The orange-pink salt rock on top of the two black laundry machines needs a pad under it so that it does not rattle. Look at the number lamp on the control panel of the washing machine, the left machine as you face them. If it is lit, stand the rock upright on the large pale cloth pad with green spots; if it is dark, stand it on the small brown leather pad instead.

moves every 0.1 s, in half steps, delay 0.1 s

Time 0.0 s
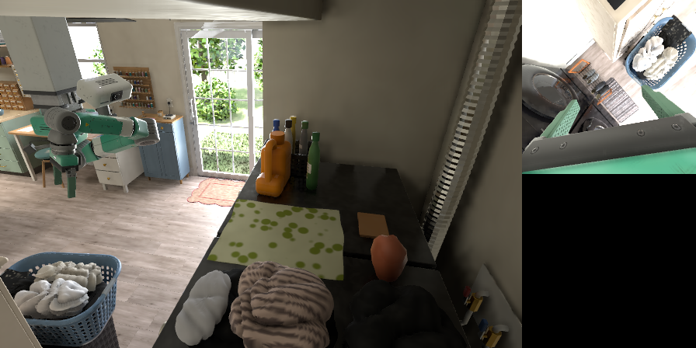C528 R335626457481597484425497566110e378604539

hold
R500494500
R500482500e500482500
R500464500e500464500
R500450500e500450500
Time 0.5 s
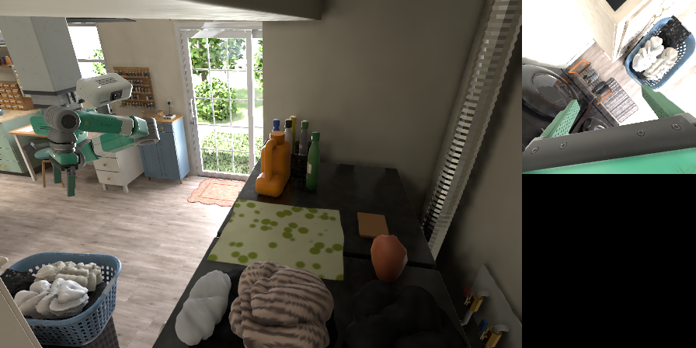C528 R335623457481597484425497566110e378603539

R500442500e499446498
R500442500e499446498
R500448500e500450500
R500456500e500452500
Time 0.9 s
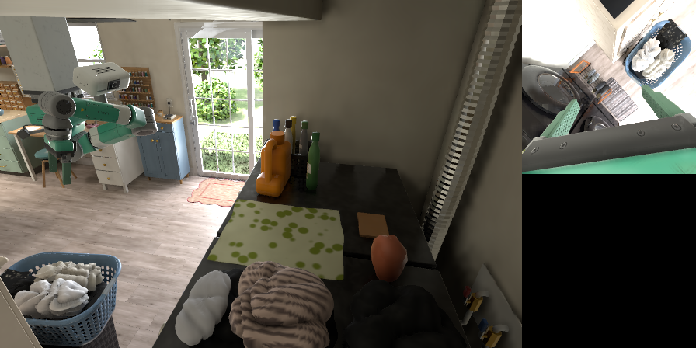C528 R335612457481597484425497566110e378593539

R500462500e501456502
R500478500e502472500
hold
hold
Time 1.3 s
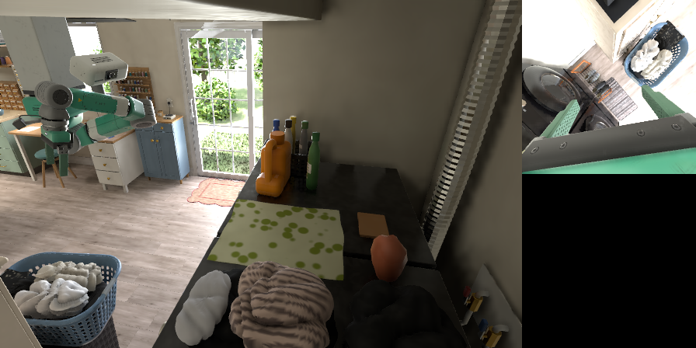C528 R335606457481597484425497566110e378584539

hold
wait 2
R502498499500498500500
R524498493496488499500
R572496482490464498500
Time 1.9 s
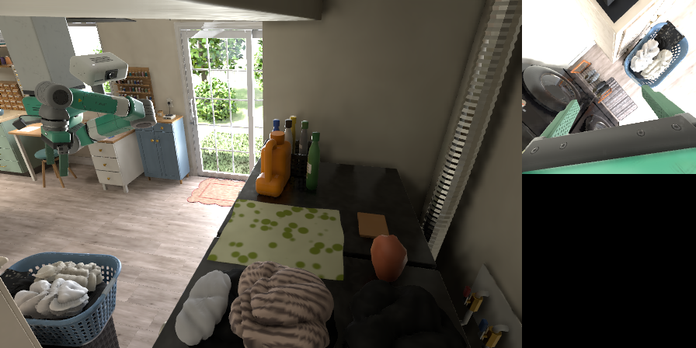C528 R336606457481597484425497566110e378585539

R644490474482430496500e506508561
R721482484473398494500e504510587
R796474518463372489500e500514615
R852468576456354486500e491516635
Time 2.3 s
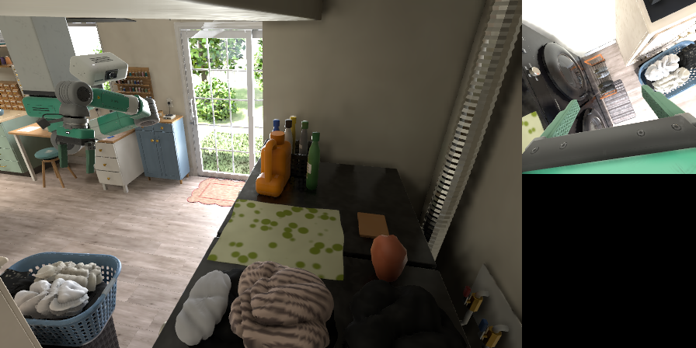C528 R360605454493595469405504531110e379585549

R875462651454348479500e479516643
R864456727454350475500e467514642
R826454783458358470500e456512636
R753458799465378467500e454512617
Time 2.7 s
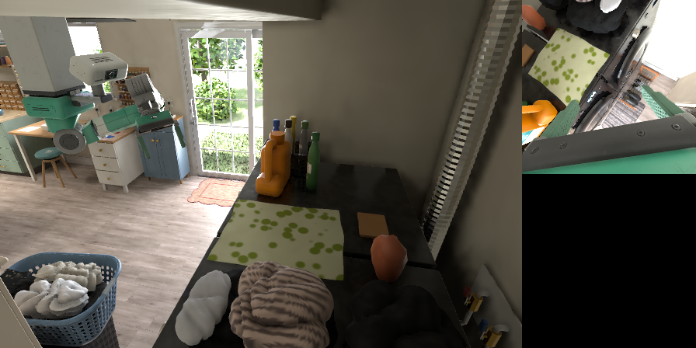C528 R429598479543581460424508436110e375588575

R683464781473400467500
R615472720482428473500
R558482631491460484500
R523490559498482491500
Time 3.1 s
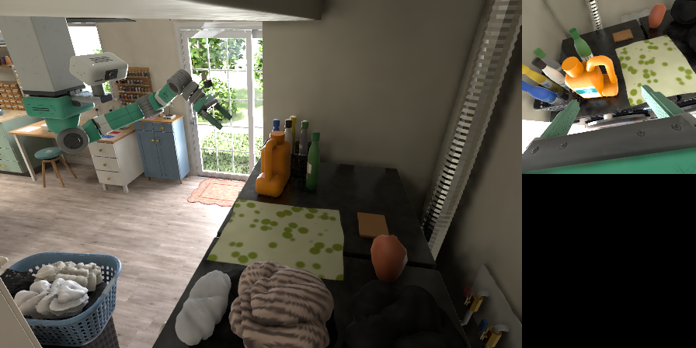C528 R467591531575564487482501402110e367590594

hold
R500500500500498498500
R500500500
hold
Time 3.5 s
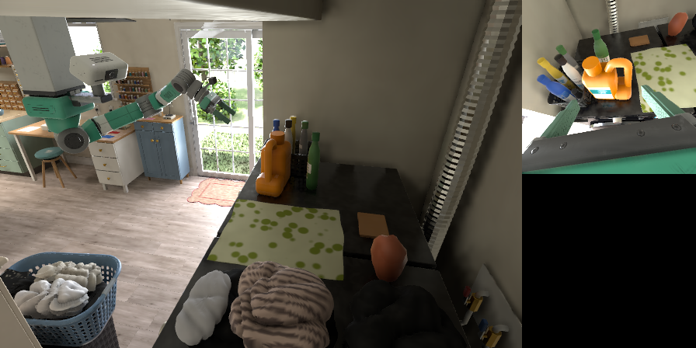C528 R470590539579561492490500400110e366590596

B504500500
B513500500
B526500500
B539500500
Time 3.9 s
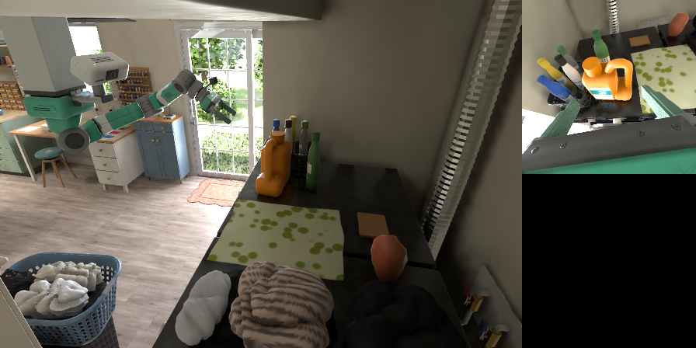C528 R472590539579561493491500400110e367591595

B549500500
B558500500
B564500500
B568500500
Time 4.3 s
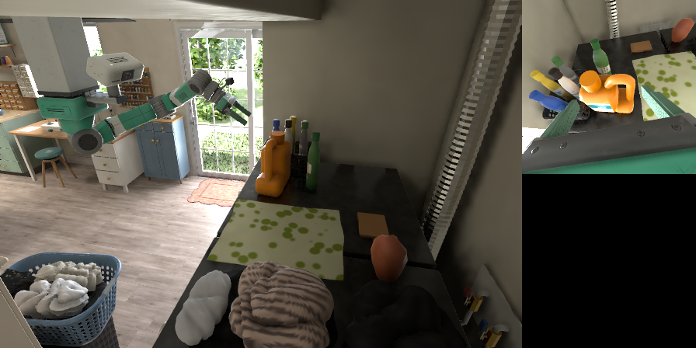C528 R490590534579561493491500400110e386591591

B568500500
B568500500
B564500500
B558500501
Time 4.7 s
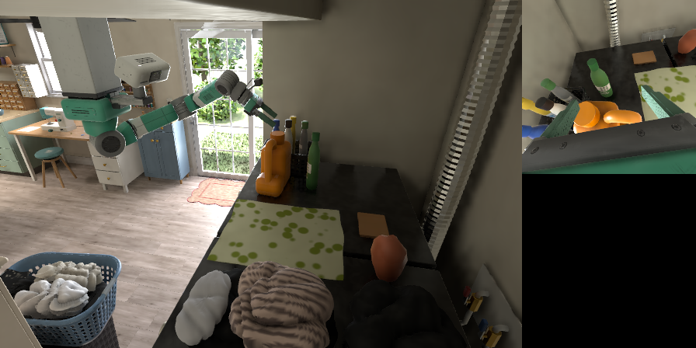C528 R517590528579561493491500400110e413591585

B548500501
B530500500
hold
hold
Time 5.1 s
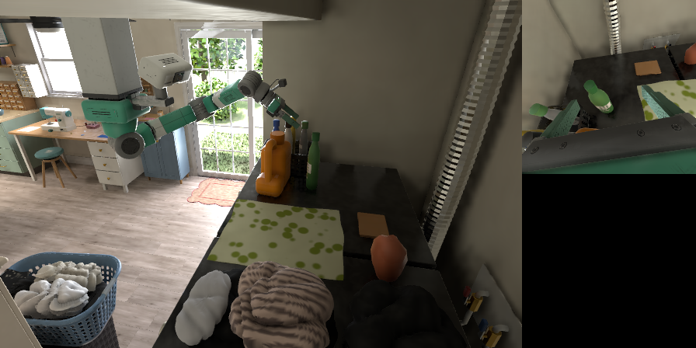C528 R537589523579561493491500400110e432591580

hold
hold
hold
R503502503500498502467
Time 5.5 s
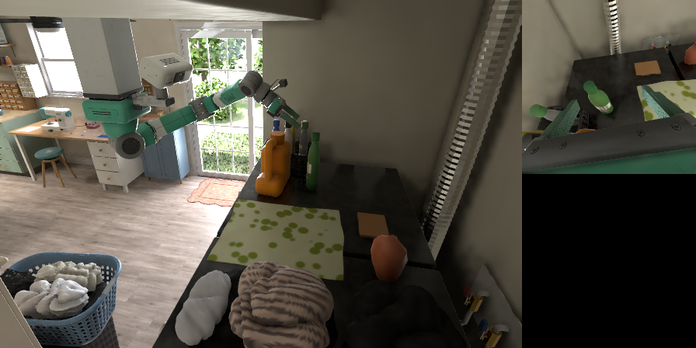C528 R536590523579561493491500400110e432591580

R518512512500494508500
R533526524500488516500
R549538538500480525500
R554544543499476529500
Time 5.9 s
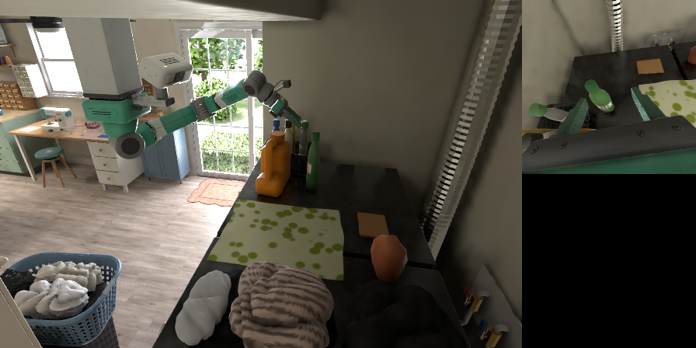C528 R540592526575566495494500400077e434590577

R550544542499476531500
R543540537500478527500
R532530528499484520500
R522522521501488515500
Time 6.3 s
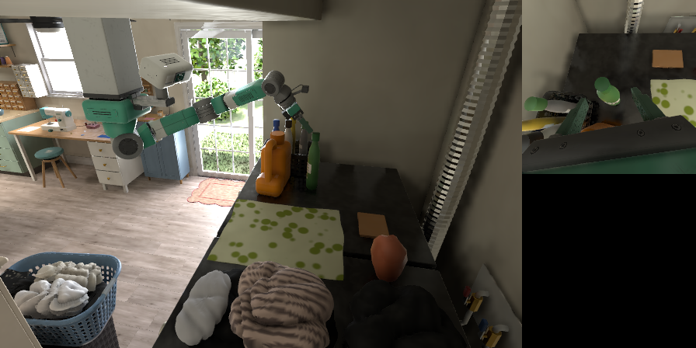C528 R549600534561579505509499400077e440588563

R511512513
R505506503501496502500
hold
R500500500
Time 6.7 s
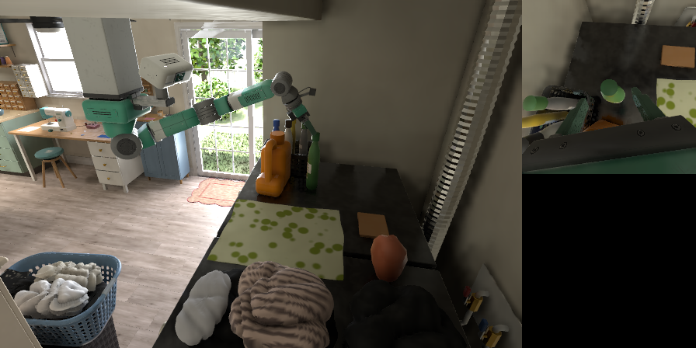C528 R552603536555583508515500401077e443587555

hold
R506508501
R518526500500500502500
R527542500501500504500
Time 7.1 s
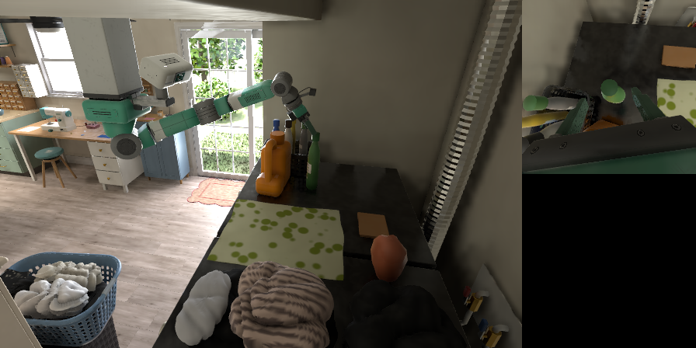C528 R552604537556583508515500401077e443587554

R530544503
R526540502
R524536504
R518528502
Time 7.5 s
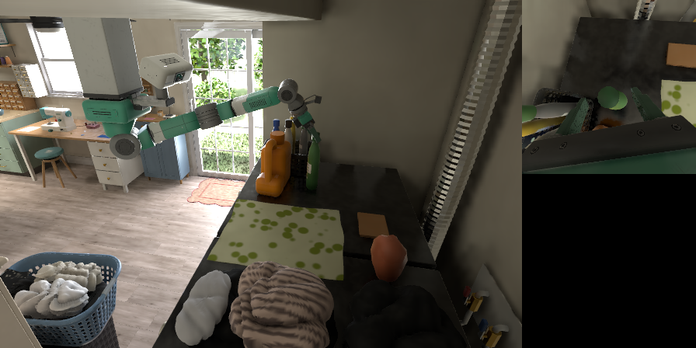C528 R558612537554584509515500401077e445590546

hold
hold
hold
R500500500500500500460
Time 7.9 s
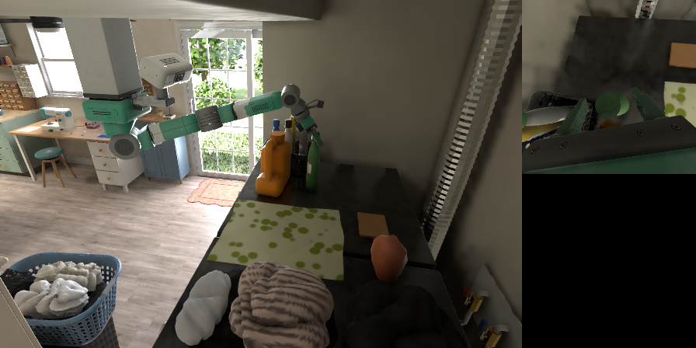C528 R560615537554584509515501401077e446591543

R500500500500500500460
R500500500500500500460
R500500500500500500460
R500500500500500500470
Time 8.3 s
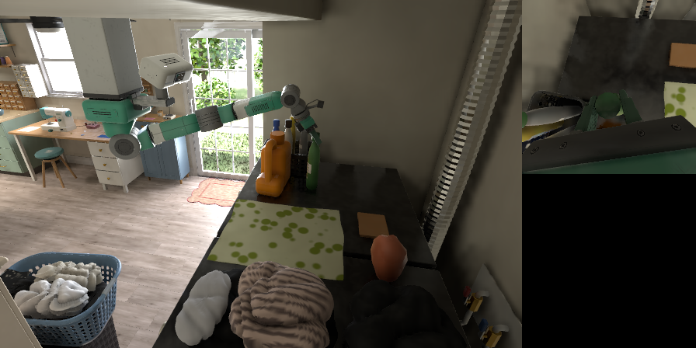C528 R560615537554584509515501401030e446591543

hold
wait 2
R496478501
R491456496500502500500
R493440470499510496500
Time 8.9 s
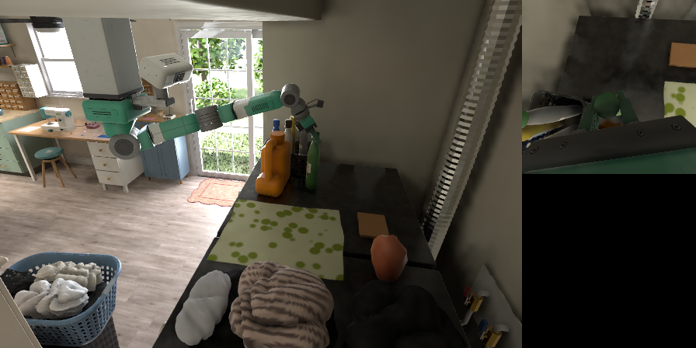C528 R559614537554584509515501401030e446590542

R498444438500520492500
R503456408502528490500
R504464388503534488500
R502470377501538488500
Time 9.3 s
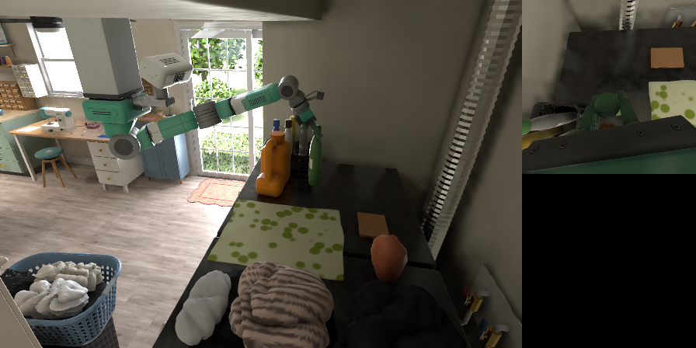C528 R559604524558581501501501400030e445586539

R496470376501538488500
R492470375503538488500
R488468376503538486500
R484470375503536486500
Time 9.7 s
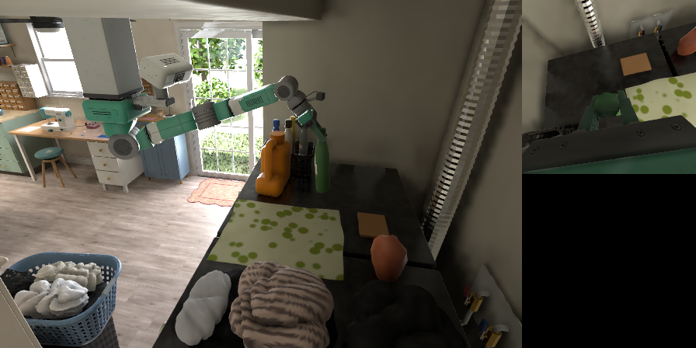C528 R559599500563576487476504403030e445586534

R481470379505534487500
R477472378507534487500
R475472379507534487500
R470474382507532487500
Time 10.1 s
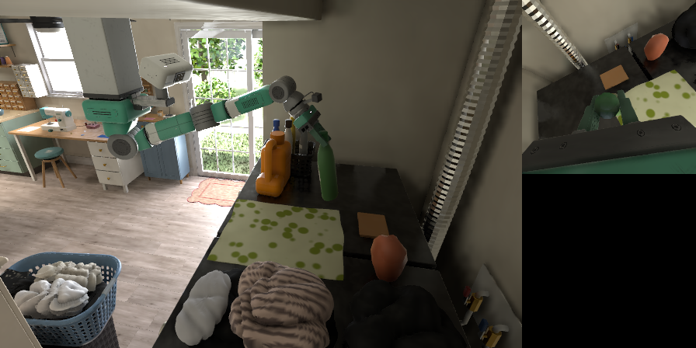C528 R555594476565572475454510412030e445585527

R467472379508530485500
R464472383508530485500
R461474386508530485500
R455474385508532485500
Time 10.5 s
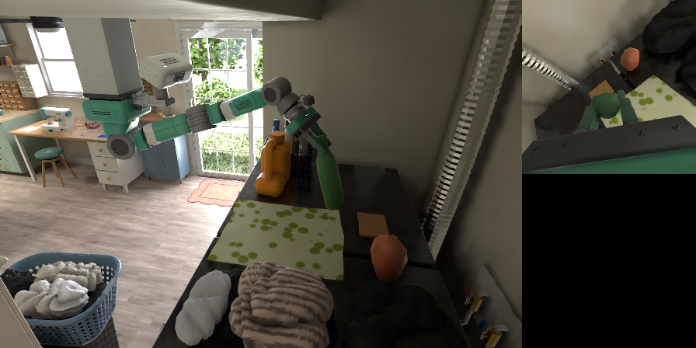C528 R549589453565567465438520424030e443583517

R450476388510530484500
R449478392510530484500
R455480395510530482500
R469486411511530478500
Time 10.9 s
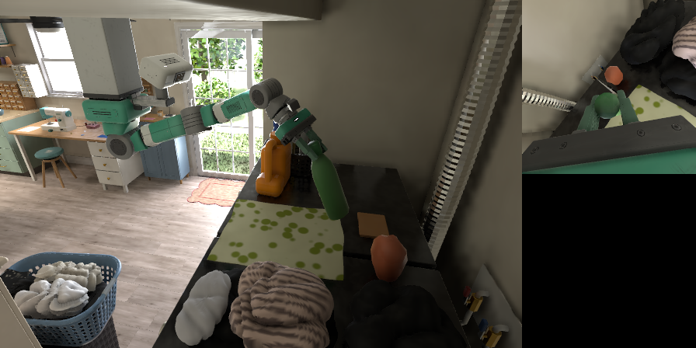C528 R539585431564563456427531440030e441582508

R486492429513528472500
R508502455514524468500
R520508468514520466500
R529510480514518464500
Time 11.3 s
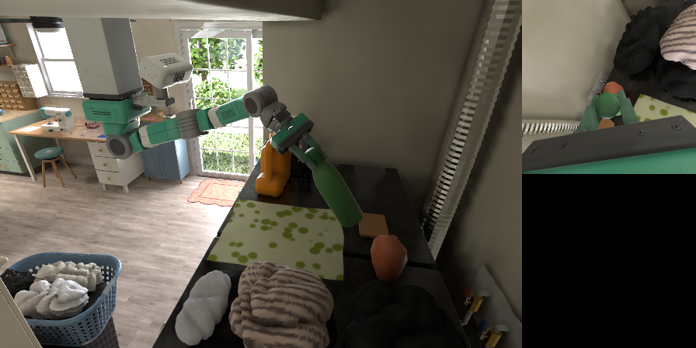C528 R538584418566556449425550457030e438583501

R531508481513518464500
R529508482513518464500
R527508482514518464500
R521508480514516466500
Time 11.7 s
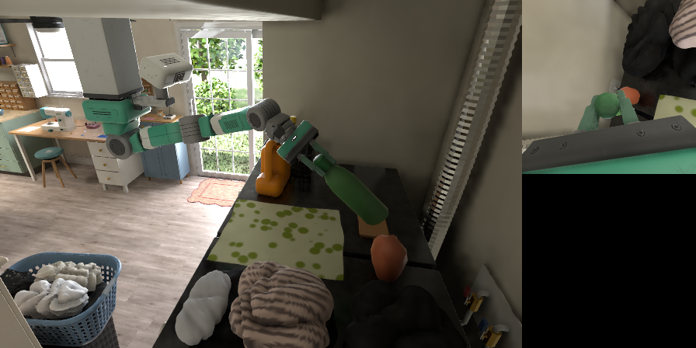C528 R543586413571544445435570471030e440588500

R518508484511514470500
R511504486508510475500
R510504492507508479500
hold
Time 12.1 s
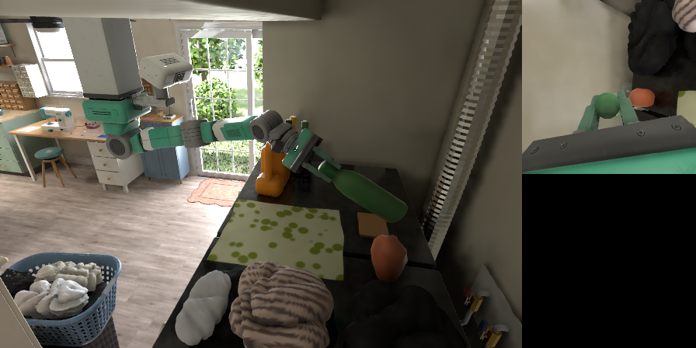C528 R546589410573535442447583482030e441592499

R504498499501502494500
hold
hold
R502496499499500494500
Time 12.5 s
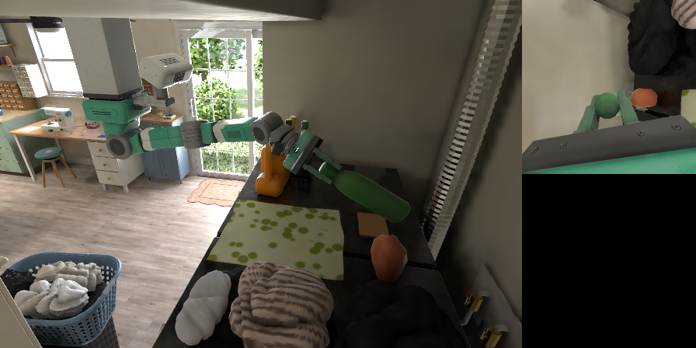C528 R547589410573534441448584484030e441592499

hold
R502496500
hold
hold
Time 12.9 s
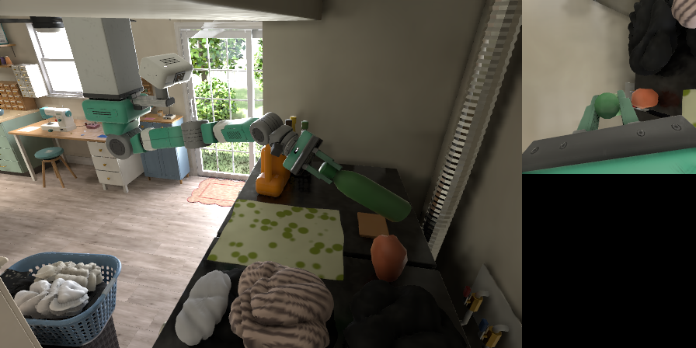C528 R546589410573533441449585484030e441592500

R501498496499502494500
R497508485500508490500
R491528467502518484500
R482550446502528476500
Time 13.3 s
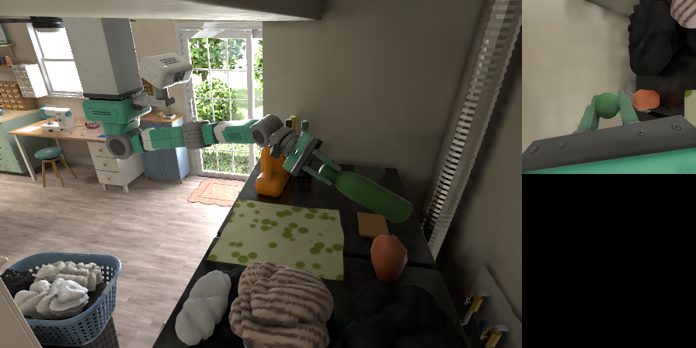C528 R546590408572531438451586486030e441593501

R472566436500536465500
R464578436495536458500e514572518
R461584446492530455500e511576521
R464586463488520456500e510578521
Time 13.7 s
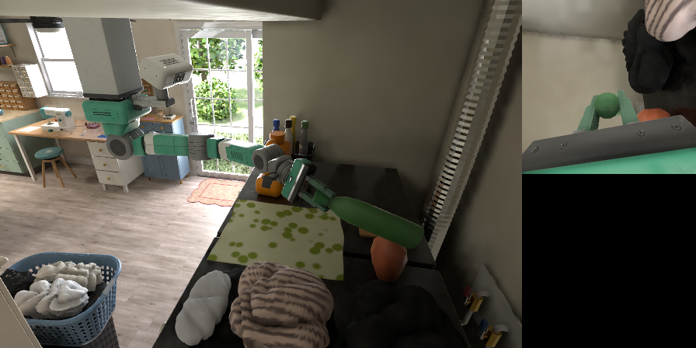C528 R540603396561514422471595494030e444605503

R468580480485510459500
R476580498486500464500e501576523
R484568509490494473500e500562516
R491550512494490482500
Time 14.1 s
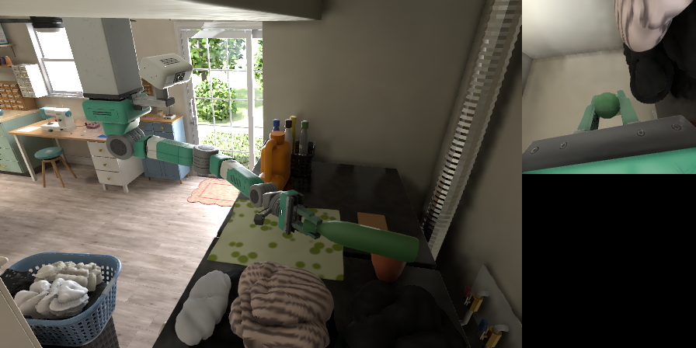C528 R534619393557491419496599487030e445621507

R493530511496494489500
hold
hold
hold
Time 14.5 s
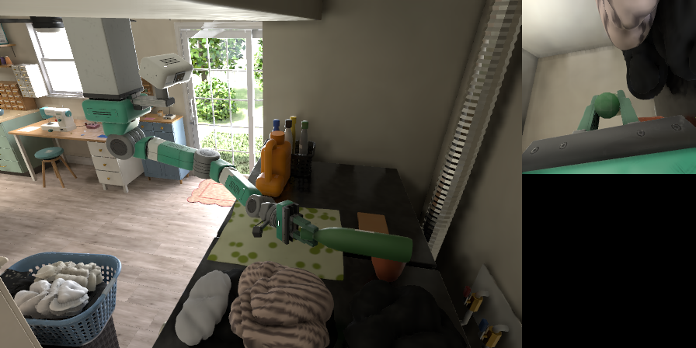C528 R534625395560487421501599485030e445627509

hold
R498496500497498495500
hold
R498500500499500498500
R498514501500500508500
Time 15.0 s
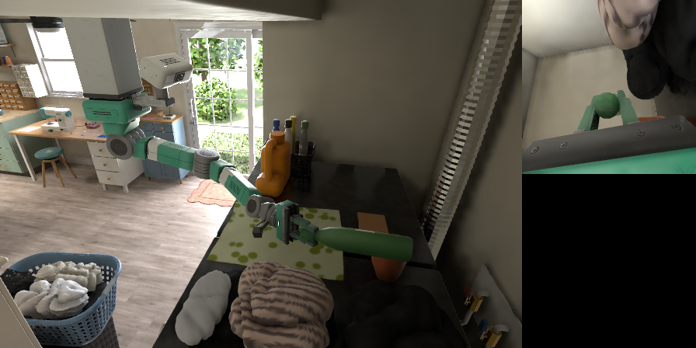C528 R534625394560487421502599485030e445627508

R501532502502500517500
R499546504504500526500
R497548505504500528500
R495546505504498526500
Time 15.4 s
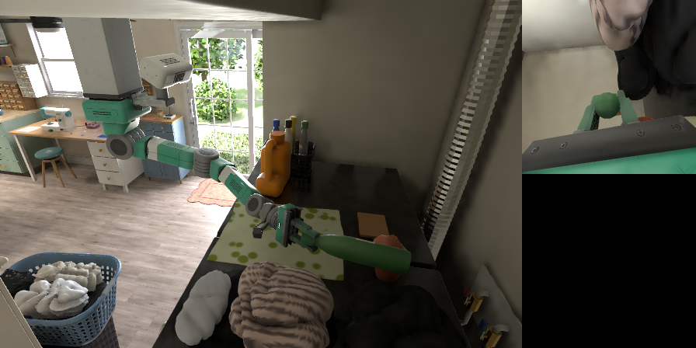C528 R534631395561497421488598487030e445624509

R493536504501498521500
R494524501498500516500
R496510499493500511500
R499498496491498504500
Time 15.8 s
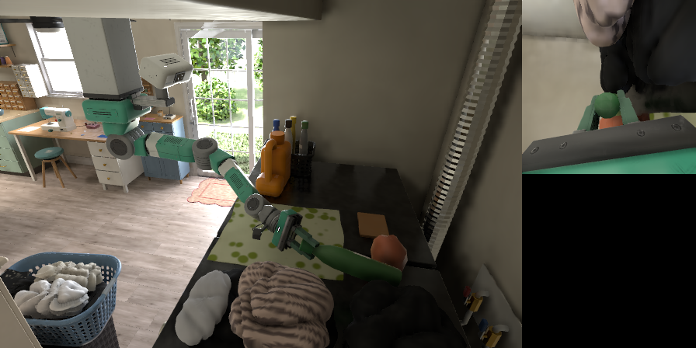C528 R534640397564510424472595488030e446616509

R500496500489496502500
R504496501489494502500
R505496503487494501500
R506492499485494501500
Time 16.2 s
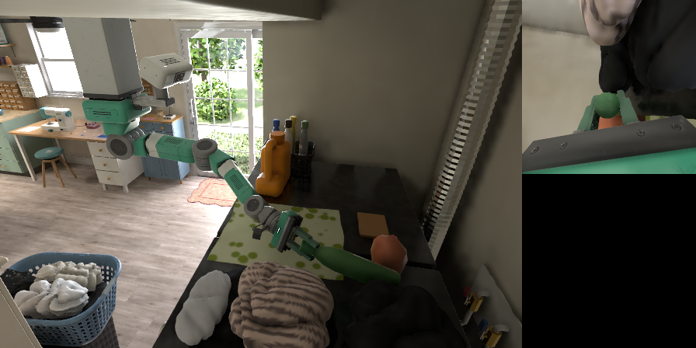C528 R535640396566509425468593482030e446617509

R506492499481492504500
R506490499478490505500
R504490499476490507500
R504488501474490506500
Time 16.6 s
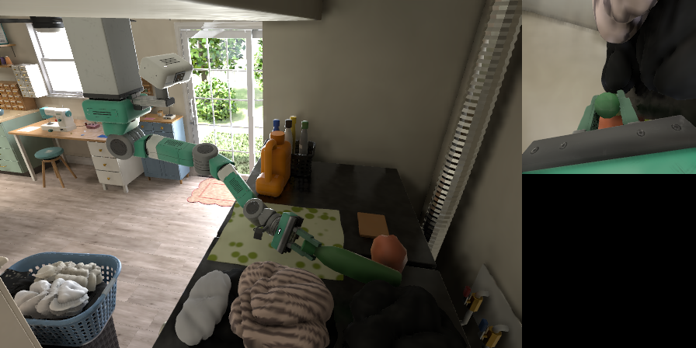C528 R536639396569503427465589470030e445622508

R506492501472488506500
R505492503472488506500
R507494506473488508500
R507494506475488509500
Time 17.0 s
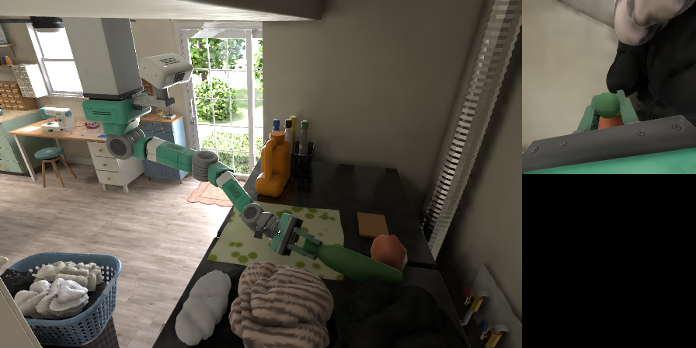C528 R536638396572494431462579453030e444628506

R507496506475486509500
R508496508473486508500
R508500510473484508500
R507500514476486507500
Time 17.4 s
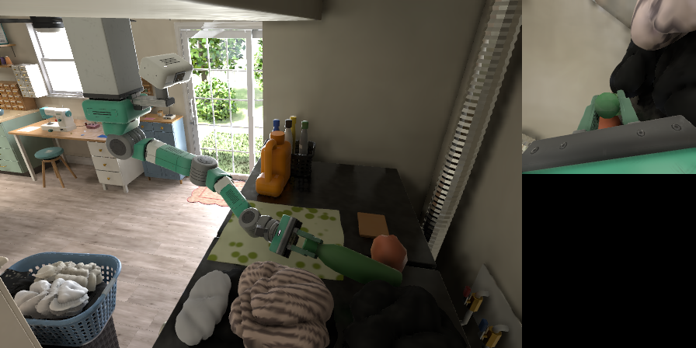C528 R537637397577489437459567438030e442633504

R507502514478484507500
R509502514480484508500
R511502515485482505500
R514502518491478502500
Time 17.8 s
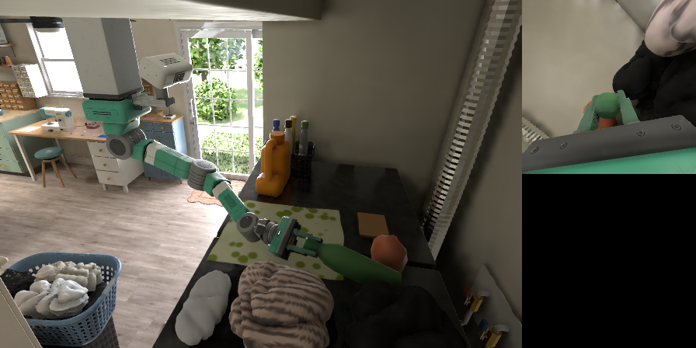C528 R537637398580484442458553427030e441636502

R518498519498476500500
R520498519501474496500
R516498518501478496500
R511496513501482496500
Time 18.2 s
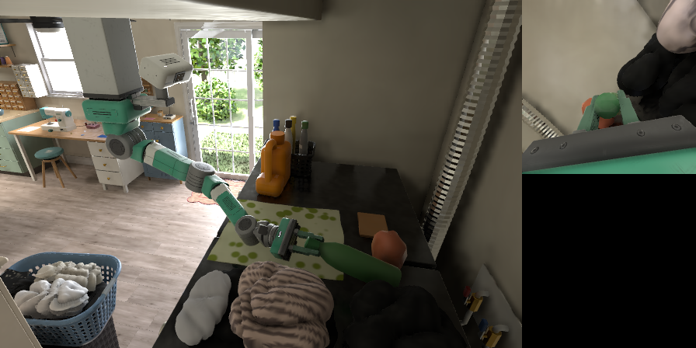C528 R540638400586484452464549420031e439637499

R509496512501484496500
R509496512
R509498512501488496500
R504496507
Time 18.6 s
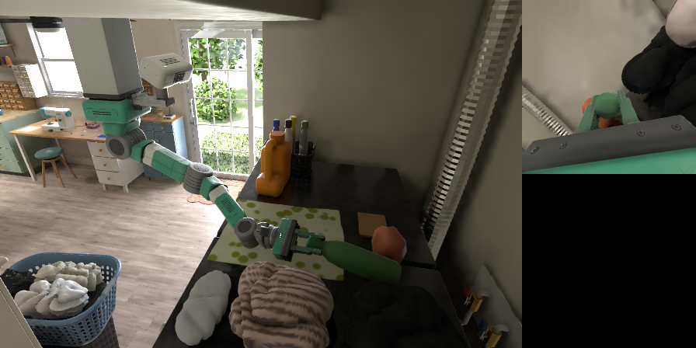C528 R541638402589484457469549418030e438636496

hold
hold
R501496502503496497500
R502494500510498494500
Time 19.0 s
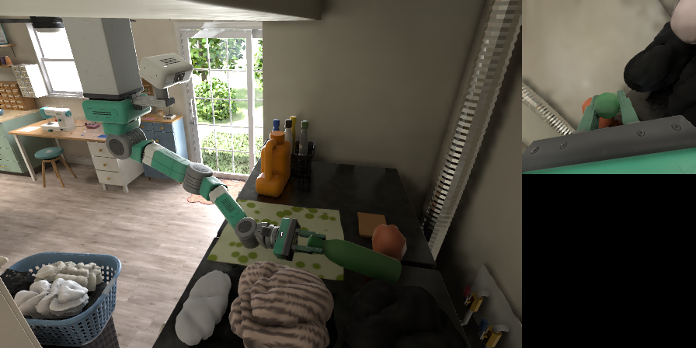C528 R542638402590484458471549418030e438636496

R503492497518502492500
R505492495525504489500
R504492493527506488500
R501494494529508488500
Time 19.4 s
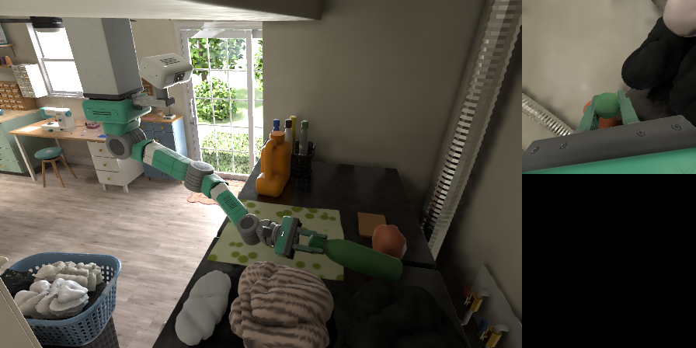C528 R542638402588487454470559425030e439635497

R501494496527510488500
R501494496527510488500
R501498496527510490500
R500498498527510490500
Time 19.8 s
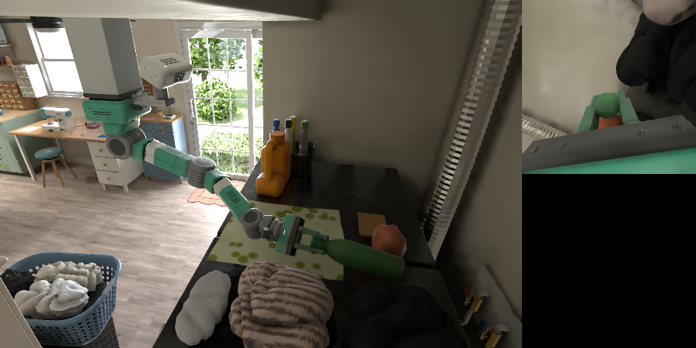C528 R543638401584493447468574440030e441632500

R501500502527510490500
R500502502527510490500
R500500502527510490500
R497500503526510487500
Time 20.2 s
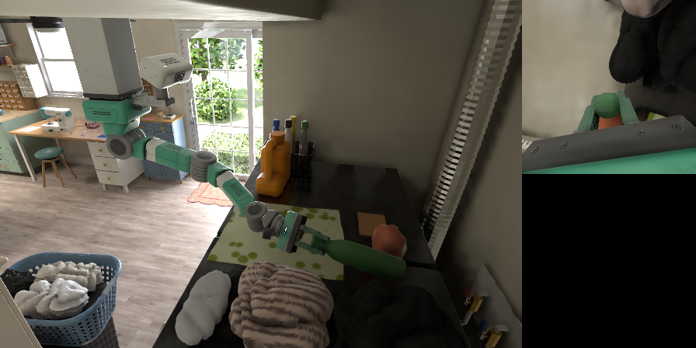C528 R543639401580501440467584457030e443627504

R499500506526510487500
R495496505522512485500
R488488497519514480500
R484484496514514476500
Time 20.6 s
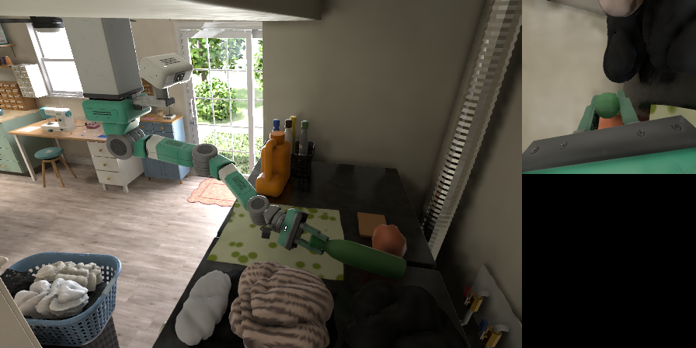C528 R542639401575506434471592475030e445621507

R483476494512512474500
R490462489507506469500
R503448486504498464500
R522444495502486466500
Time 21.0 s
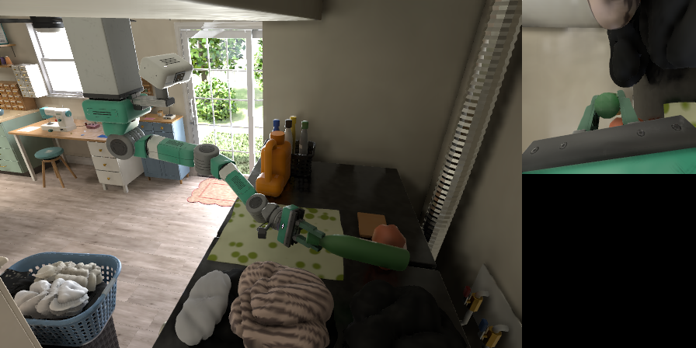C528 R539633400571498430487598484030e446622510

R537442511501476467500
R551452537501468478500
R561464557499464485500
R567474575499462494500
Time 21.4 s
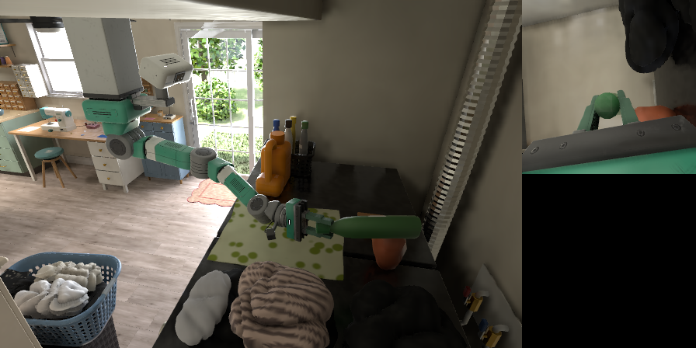C528 R547624404581487443505599485030e444623503

R560478576499464496500
R539486552499476498500
R514492520
R501496502
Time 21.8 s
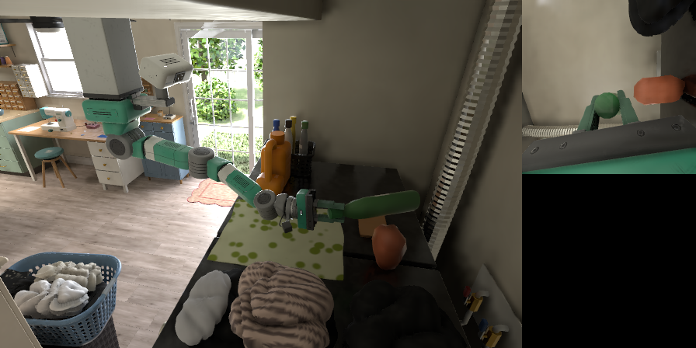C528 R557622416591486461509599486030e443621500

R501496502501500496500
hold
hold
R519490533501484496500
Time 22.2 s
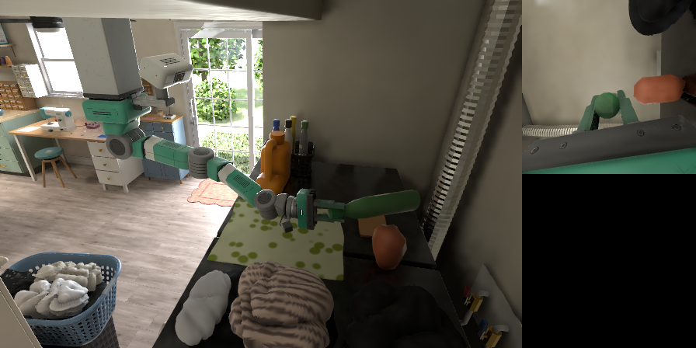C528 R557622416591486461509599486030e443621499

R538484566500470498500
R548474585498462501500
R540468575494468509500
R528460558486474515500
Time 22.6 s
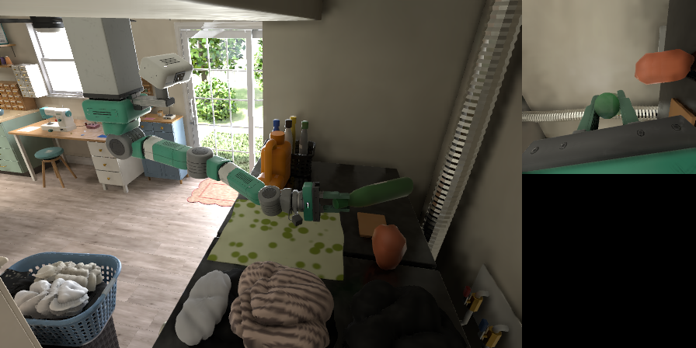C528 R564619428597489480508599486030e442620497

R515456541482484523500
R503456523480490526500e503454505
R498454518478492526500e503436507
R492454515478492524500e498422501
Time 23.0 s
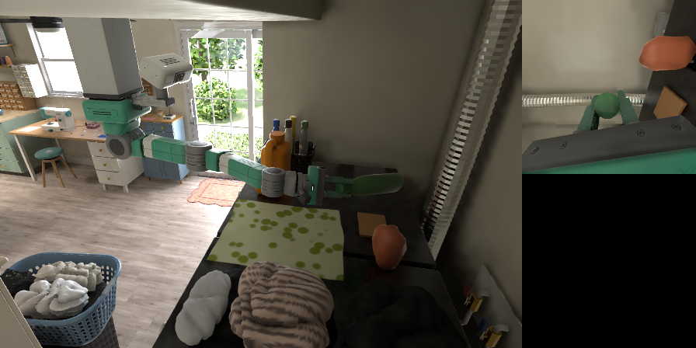C528 R567612436599507491490596473030e442613496

R488456518480492524500e495420503
R482456516480490524500e493420503
R477462511478490524500e488428497
R477468511477490521500e490442498
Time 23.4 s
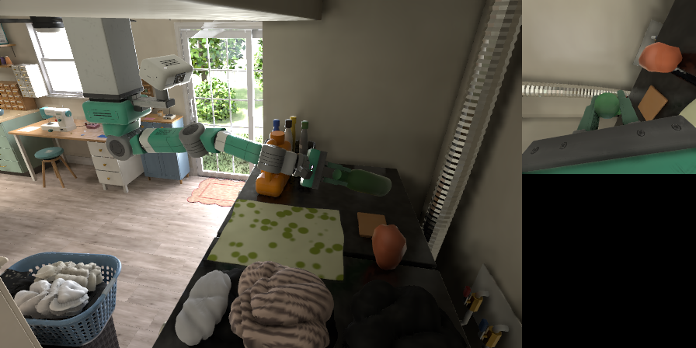C528 R563605439596527495474586456030e441597497

R477476511475490521500e492462500
R477488511473486518500e498476500
R478494507472484516500e500484500
R481502504472482514500e502490500
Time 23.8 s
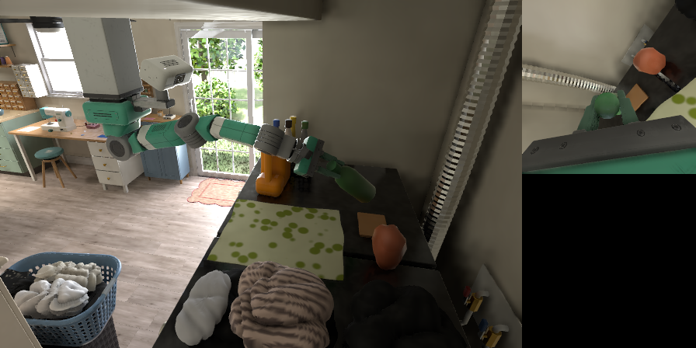C528 R558601441591542496465570438030e438588497

R481506504470484516500e504492501
R481508502470482516500e504492501
R481508502470482514500e504494501
R480504497473482512500e504492499
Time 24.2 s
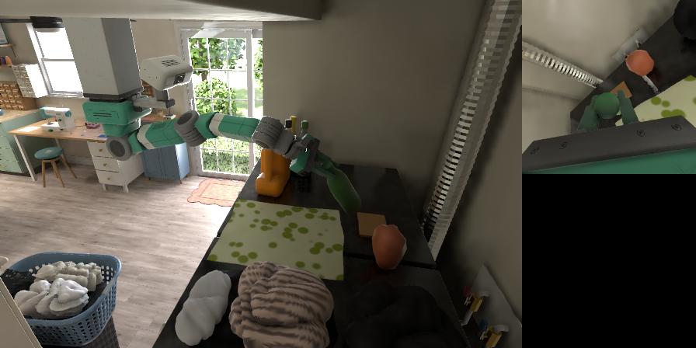C528 R554603442585553497465551421030e438587498

R480506497477486511500e504494501
R484500496482488508500e504492501
R490500498486492507500e504494499
R496498499491496502500e502496499
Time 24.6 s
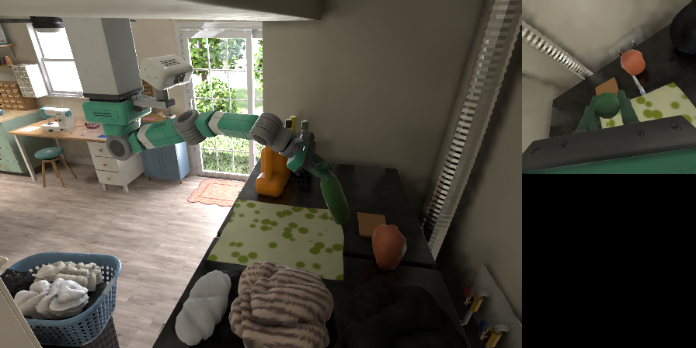C528 R550604441580560496470535411030e438586499

Re502500500
R500498500e503500497
Re504498499
Re503498497
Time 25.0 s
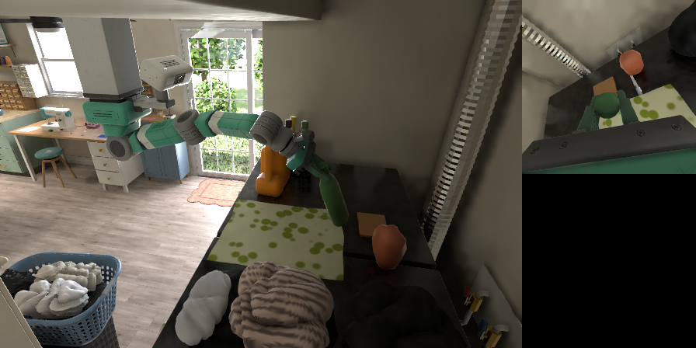C528 R550604441579561495470532410030e438586499

Re503498497
Re501498496
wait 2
R506494518494492499500
R510490537487484501500
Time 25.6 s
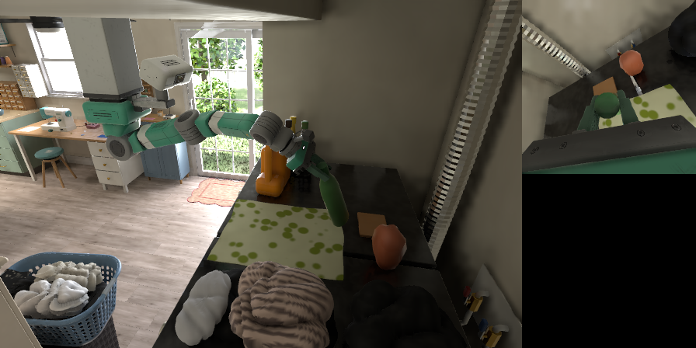C528 R550604441579561495470532410030e438586499

R515488559481476502500
R515488561477472503500
R515488569477470503500
R511490566477470503500
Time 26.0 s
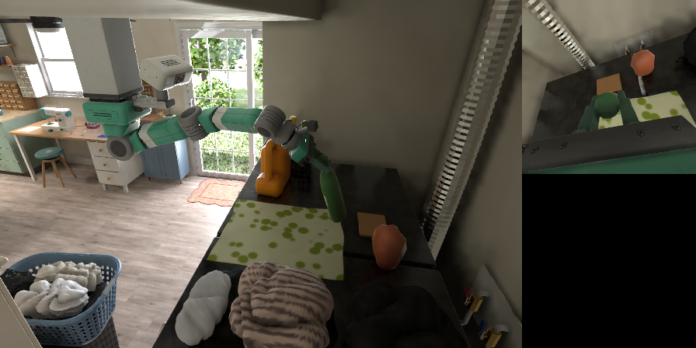C528 R552603452578563499485517403030e440584505

R514490565477470501500
R516494563475470500500
R520496562474470498500
R524500563476470496500
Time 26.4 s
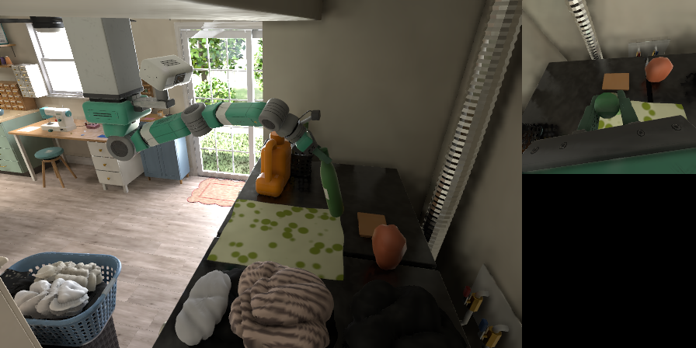C528 R554602465576564504505500400030e441583512

R527502560477470495500e504502507
R530504558477470495500e503504503
R531502559475470492500e506506508
R531504559476470490500e511506515
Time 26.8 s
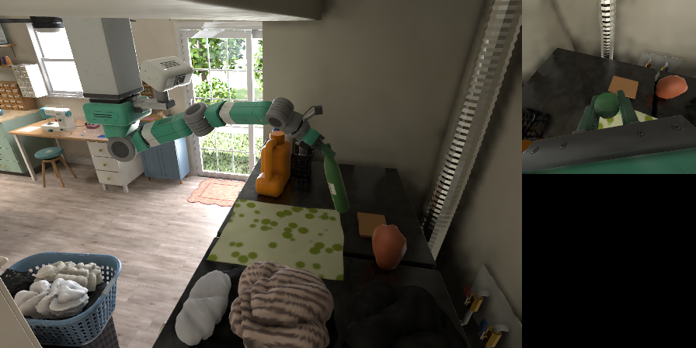C528 R560603477577564509525483405030e442583515

R529504552476472488500e511508515
R527504543474474488500e509508512
R527498527473476485500e507508506
R527494517474478482500
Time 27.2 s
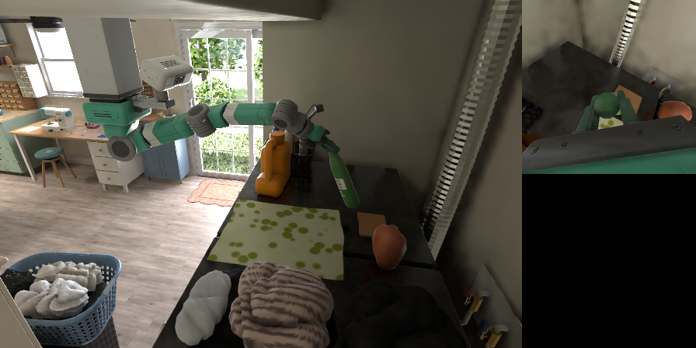C528 R565604486579560513540465415030e443585518

R525490506472480479500
R523490499472482479500
R523488499472482479500
R520486501472482477500
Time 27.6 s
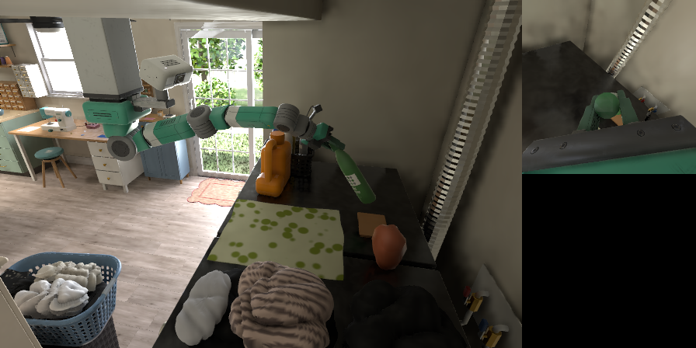C528 R570603488585551514544444430030e444587519

R520488503472484477500
R520492501472486477500
R525500498472488477500
R528508494471490473500
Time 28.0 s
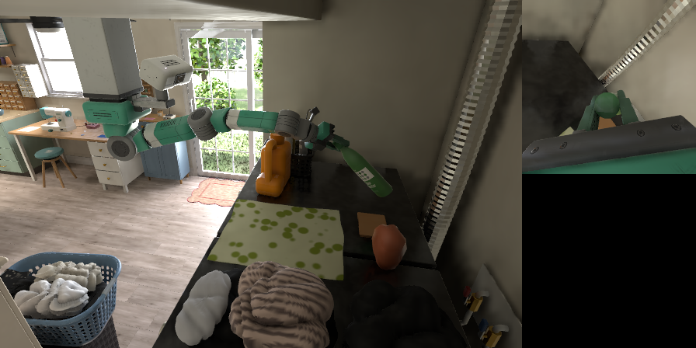C528 R574601488590540515541426446030e445589519

R529518490472494471500
R530526484474498469500
R527534482476500470500
R523534481477502468500
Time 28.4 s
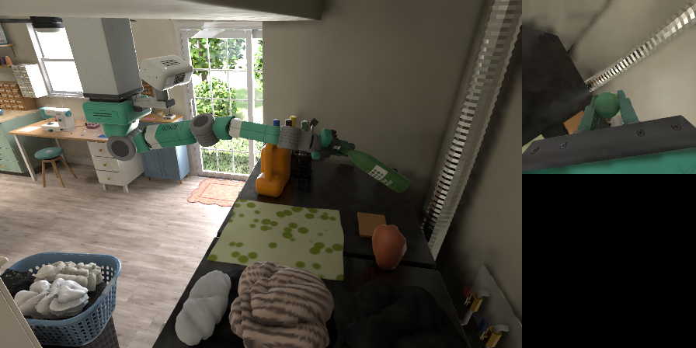C528 R580605486596524513527411463030e446595518

R518536486477502468500
R515538489477502468500
R506538491478502470500
R500536490478504470500
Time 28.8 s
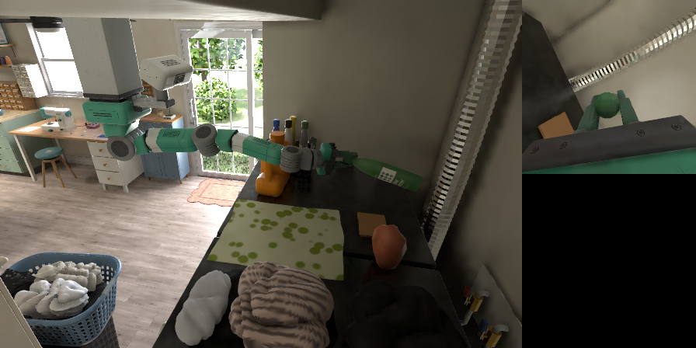C528 R584613484599504510506403477030e447604515

R489540477480512473500
R480540462483520477500
R472536452487528485500
R471528448492528492500
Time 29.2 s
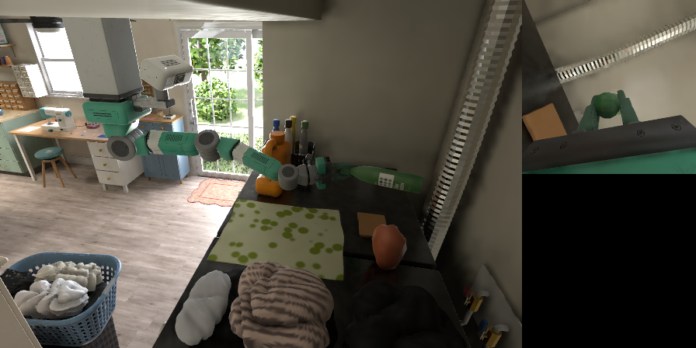C528 R581621478599487500488401490030e448611518

R472518454497524497500
R480510464499518498500
R490502481
hold
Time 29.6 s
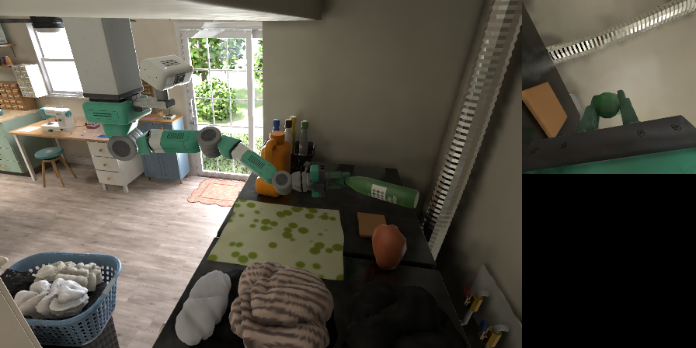C528 R576625470598486484485401493030e449610525

R500494500
R500494502495500497500
hold
hold
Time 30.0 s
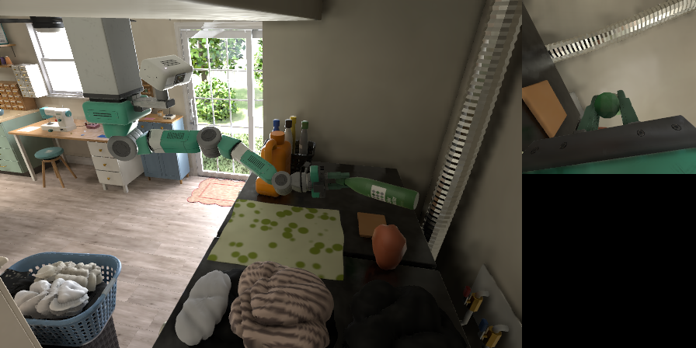C528 R576625469598486484485401494030e449610525

R500496500497500495500
R500496500
hold
R500496500497500497500
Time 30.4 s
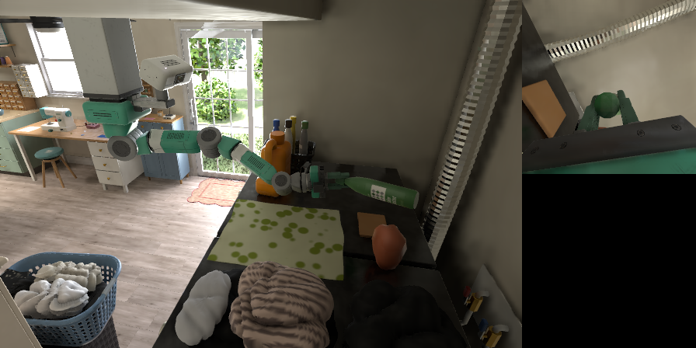C528 R576625469598486484485401494030e449611525

R499506496500500500500
R498524491509498506500
R495544485517496514500
R490554483525494518500
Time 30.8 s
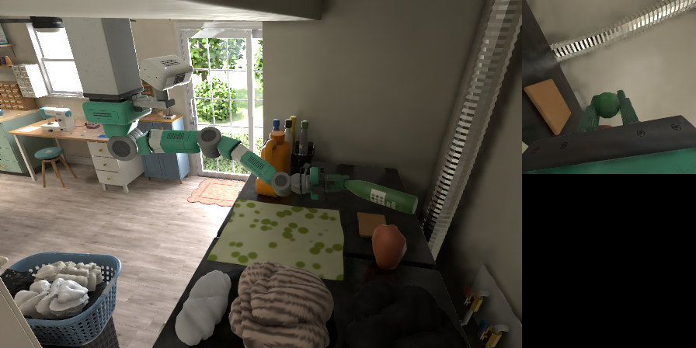C528 R576629469598491485490401489030e449611525

R488554483523496518500
R489546487519496515500
R492530490513500507500
R496514491511504498500
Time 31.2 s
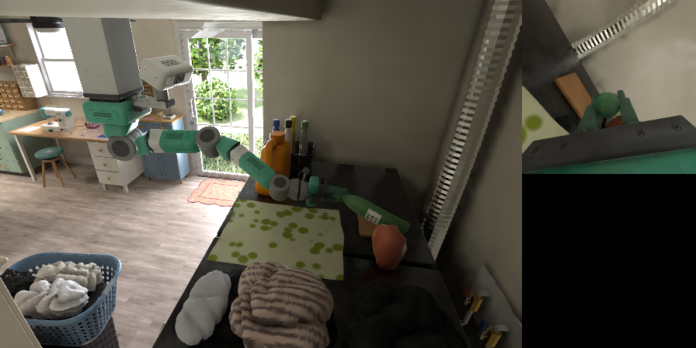C528 R573639466599509488505404472030e449609522

R500504492508508494500
R504498493506508491500
R504496493505508489500e504518511
R502496492505508489500e503520515
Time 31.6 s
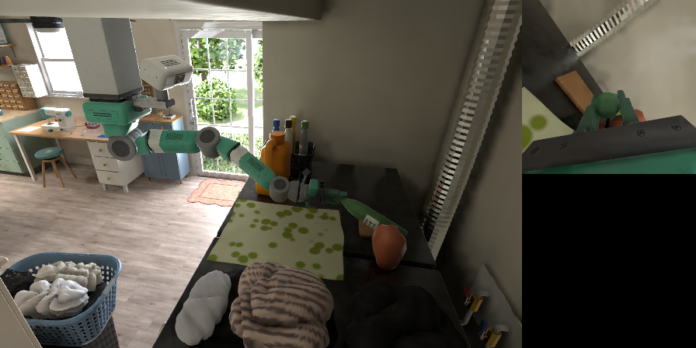C528 R573641464598507483501406465030e449610522

R503496495507508489500e504520511
R506490493511508486500
R506490491514510483500
R506490491516510483500
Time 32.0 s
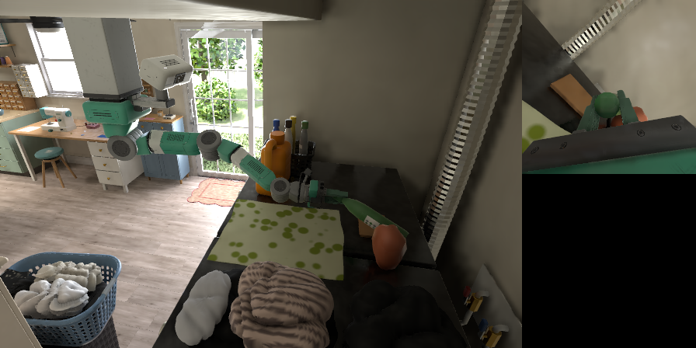C528 R574640464598502479493409458030e449613523

R504492491516510483500
R504490491516510483500
R502492490516512483500
R503494488516512483500
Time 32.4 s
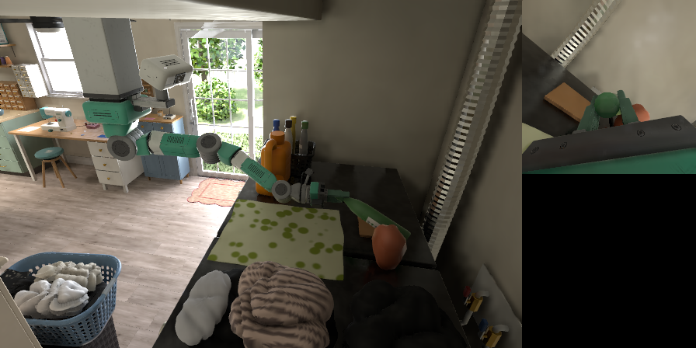C528 R576639463597495474482417448030e449616521

R501496488516512483500e499518504
R499496487516512485500e499520506
R497496487516514485500e500514508
R497494487516514485500
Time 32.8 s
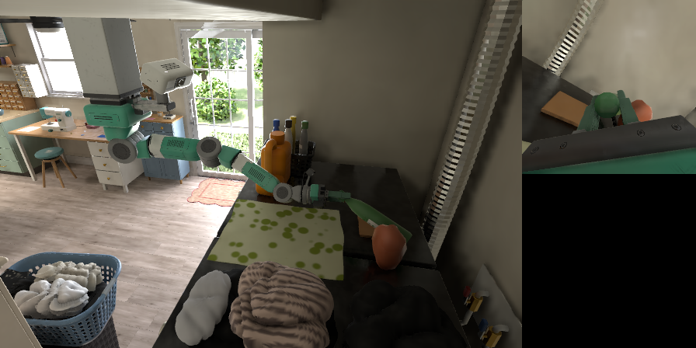C528 R577638462594490469472426439030e448619520

R495496485516514483500
R495498485516514485500
R493502484516514483500e495516495
R491502484518514486500e495516495
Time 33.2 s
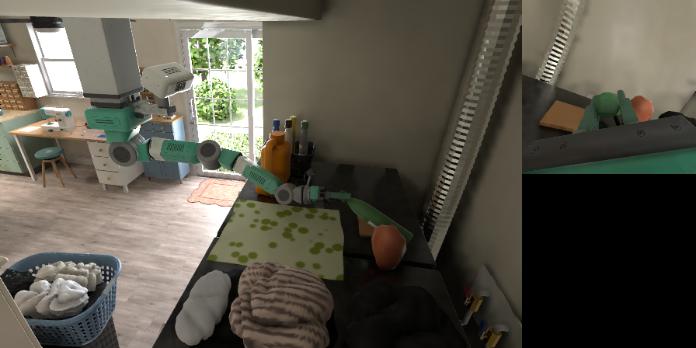C528 R577638460591485462462438432030e448622519

R490502481513516487500e493512494
R487500478511516490500e494506492
R485504476504514493500e492510490
R484500472501514496500e493504494
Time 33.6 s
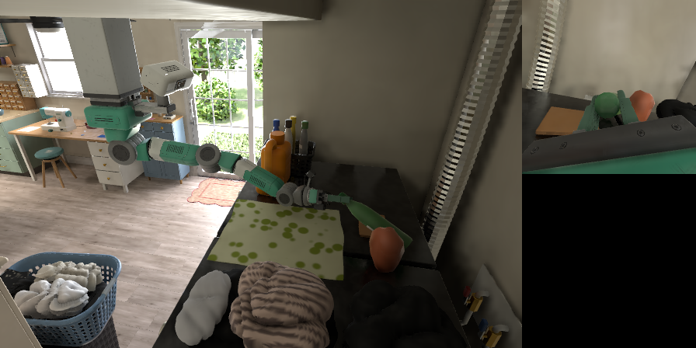C528 R576638457587483454453449428030e448625517

R479500468496520499500e497502503
R478498470496522501500e498498510
R481496477496518501500e498494510
R484498480494514501500e497496503
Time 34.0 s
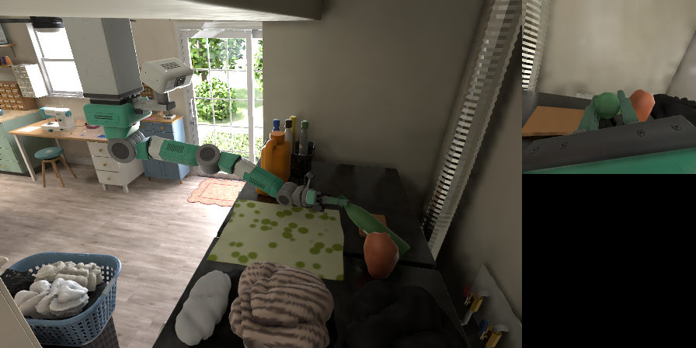C528 R573638453582484445446448434030e447625516

R485498478493514503500e498496500
R481498475492520506500e499494504
R477496474492522506500e499490506
R482496479492516506500e499494504
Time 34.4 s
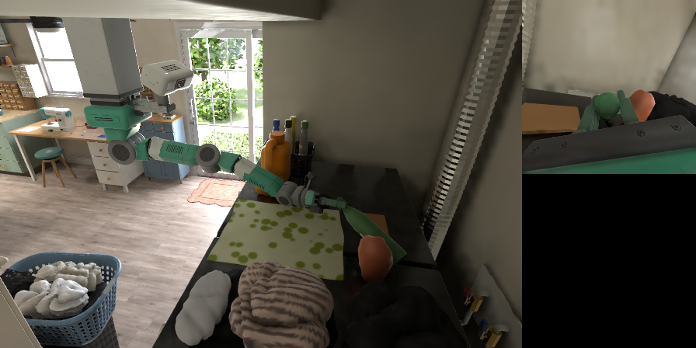C528 R571639449578486440443445439031e448625516

R487498485493510503500e498500501
Re498502501
R493498494494506499500e497504503
Re497500505
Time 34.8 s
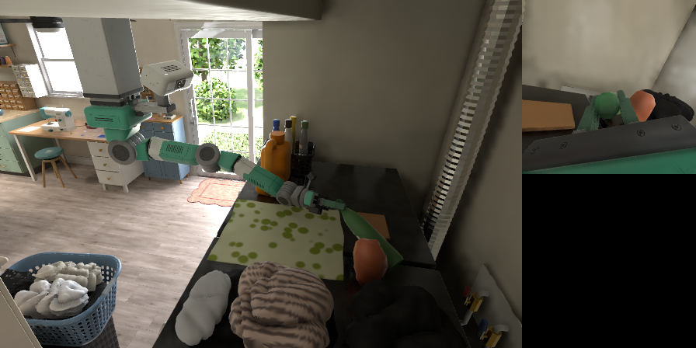C528 R570639447577486437442443441030e448624516

Re497500503
R493494496e497498503
Re497498503
R492496498e497502503
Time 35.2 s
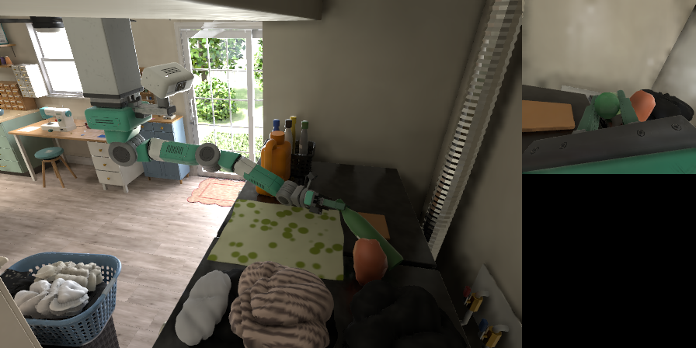C528 R570639447577487437442443441030e448624516

Re497502503
Re497500503
hold
hold
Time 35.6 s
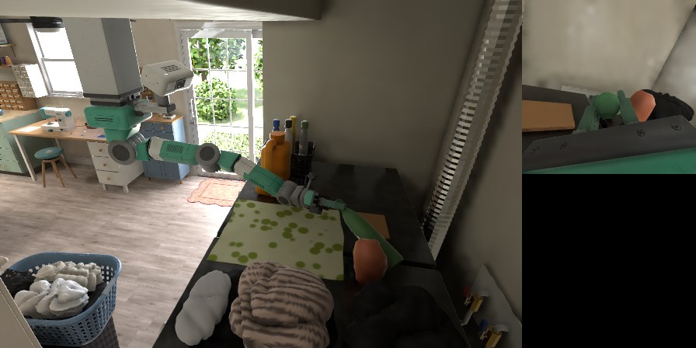C528 R570639447577487437442443441030e448624516

R490494489494512501500
R488496483495516503500
R483496476495518505500
R482498479492516506500
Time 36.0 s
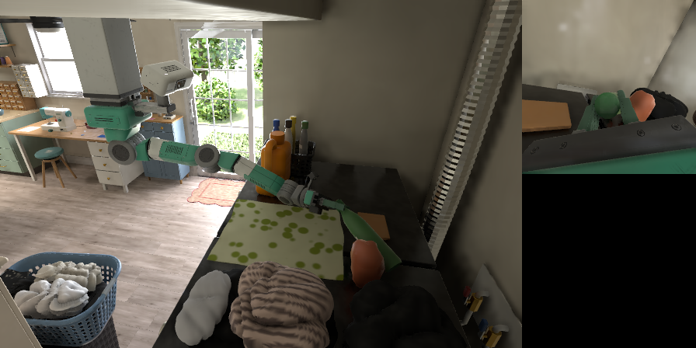C528 R569639445573488433440442445030e447624515

R484498482492514506500
R480498481492516508500e502492509
R480496481492516506500e503490513
R479496483492516506500e502494511
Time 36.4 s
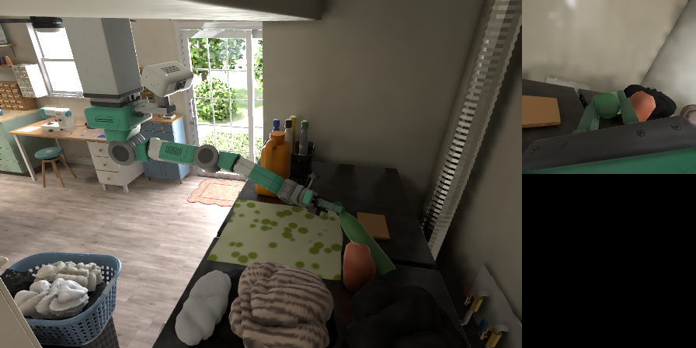C528 R566639442569491428440438450030e447624514

R478494480495516505500e503498513
R474496478493518503500e499500504
R474494482494520501500e500502508
R473494483494520499500e499504498
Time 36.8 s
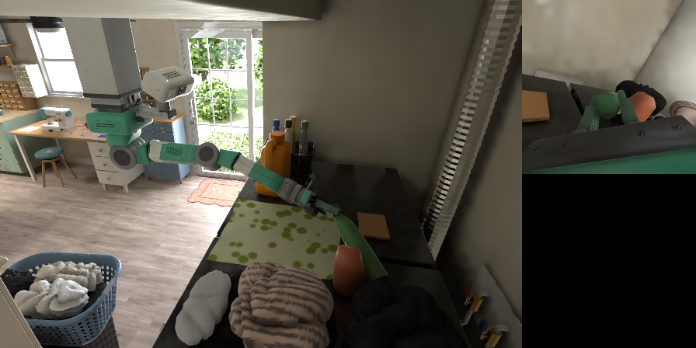C528 R563640439564492423438435455030e448623516

R476494486494518499500e503506505
R474498482494518499500e499508498
R472496481496518501500e498502500
R470498481494520501500e503508507
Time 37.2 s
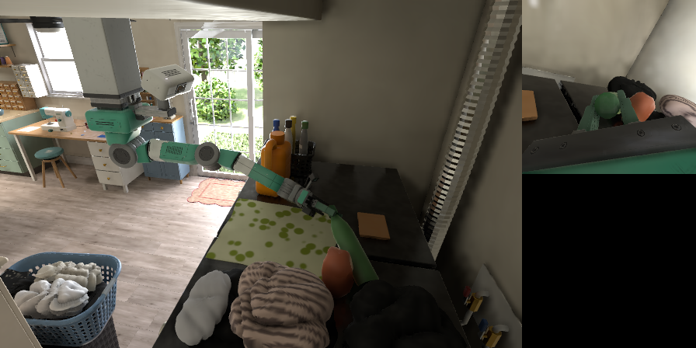C528 R559639436557492418435435461030e448622516

R475496486e500504500
hold
hold
hold
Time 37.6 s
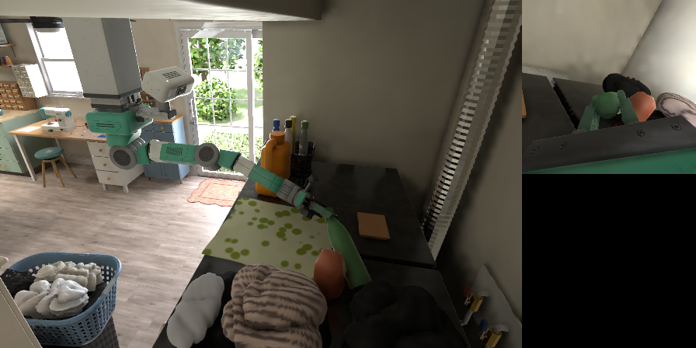C528 R557640434554492416433435464030e448623516

hold
hold
R494494499492506508500
R498494500490502518500
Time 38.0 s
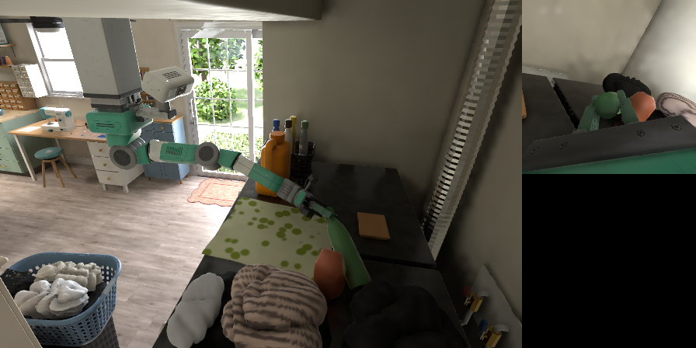C528 R557640434553493416433435463030e448622516

R500492500486498524500
R500492502486496525500
R500496502485496527500
R499496504487496528500e503494531
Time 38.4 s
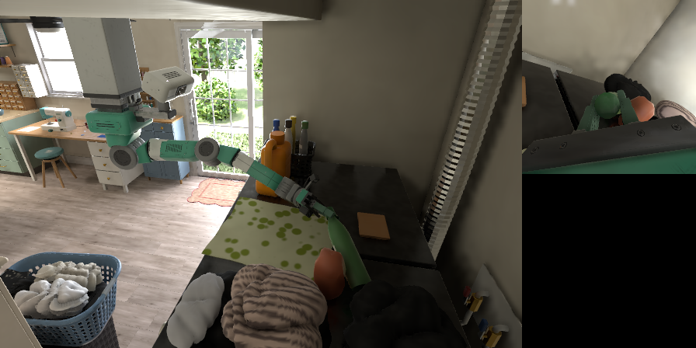C528 R557640434558498419446424463030e448618518

R501496504485496527500
R501498506485496527500
R499498504486494525500e501494521
R497500503488492526500
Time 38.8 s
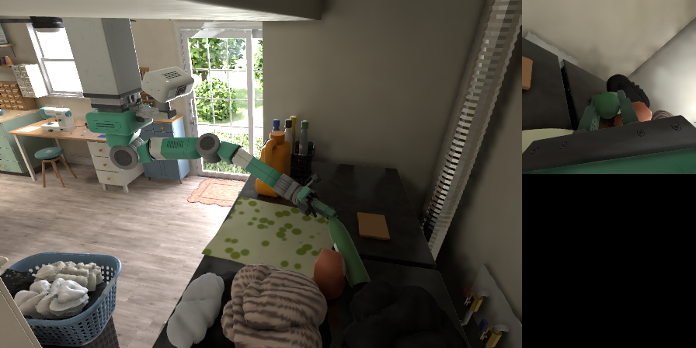C528 R558640435562504422463414466030e448616522

R500494510482492523500
R505488514479490518500
R511482521476486513500
R515480524477482511500e503538540
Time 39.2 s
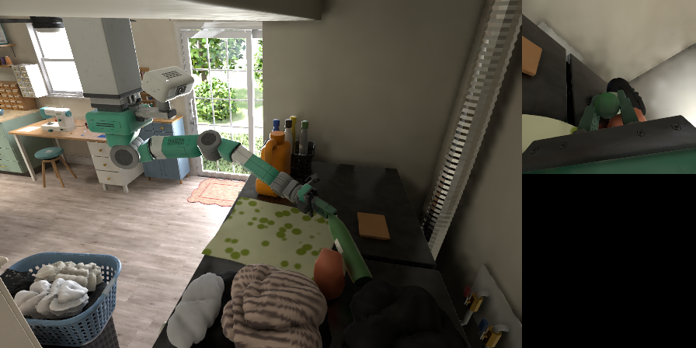C528 R558639437567506426478407472030e449615527

R525482533480480508500
R534486539487478503500
R544486547492472500500
R551484555494466499500
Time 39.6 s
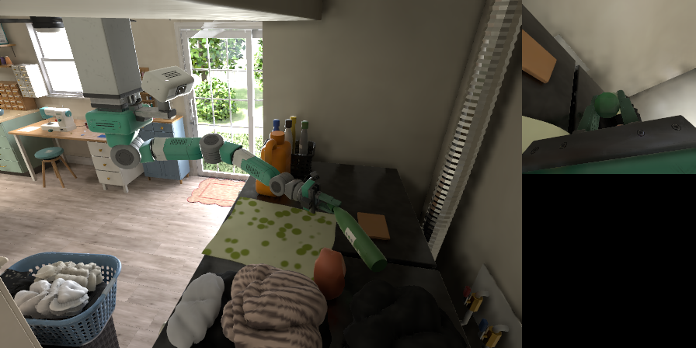C528 R564637444577503436486403478030e449620531

R556482567494464499500
R556482575494462499500
R552480578495462497500e496486472
R544480576495462497500e496498481
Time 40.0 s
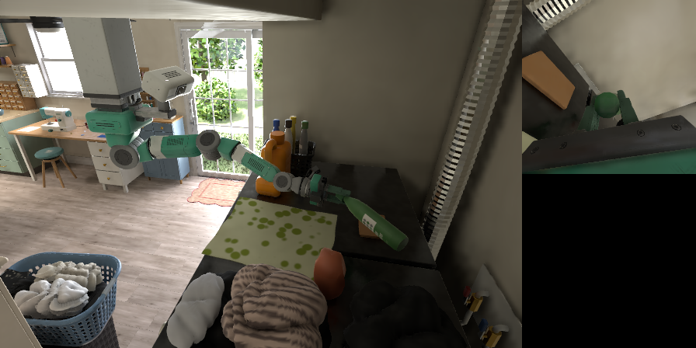C528 R575635457591503458492403477030e448613524

R539482579495462497500e499512487
R535484580495462497500e500522492
R532478581495462497500e502526492
R528476583497462497500
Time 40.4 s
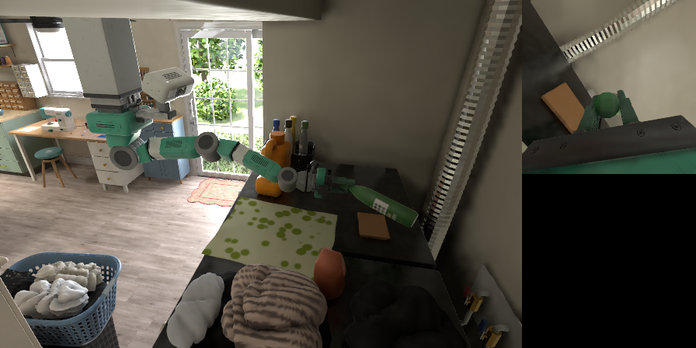C528 R582632473599502484499403476030e448614520

R521468577501466502500e500514490
R511454560510474509500e498492491
R504448538514486511500e496480493
R503460515507494504500e496486491
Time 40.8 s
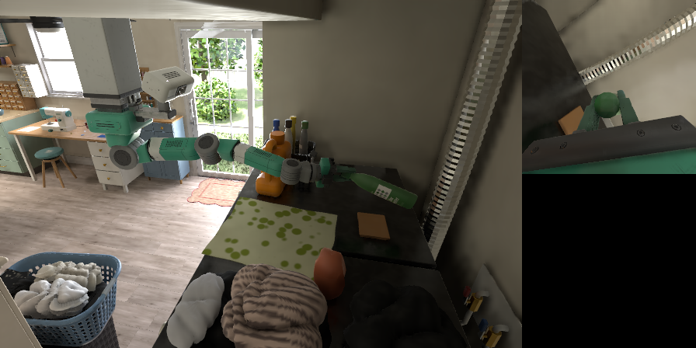C528 R585627487599510506512405472030e448615519

Re500500492
R504490499
hold
hold
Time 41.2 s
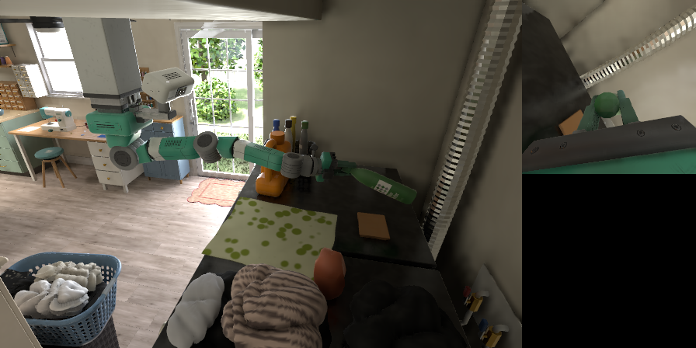C528 R585624488599512507514406470030e447613518

R494470507508498508500
R487448513518498521500
R479428520523498526500
R475430521521498523500
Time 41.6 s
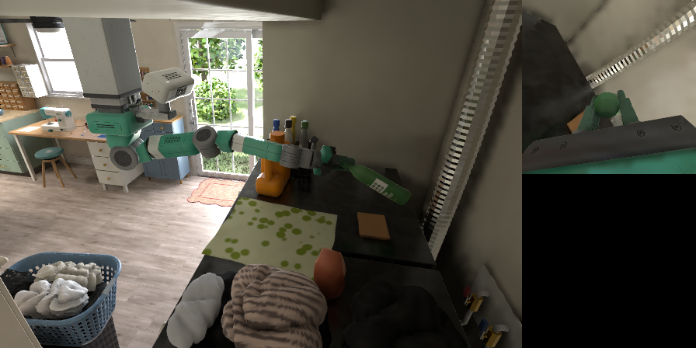C528 R582619489597523509525411462030e447608519

R469430526522498521500
R465432527522498521500
R465442527524502522500
R468454523524506520500e490462506
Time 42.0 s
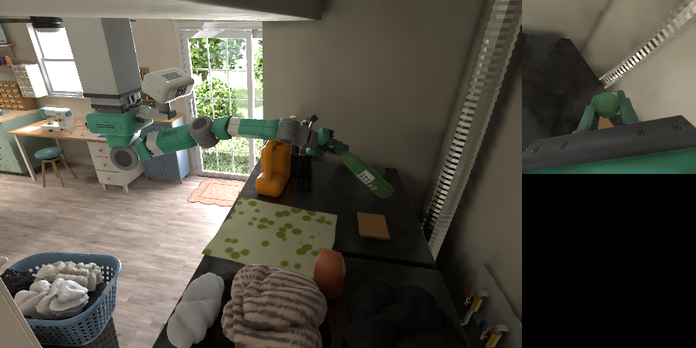C528 R575607494590540515542426448030e445598521

R472472522525512518500e494470515
R477482521527514517500e495474519
R479490522527516517500e499480522
R481494520527518517500e499480522
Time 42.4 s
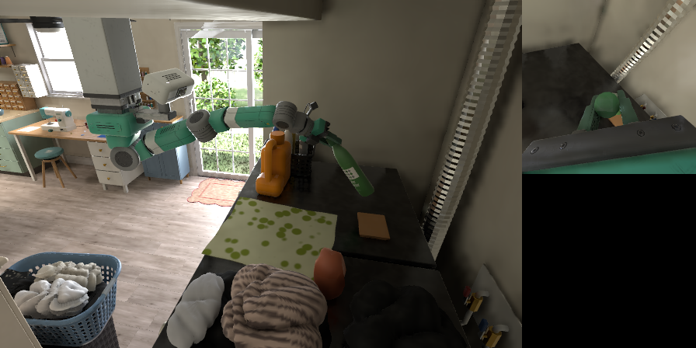C528 R569602498584552516548444432030e443592523

R478496524527518517500e498482524
R478494526527518517500e499482522
R477494528525518516500e498484524
R479496530523520518500e498482526
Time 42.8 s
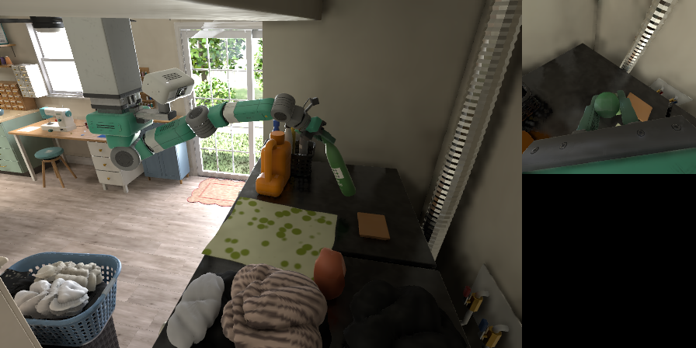C528 R564602503578561517545465418030e442589526

R478498540523522518500e499484533
R478502542520524519500e500486537
R478506550516526520500e501490541
R477508554513528522500e500492543
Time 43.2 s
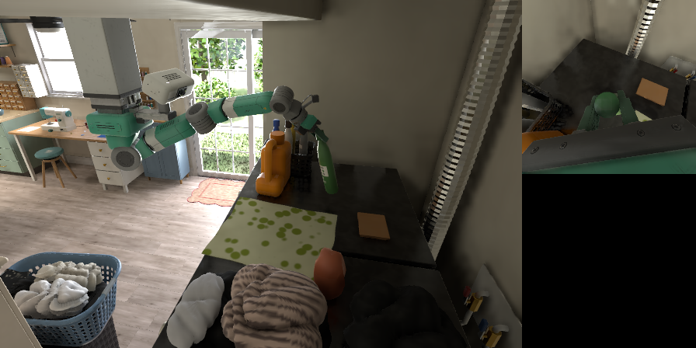C528 R559603510570570515536484408030e441587531

R478512569511528523500e501494548
R477518581511526523500e503498550
R483522589508520520500e503504548
R490524586505512515500e505510542
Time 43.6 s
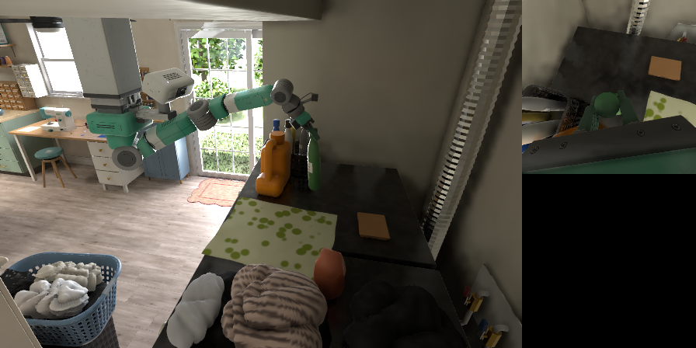C528 R554606523559580509520496402030e440586539

R497520575502508511500e505508532
R497514557e503506521
R499508531500502502500e502504511
Re503500503
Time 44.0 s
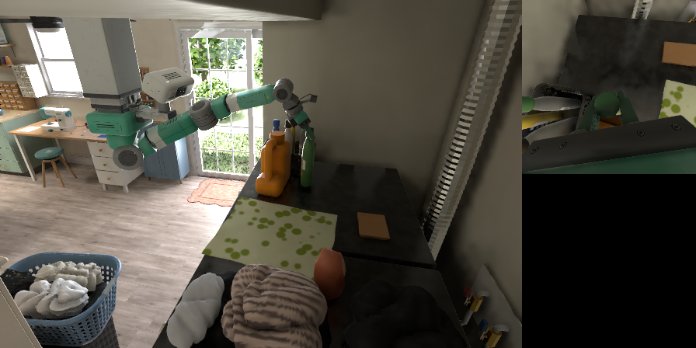C528 R553610536554584507515498401030e440588546

R500496500500500500500e504496499
R500498502502500500500e504498501
Re502498499
hold
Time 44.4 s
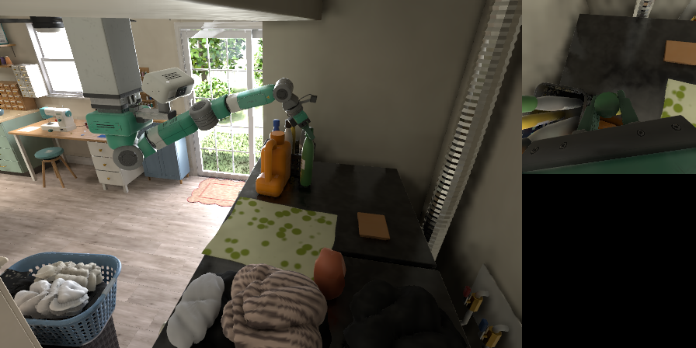C528 R553610537553584507515499401030e440588546

hold
hold
hold
R506510499
R511520498500500498500
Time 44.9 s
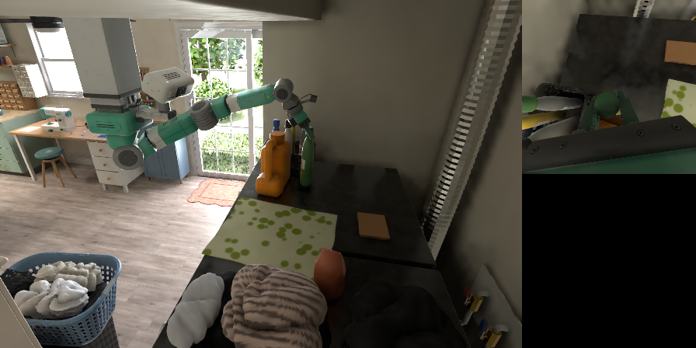C528 R553610537553584507515499401030e440588546

R513524499
R508516500
R506514501
R506512499
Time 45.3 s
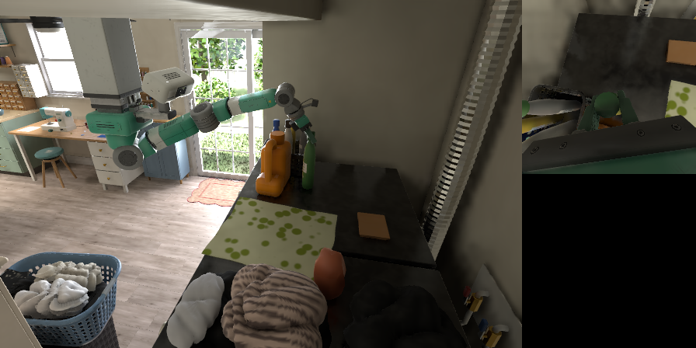C528 R555615537554584507515499401030e441591546

R504506499
hold
R502506500500500498500
hold
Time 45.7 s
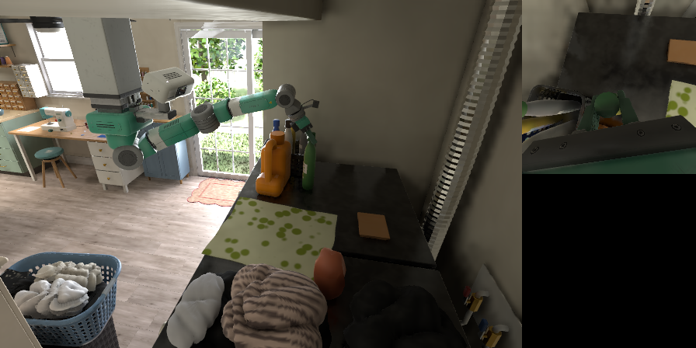C528 R555615537554584508515499401030e442591545

hold
hold
R498498500500500500500
hold
hold
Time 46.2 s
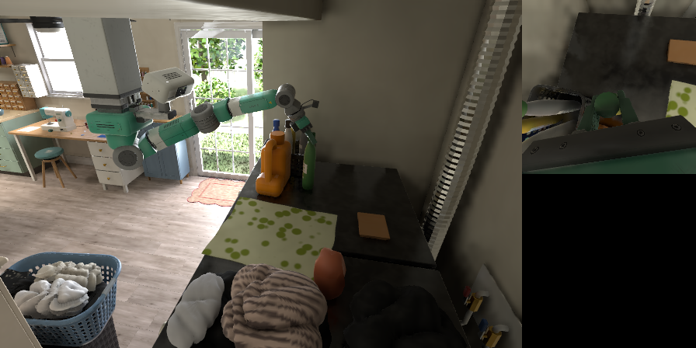C528 R555615537554584508515499401030e442591546

hold
hold
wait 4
R500500500500500500540
R500500500500500500540
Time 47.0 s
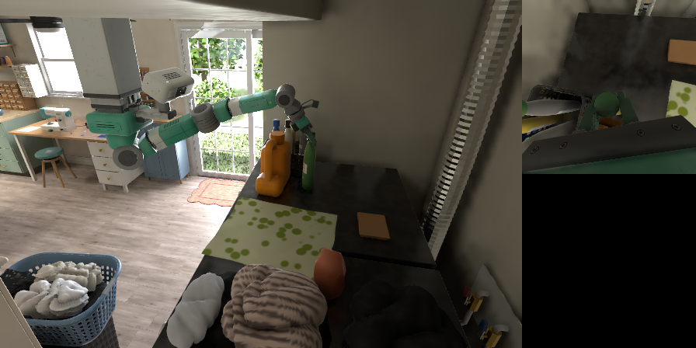C528 R555615537554584508515499401034e442591546

R500500500500500500532
hold
hold
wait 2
Re503512505
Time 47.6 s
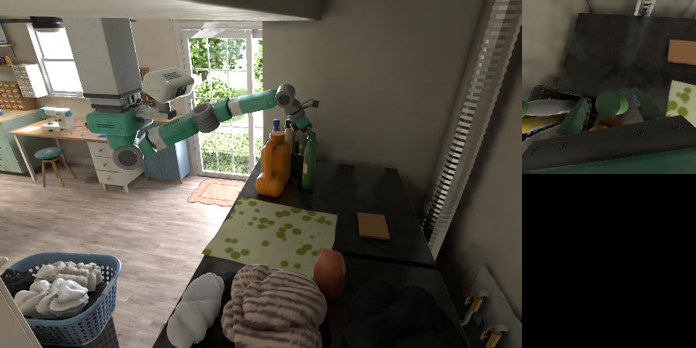C528 R555615537554584508515499401077e442591546

Re507522506
Re509526504
Re508524500
Re509524498
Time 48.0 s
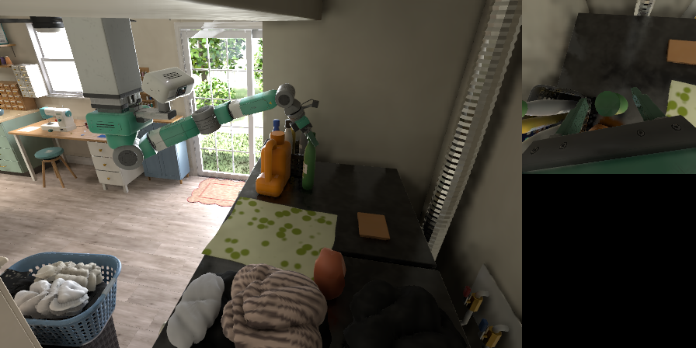C528 R555615537554584508515499401077e443594547

Re507524496
Re508522494
R492490498
R480472497
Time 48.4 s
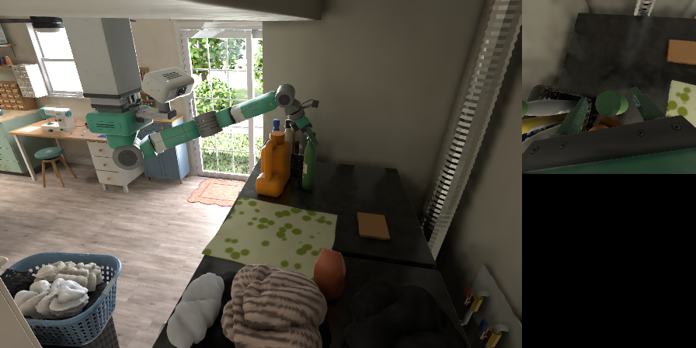C528 R555615537554584508515499401077e444599546

R468452495
R462442485500502500533
R465446463500504500500
R472456434500508500500
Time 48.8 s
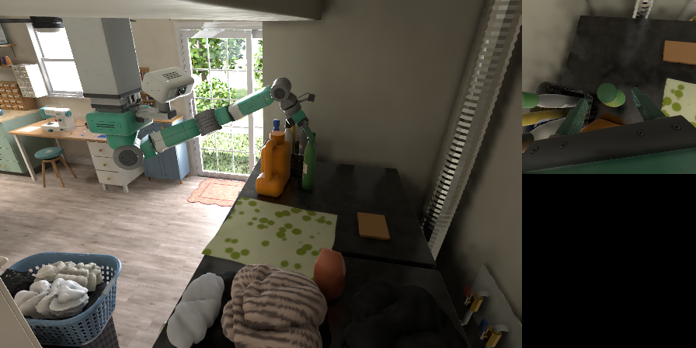C528 R550607536554584508515499401081e443597550

R479466413500510500500
R484474412500512500500
R487482425500510502500
R488486444500508502500
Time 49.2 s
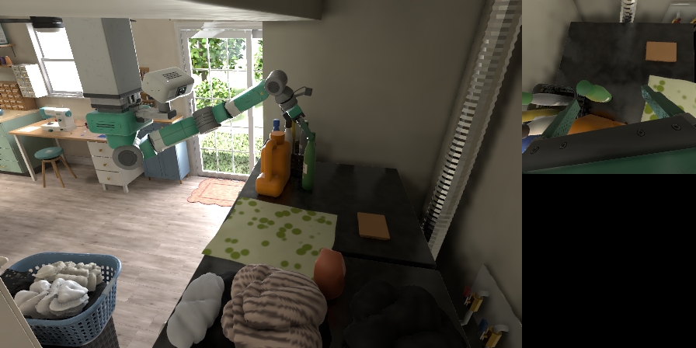C528 R545600521555583505509500400110e443594545

R492492463
hold
hold
hold
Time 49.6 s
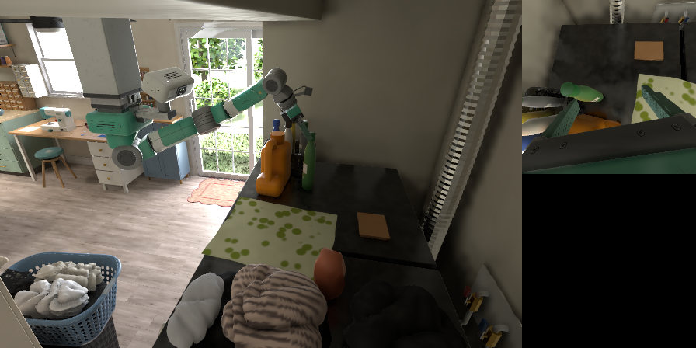C528 R544598513554584502505499400110e443592541

hold
R503502495500502498500
R514508468500506492500
R525514436498512483500
R532520407497518477500
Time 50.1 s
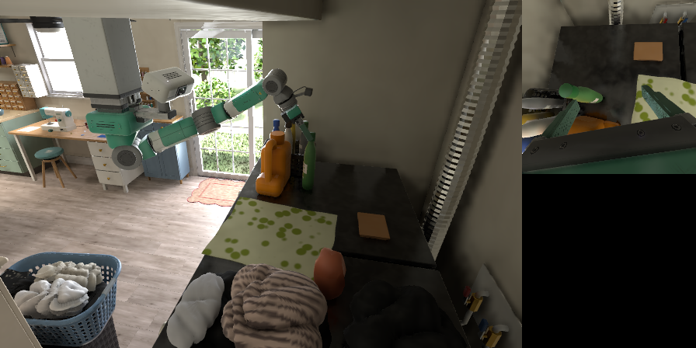C528 R545599511556583502504499400110e443593540

R534520389496522472500
R530520380496522472500
R526520379496522472500
R517518375496522472500e508532473
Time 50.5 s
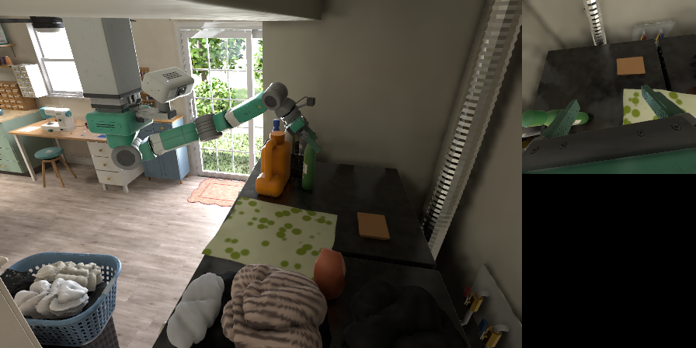C528 R551603491568573493491498400110e446600536

R511518375494522472500e508532475
R502518375494520474500e506532475
R495520373494520474500e505536468
R488518376493520476500e504532466
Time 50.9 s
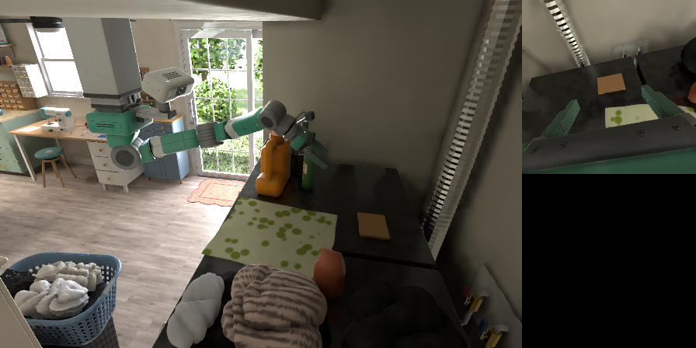C528 R554606467578559480477498403110e447606530

R482522377493520478500
R475520379492518480500
R467522379492518482500
R461522384493516484500
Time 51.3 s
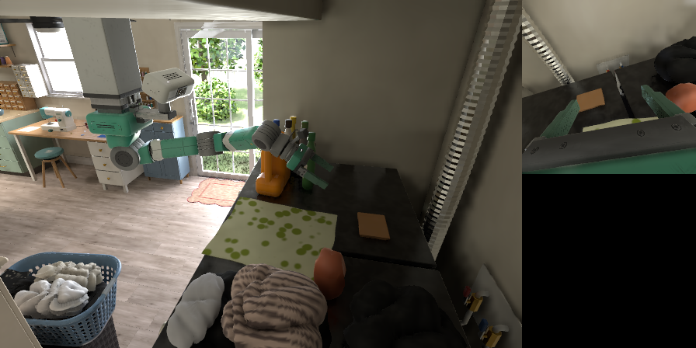C528 R551610443583546468464499407110e448612523

R457524383493516484500
R453522384491516484500
R450522390491516484500
R448522397493516484500
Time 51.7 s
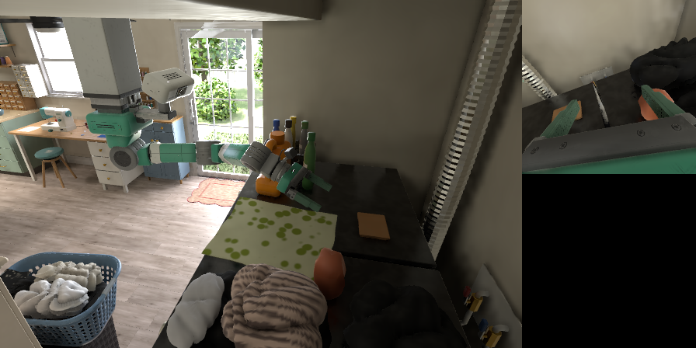C528 R543615421583536457455499411110e447618514

R449520410493514486500
R459514431494512490500
R467512449496508493500
R484506474499504496500
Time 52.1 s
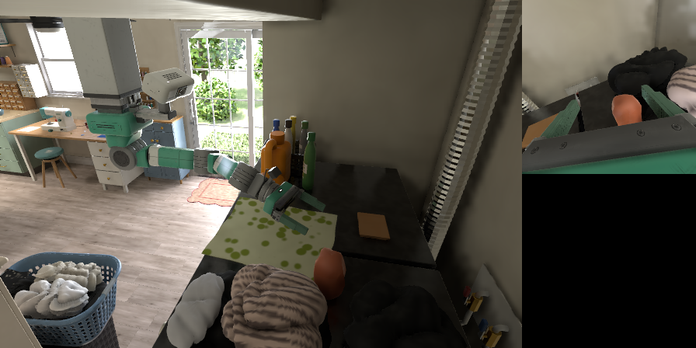C528 R534618402581526448446500416110e446623507

hold
hold
hold
hold
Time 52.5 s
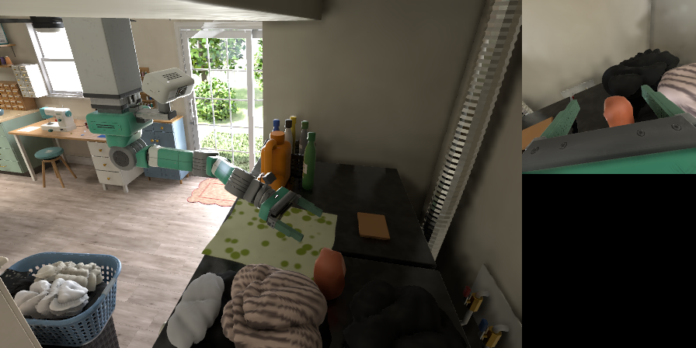C528 R532619399581524446445500417110e445624505

hold
R500504500
R500518500e501514504
R500536500e501528504
R500548500e501540504
R500542500e501542502
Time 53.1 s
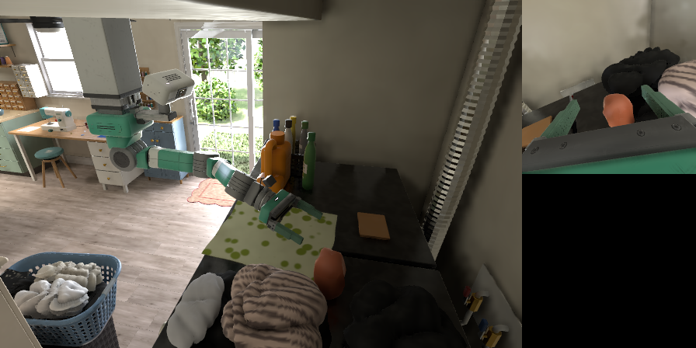C528 R532623399581524446445500417110e445627506

R500530500e500538500
Re498522500
hold
hold
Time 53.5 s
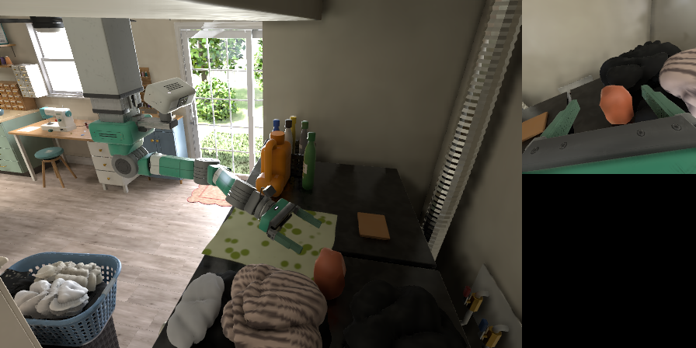C528 R532629399581524446445500417110e445634505

R500502500
hold
hold
R508512494497500495500
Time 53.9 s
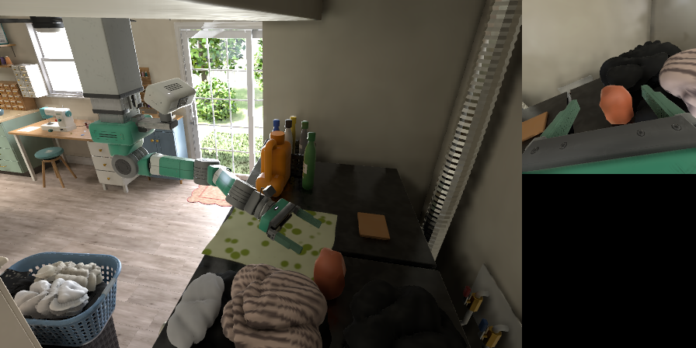C528 R532629399581524446445500417110e445634505

R520528484494500492500
R528546478493500488500
R528550476491500488500
R527552480491500488500
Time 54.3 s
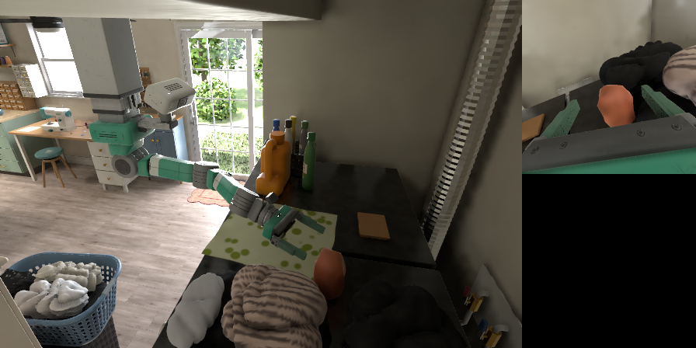C528 R535633397582519446445500417110e444637502

R525544481491500488500
R525536481494500490500
R523528481495500495500
R525518481
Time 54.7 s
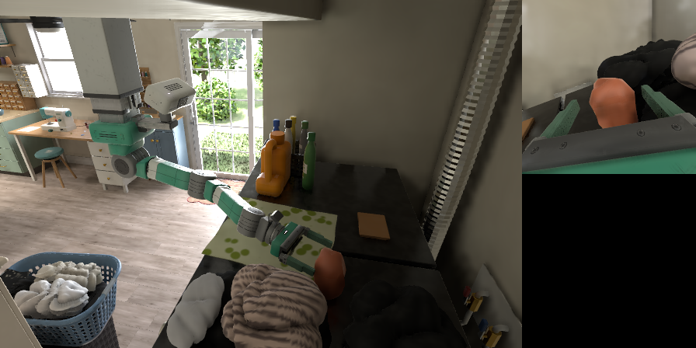C528 R540643393583510445445500417110e441643495

R525516481
R518508486500500498500
hold
hold
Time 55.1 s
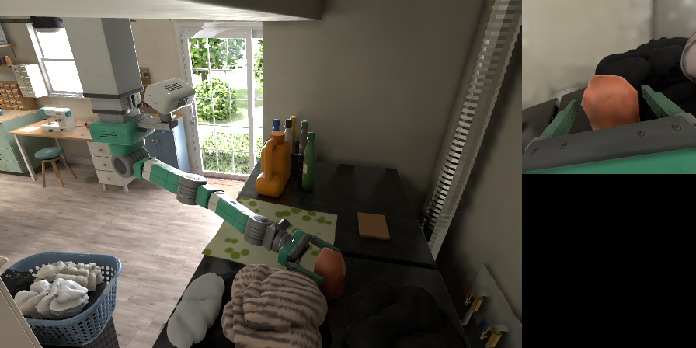C528 R545646389583508445444499417110e433640482

R500500500500500500460
R500500500500500500460
R500500500500500500460
R501500502500498500490
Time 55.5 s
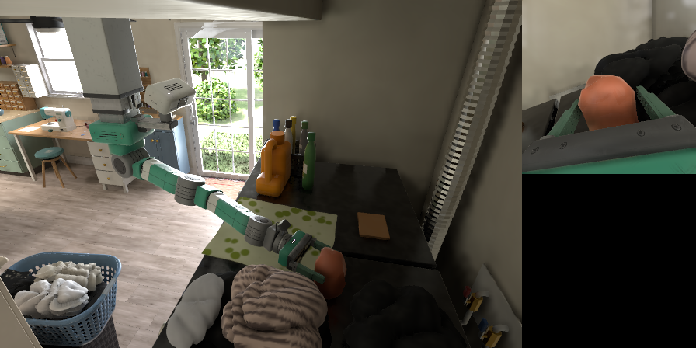C528 R545646389582508444444500417093e433640481

R501500502500498500490
R501500502500498500490
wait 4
R502484500
R502468500
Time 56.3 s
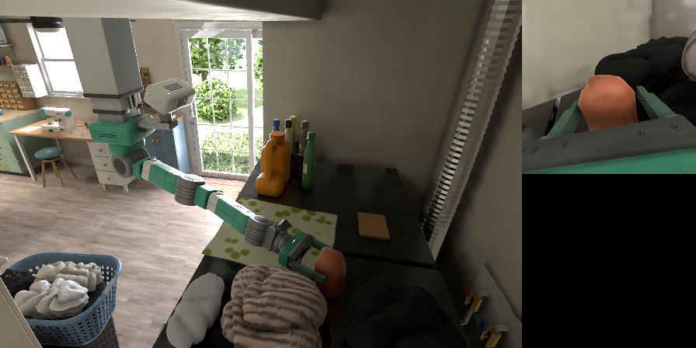C528 R545646389583508444444500417093e433640481

R502448500
R503430497
R503428497
R500434498
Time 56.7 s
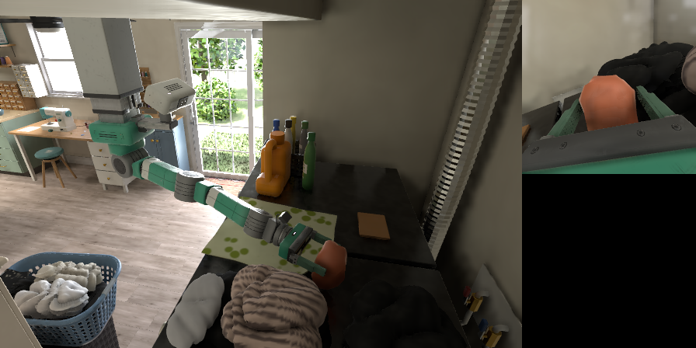C528 R545639390583510445445500417093e433636481

R500450498
hold
hold
hold
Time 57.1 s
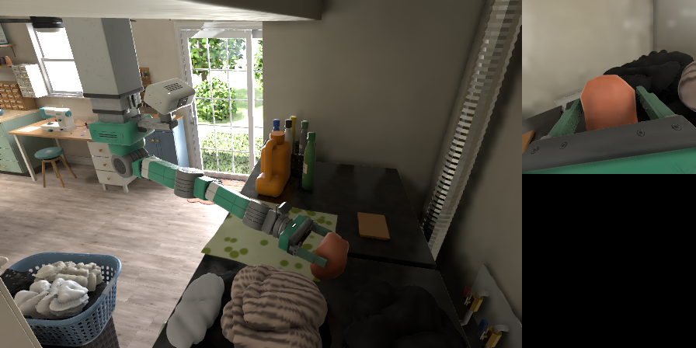C528 R545633389583510445445500417093e433632481

hold
hold
R503490521499498498500
R502490546499496498500
R502490579499492498500
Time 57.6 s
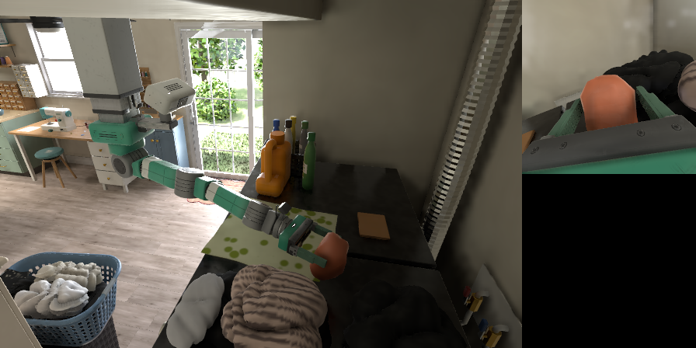C528 R544633390583510445445500417093e435633483

R498488590499492496500
R495488601497490495500
R494490605497490497500
R492490605497490497500
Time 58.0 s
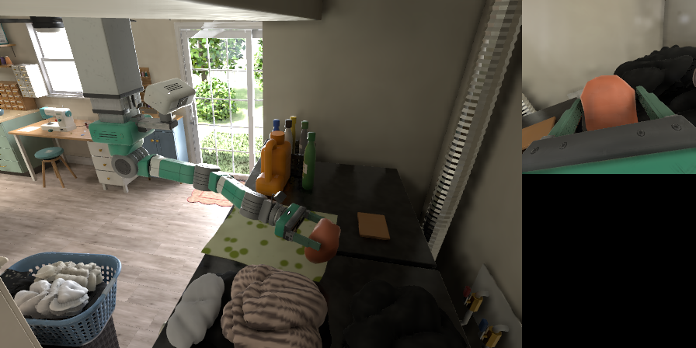C528 R543632407586510450450500413093e446640507

R490488603499490498500
R486490604499488496500
R485492601499488496500
R485494591499490496500e498520580
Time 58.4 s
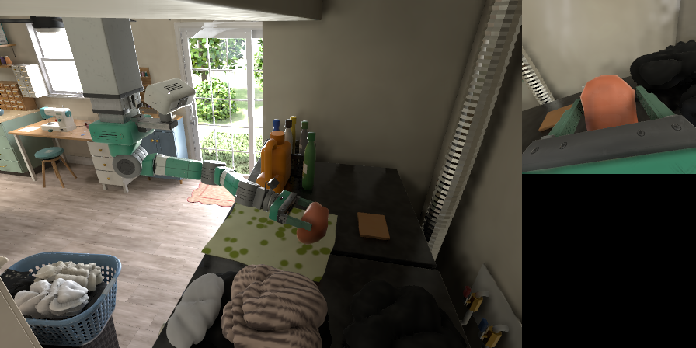C528 R540632428590511457457500410092e448646528

R490496580499492498500e494518570
R492504568497492497500e493520556
R496512561497492497500
R500514551
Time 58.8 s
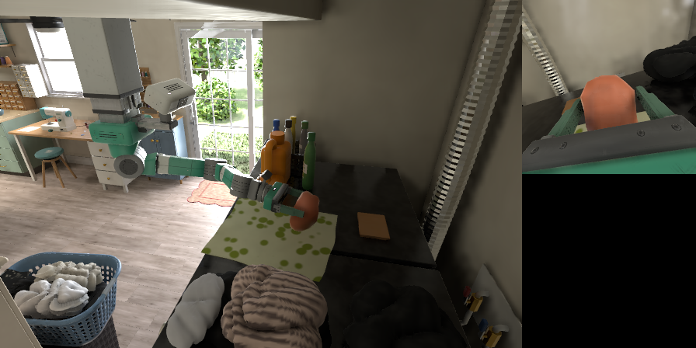C528 R536634444592511462462500408092e447650542

R502512544499496498500
R502506527
R501498513
hold
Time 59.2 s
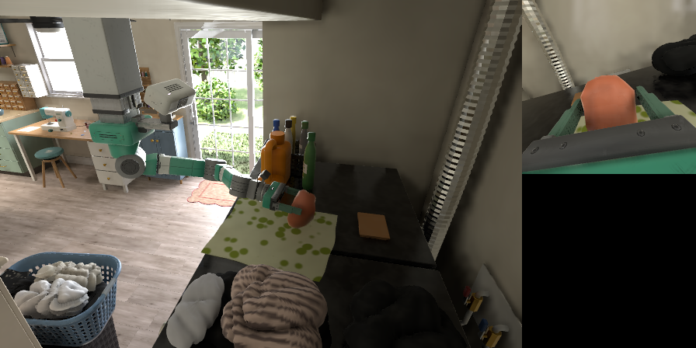C528 R535638452593511465465500406092e445653549

hold
R502492500499498496500
R502492499
R502492499499500496500
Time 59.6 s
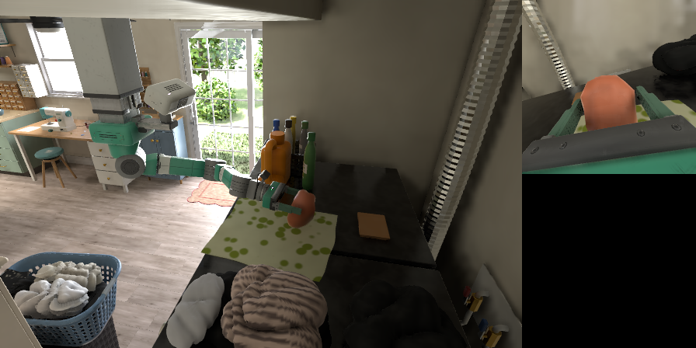C528 R535638453593510466465500406092e445654549

hold
hold
hold
R502496499
R502502499
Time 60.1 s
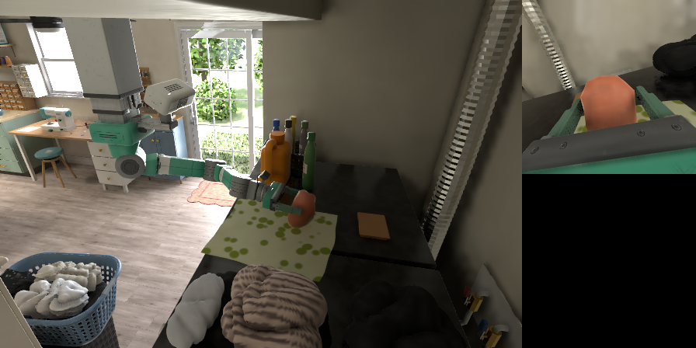C528 R536638453593509466465500406092e445654549

R500506500
R500504500
R502502500
R502504499
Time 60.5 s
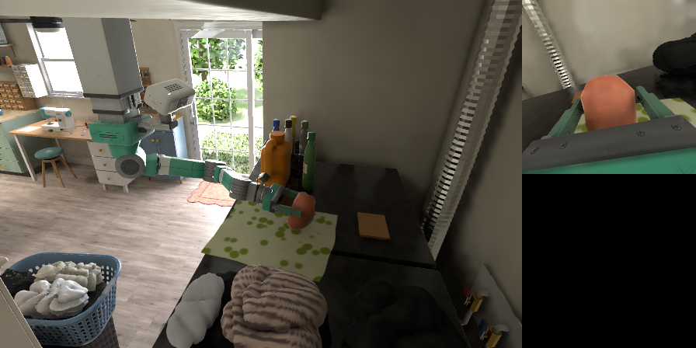C528 R535640453593509466465500406092e445656549

R500502498
R500500498
R502498499
R502500500
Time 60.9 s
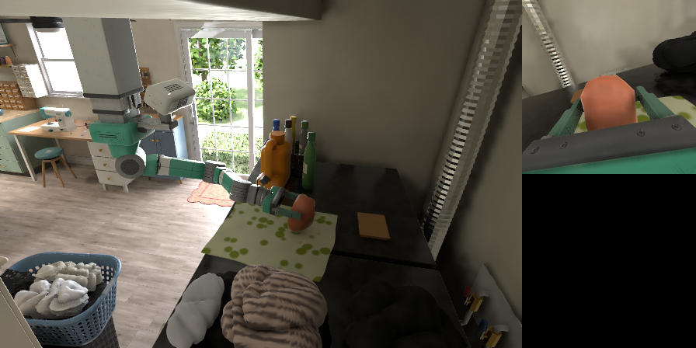C528 R535642453593509466465500406092e445657549

R502502500
R502504500
R500494500499500498500
R502494499500500498500
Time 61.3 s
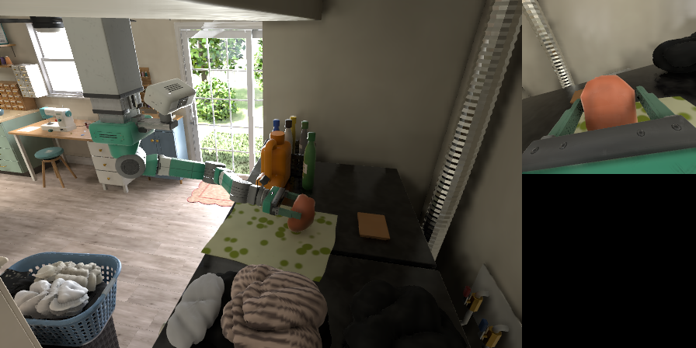C528 R535642453593508465465500406092e444658549

R502494499
hold
hold
hold
hold
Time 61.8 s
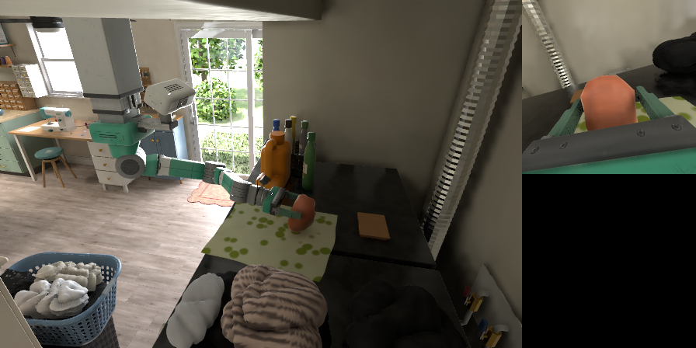C528 R536642453593508465465500406092e444657549

hold
R502496500
R498496501
R493496503
R488494506
R486494505
R486496505
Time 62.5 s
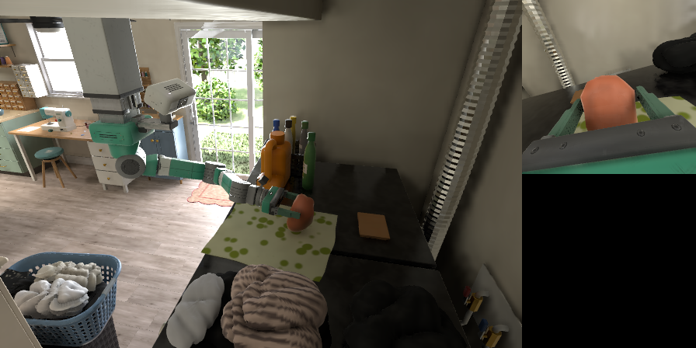C528 R534642453594508465465500406092e444658550

R487496503
R488496506
R486496505
hold
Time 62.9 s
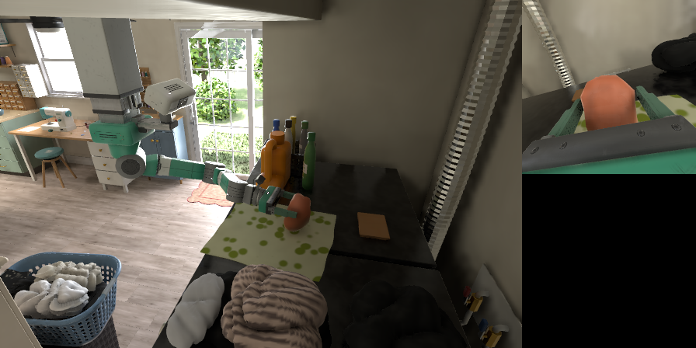C528 R532642454594508465465500406092e443659551

hold
hold
R500500498
R500504500
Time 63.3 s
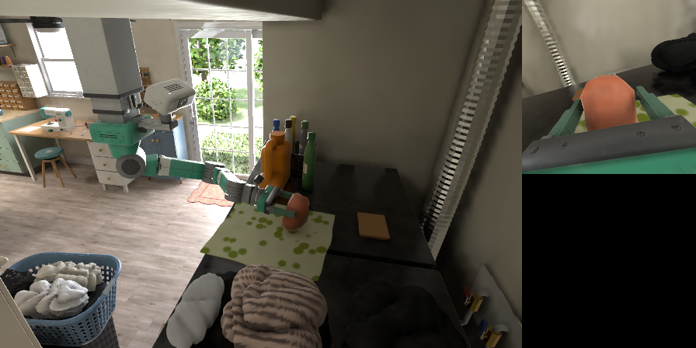C528 R531642455594508465465500406092e443659552

R500508500
R500510500
R498512500
R496510499501500496500
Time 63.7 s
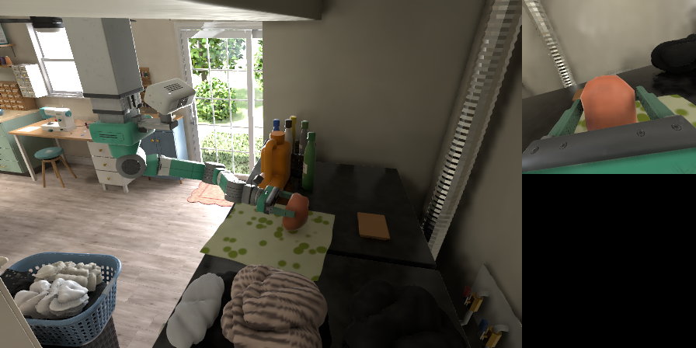C528 R531642455594507465465500406092e443660552

R492510500498500491500
R489508504496500489500
R489508504496500491500
R487508503498500491500
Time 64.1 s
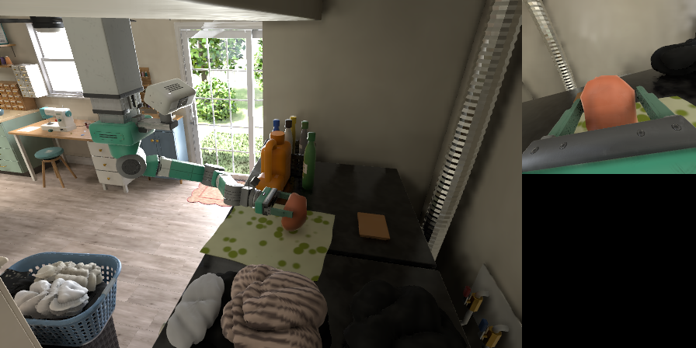C528 R529642455594500465465500406092e442663553

R486508505499500494500
R485508505
R485508505500500500500
R487506503
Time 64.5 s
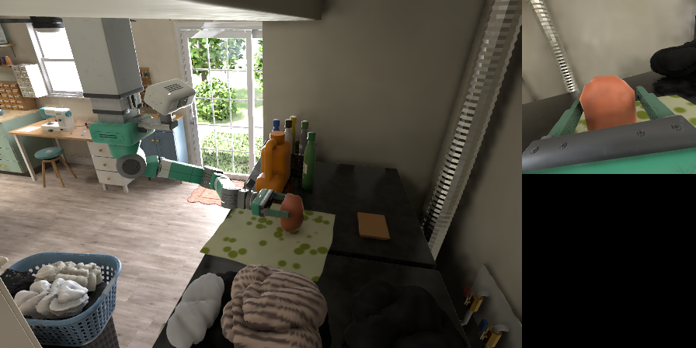C528 R526644457594496465465500406092e440667555

R489504504
hold
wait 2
R500496500499500498500
hold
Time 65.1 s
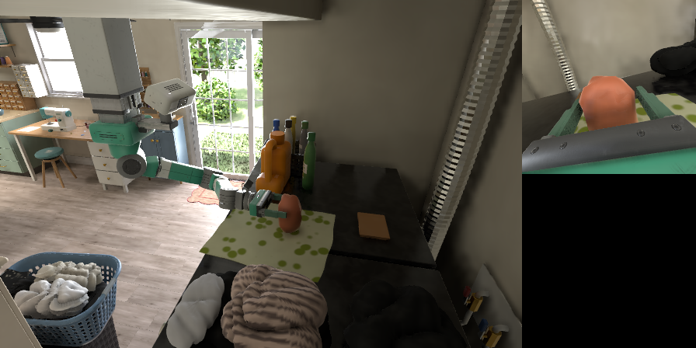C528 R524645457594496466466499406092e439669555

hold
hold
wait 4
R500500500500500500518
hold
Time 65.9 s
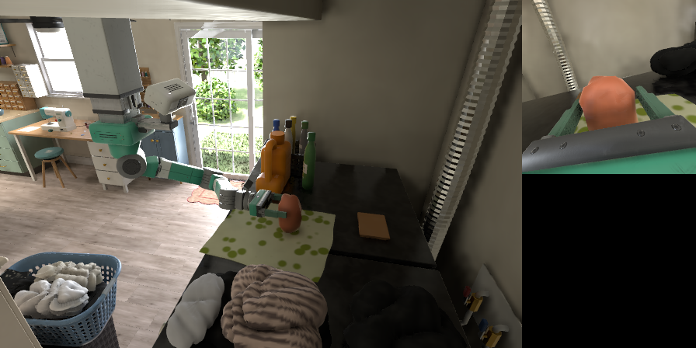C528 R524645457594495466466499406092e439669555

hold
hold
R500498500
R489482502504502501500
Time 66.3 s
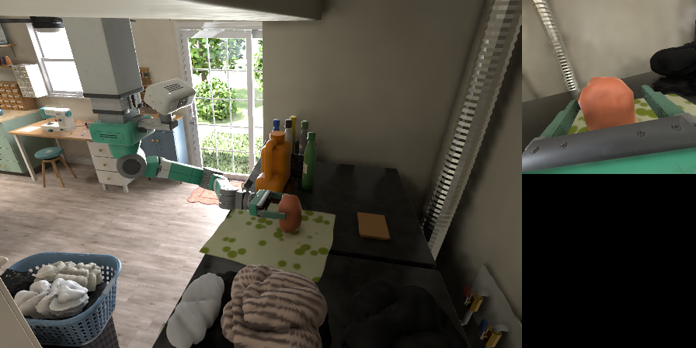C528 R524644457594495466466499406110e439669555

R476462507
R467444511503500503500
R467438511501498504500
R466426513504494511500
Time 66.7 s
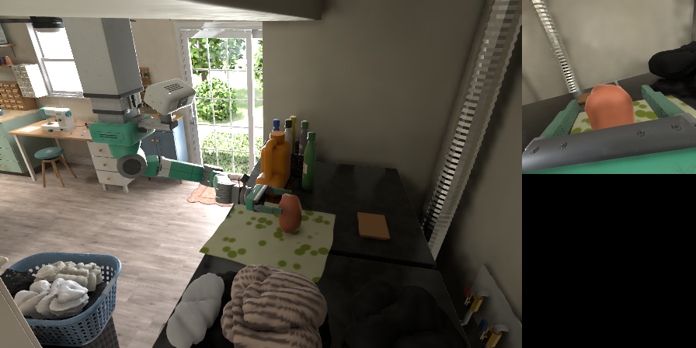C528 R520638458594497465465500406110e440665558

R463420516506492520500
R459422515509490525500
R457432517510490527500
R459448515509492523500
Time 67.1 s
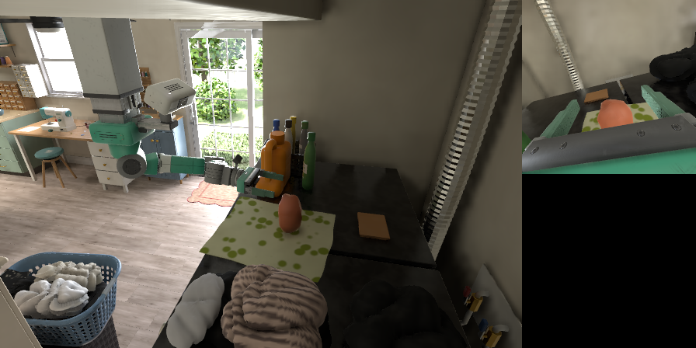C528 R513624461595508470470500405110e443652558

R468464515506494518500
R482480508
R493492503
hold
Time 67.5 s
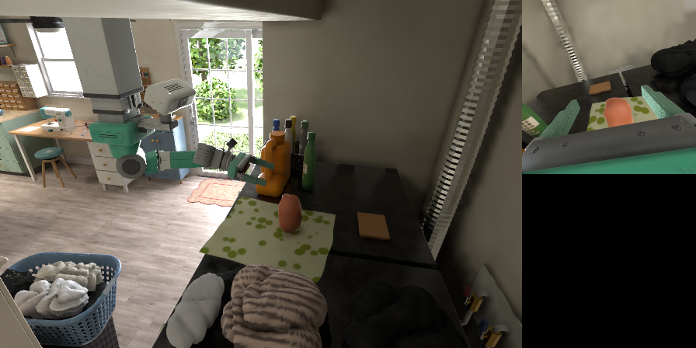C528 R506616464594521474474500404110e445643556

hold
R500500500
hold
hold
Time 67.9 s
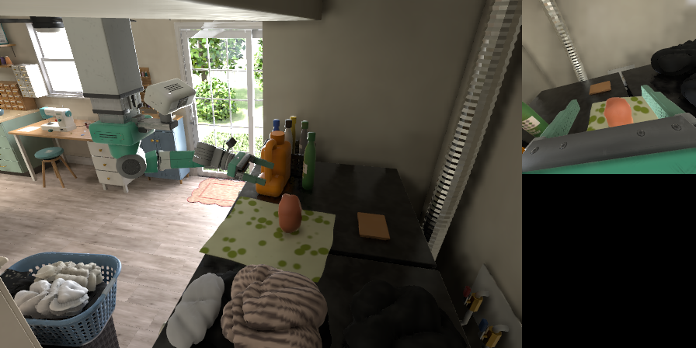C528 R506615464594521474474500403110e445642556

hold
hold
hold
hold
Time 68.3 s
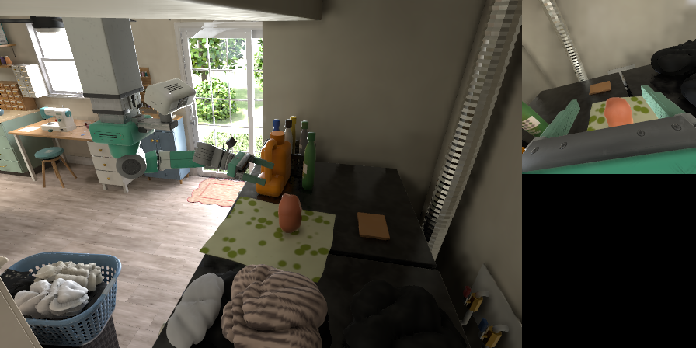C528 R506615464594521474474500403110e445642556

done
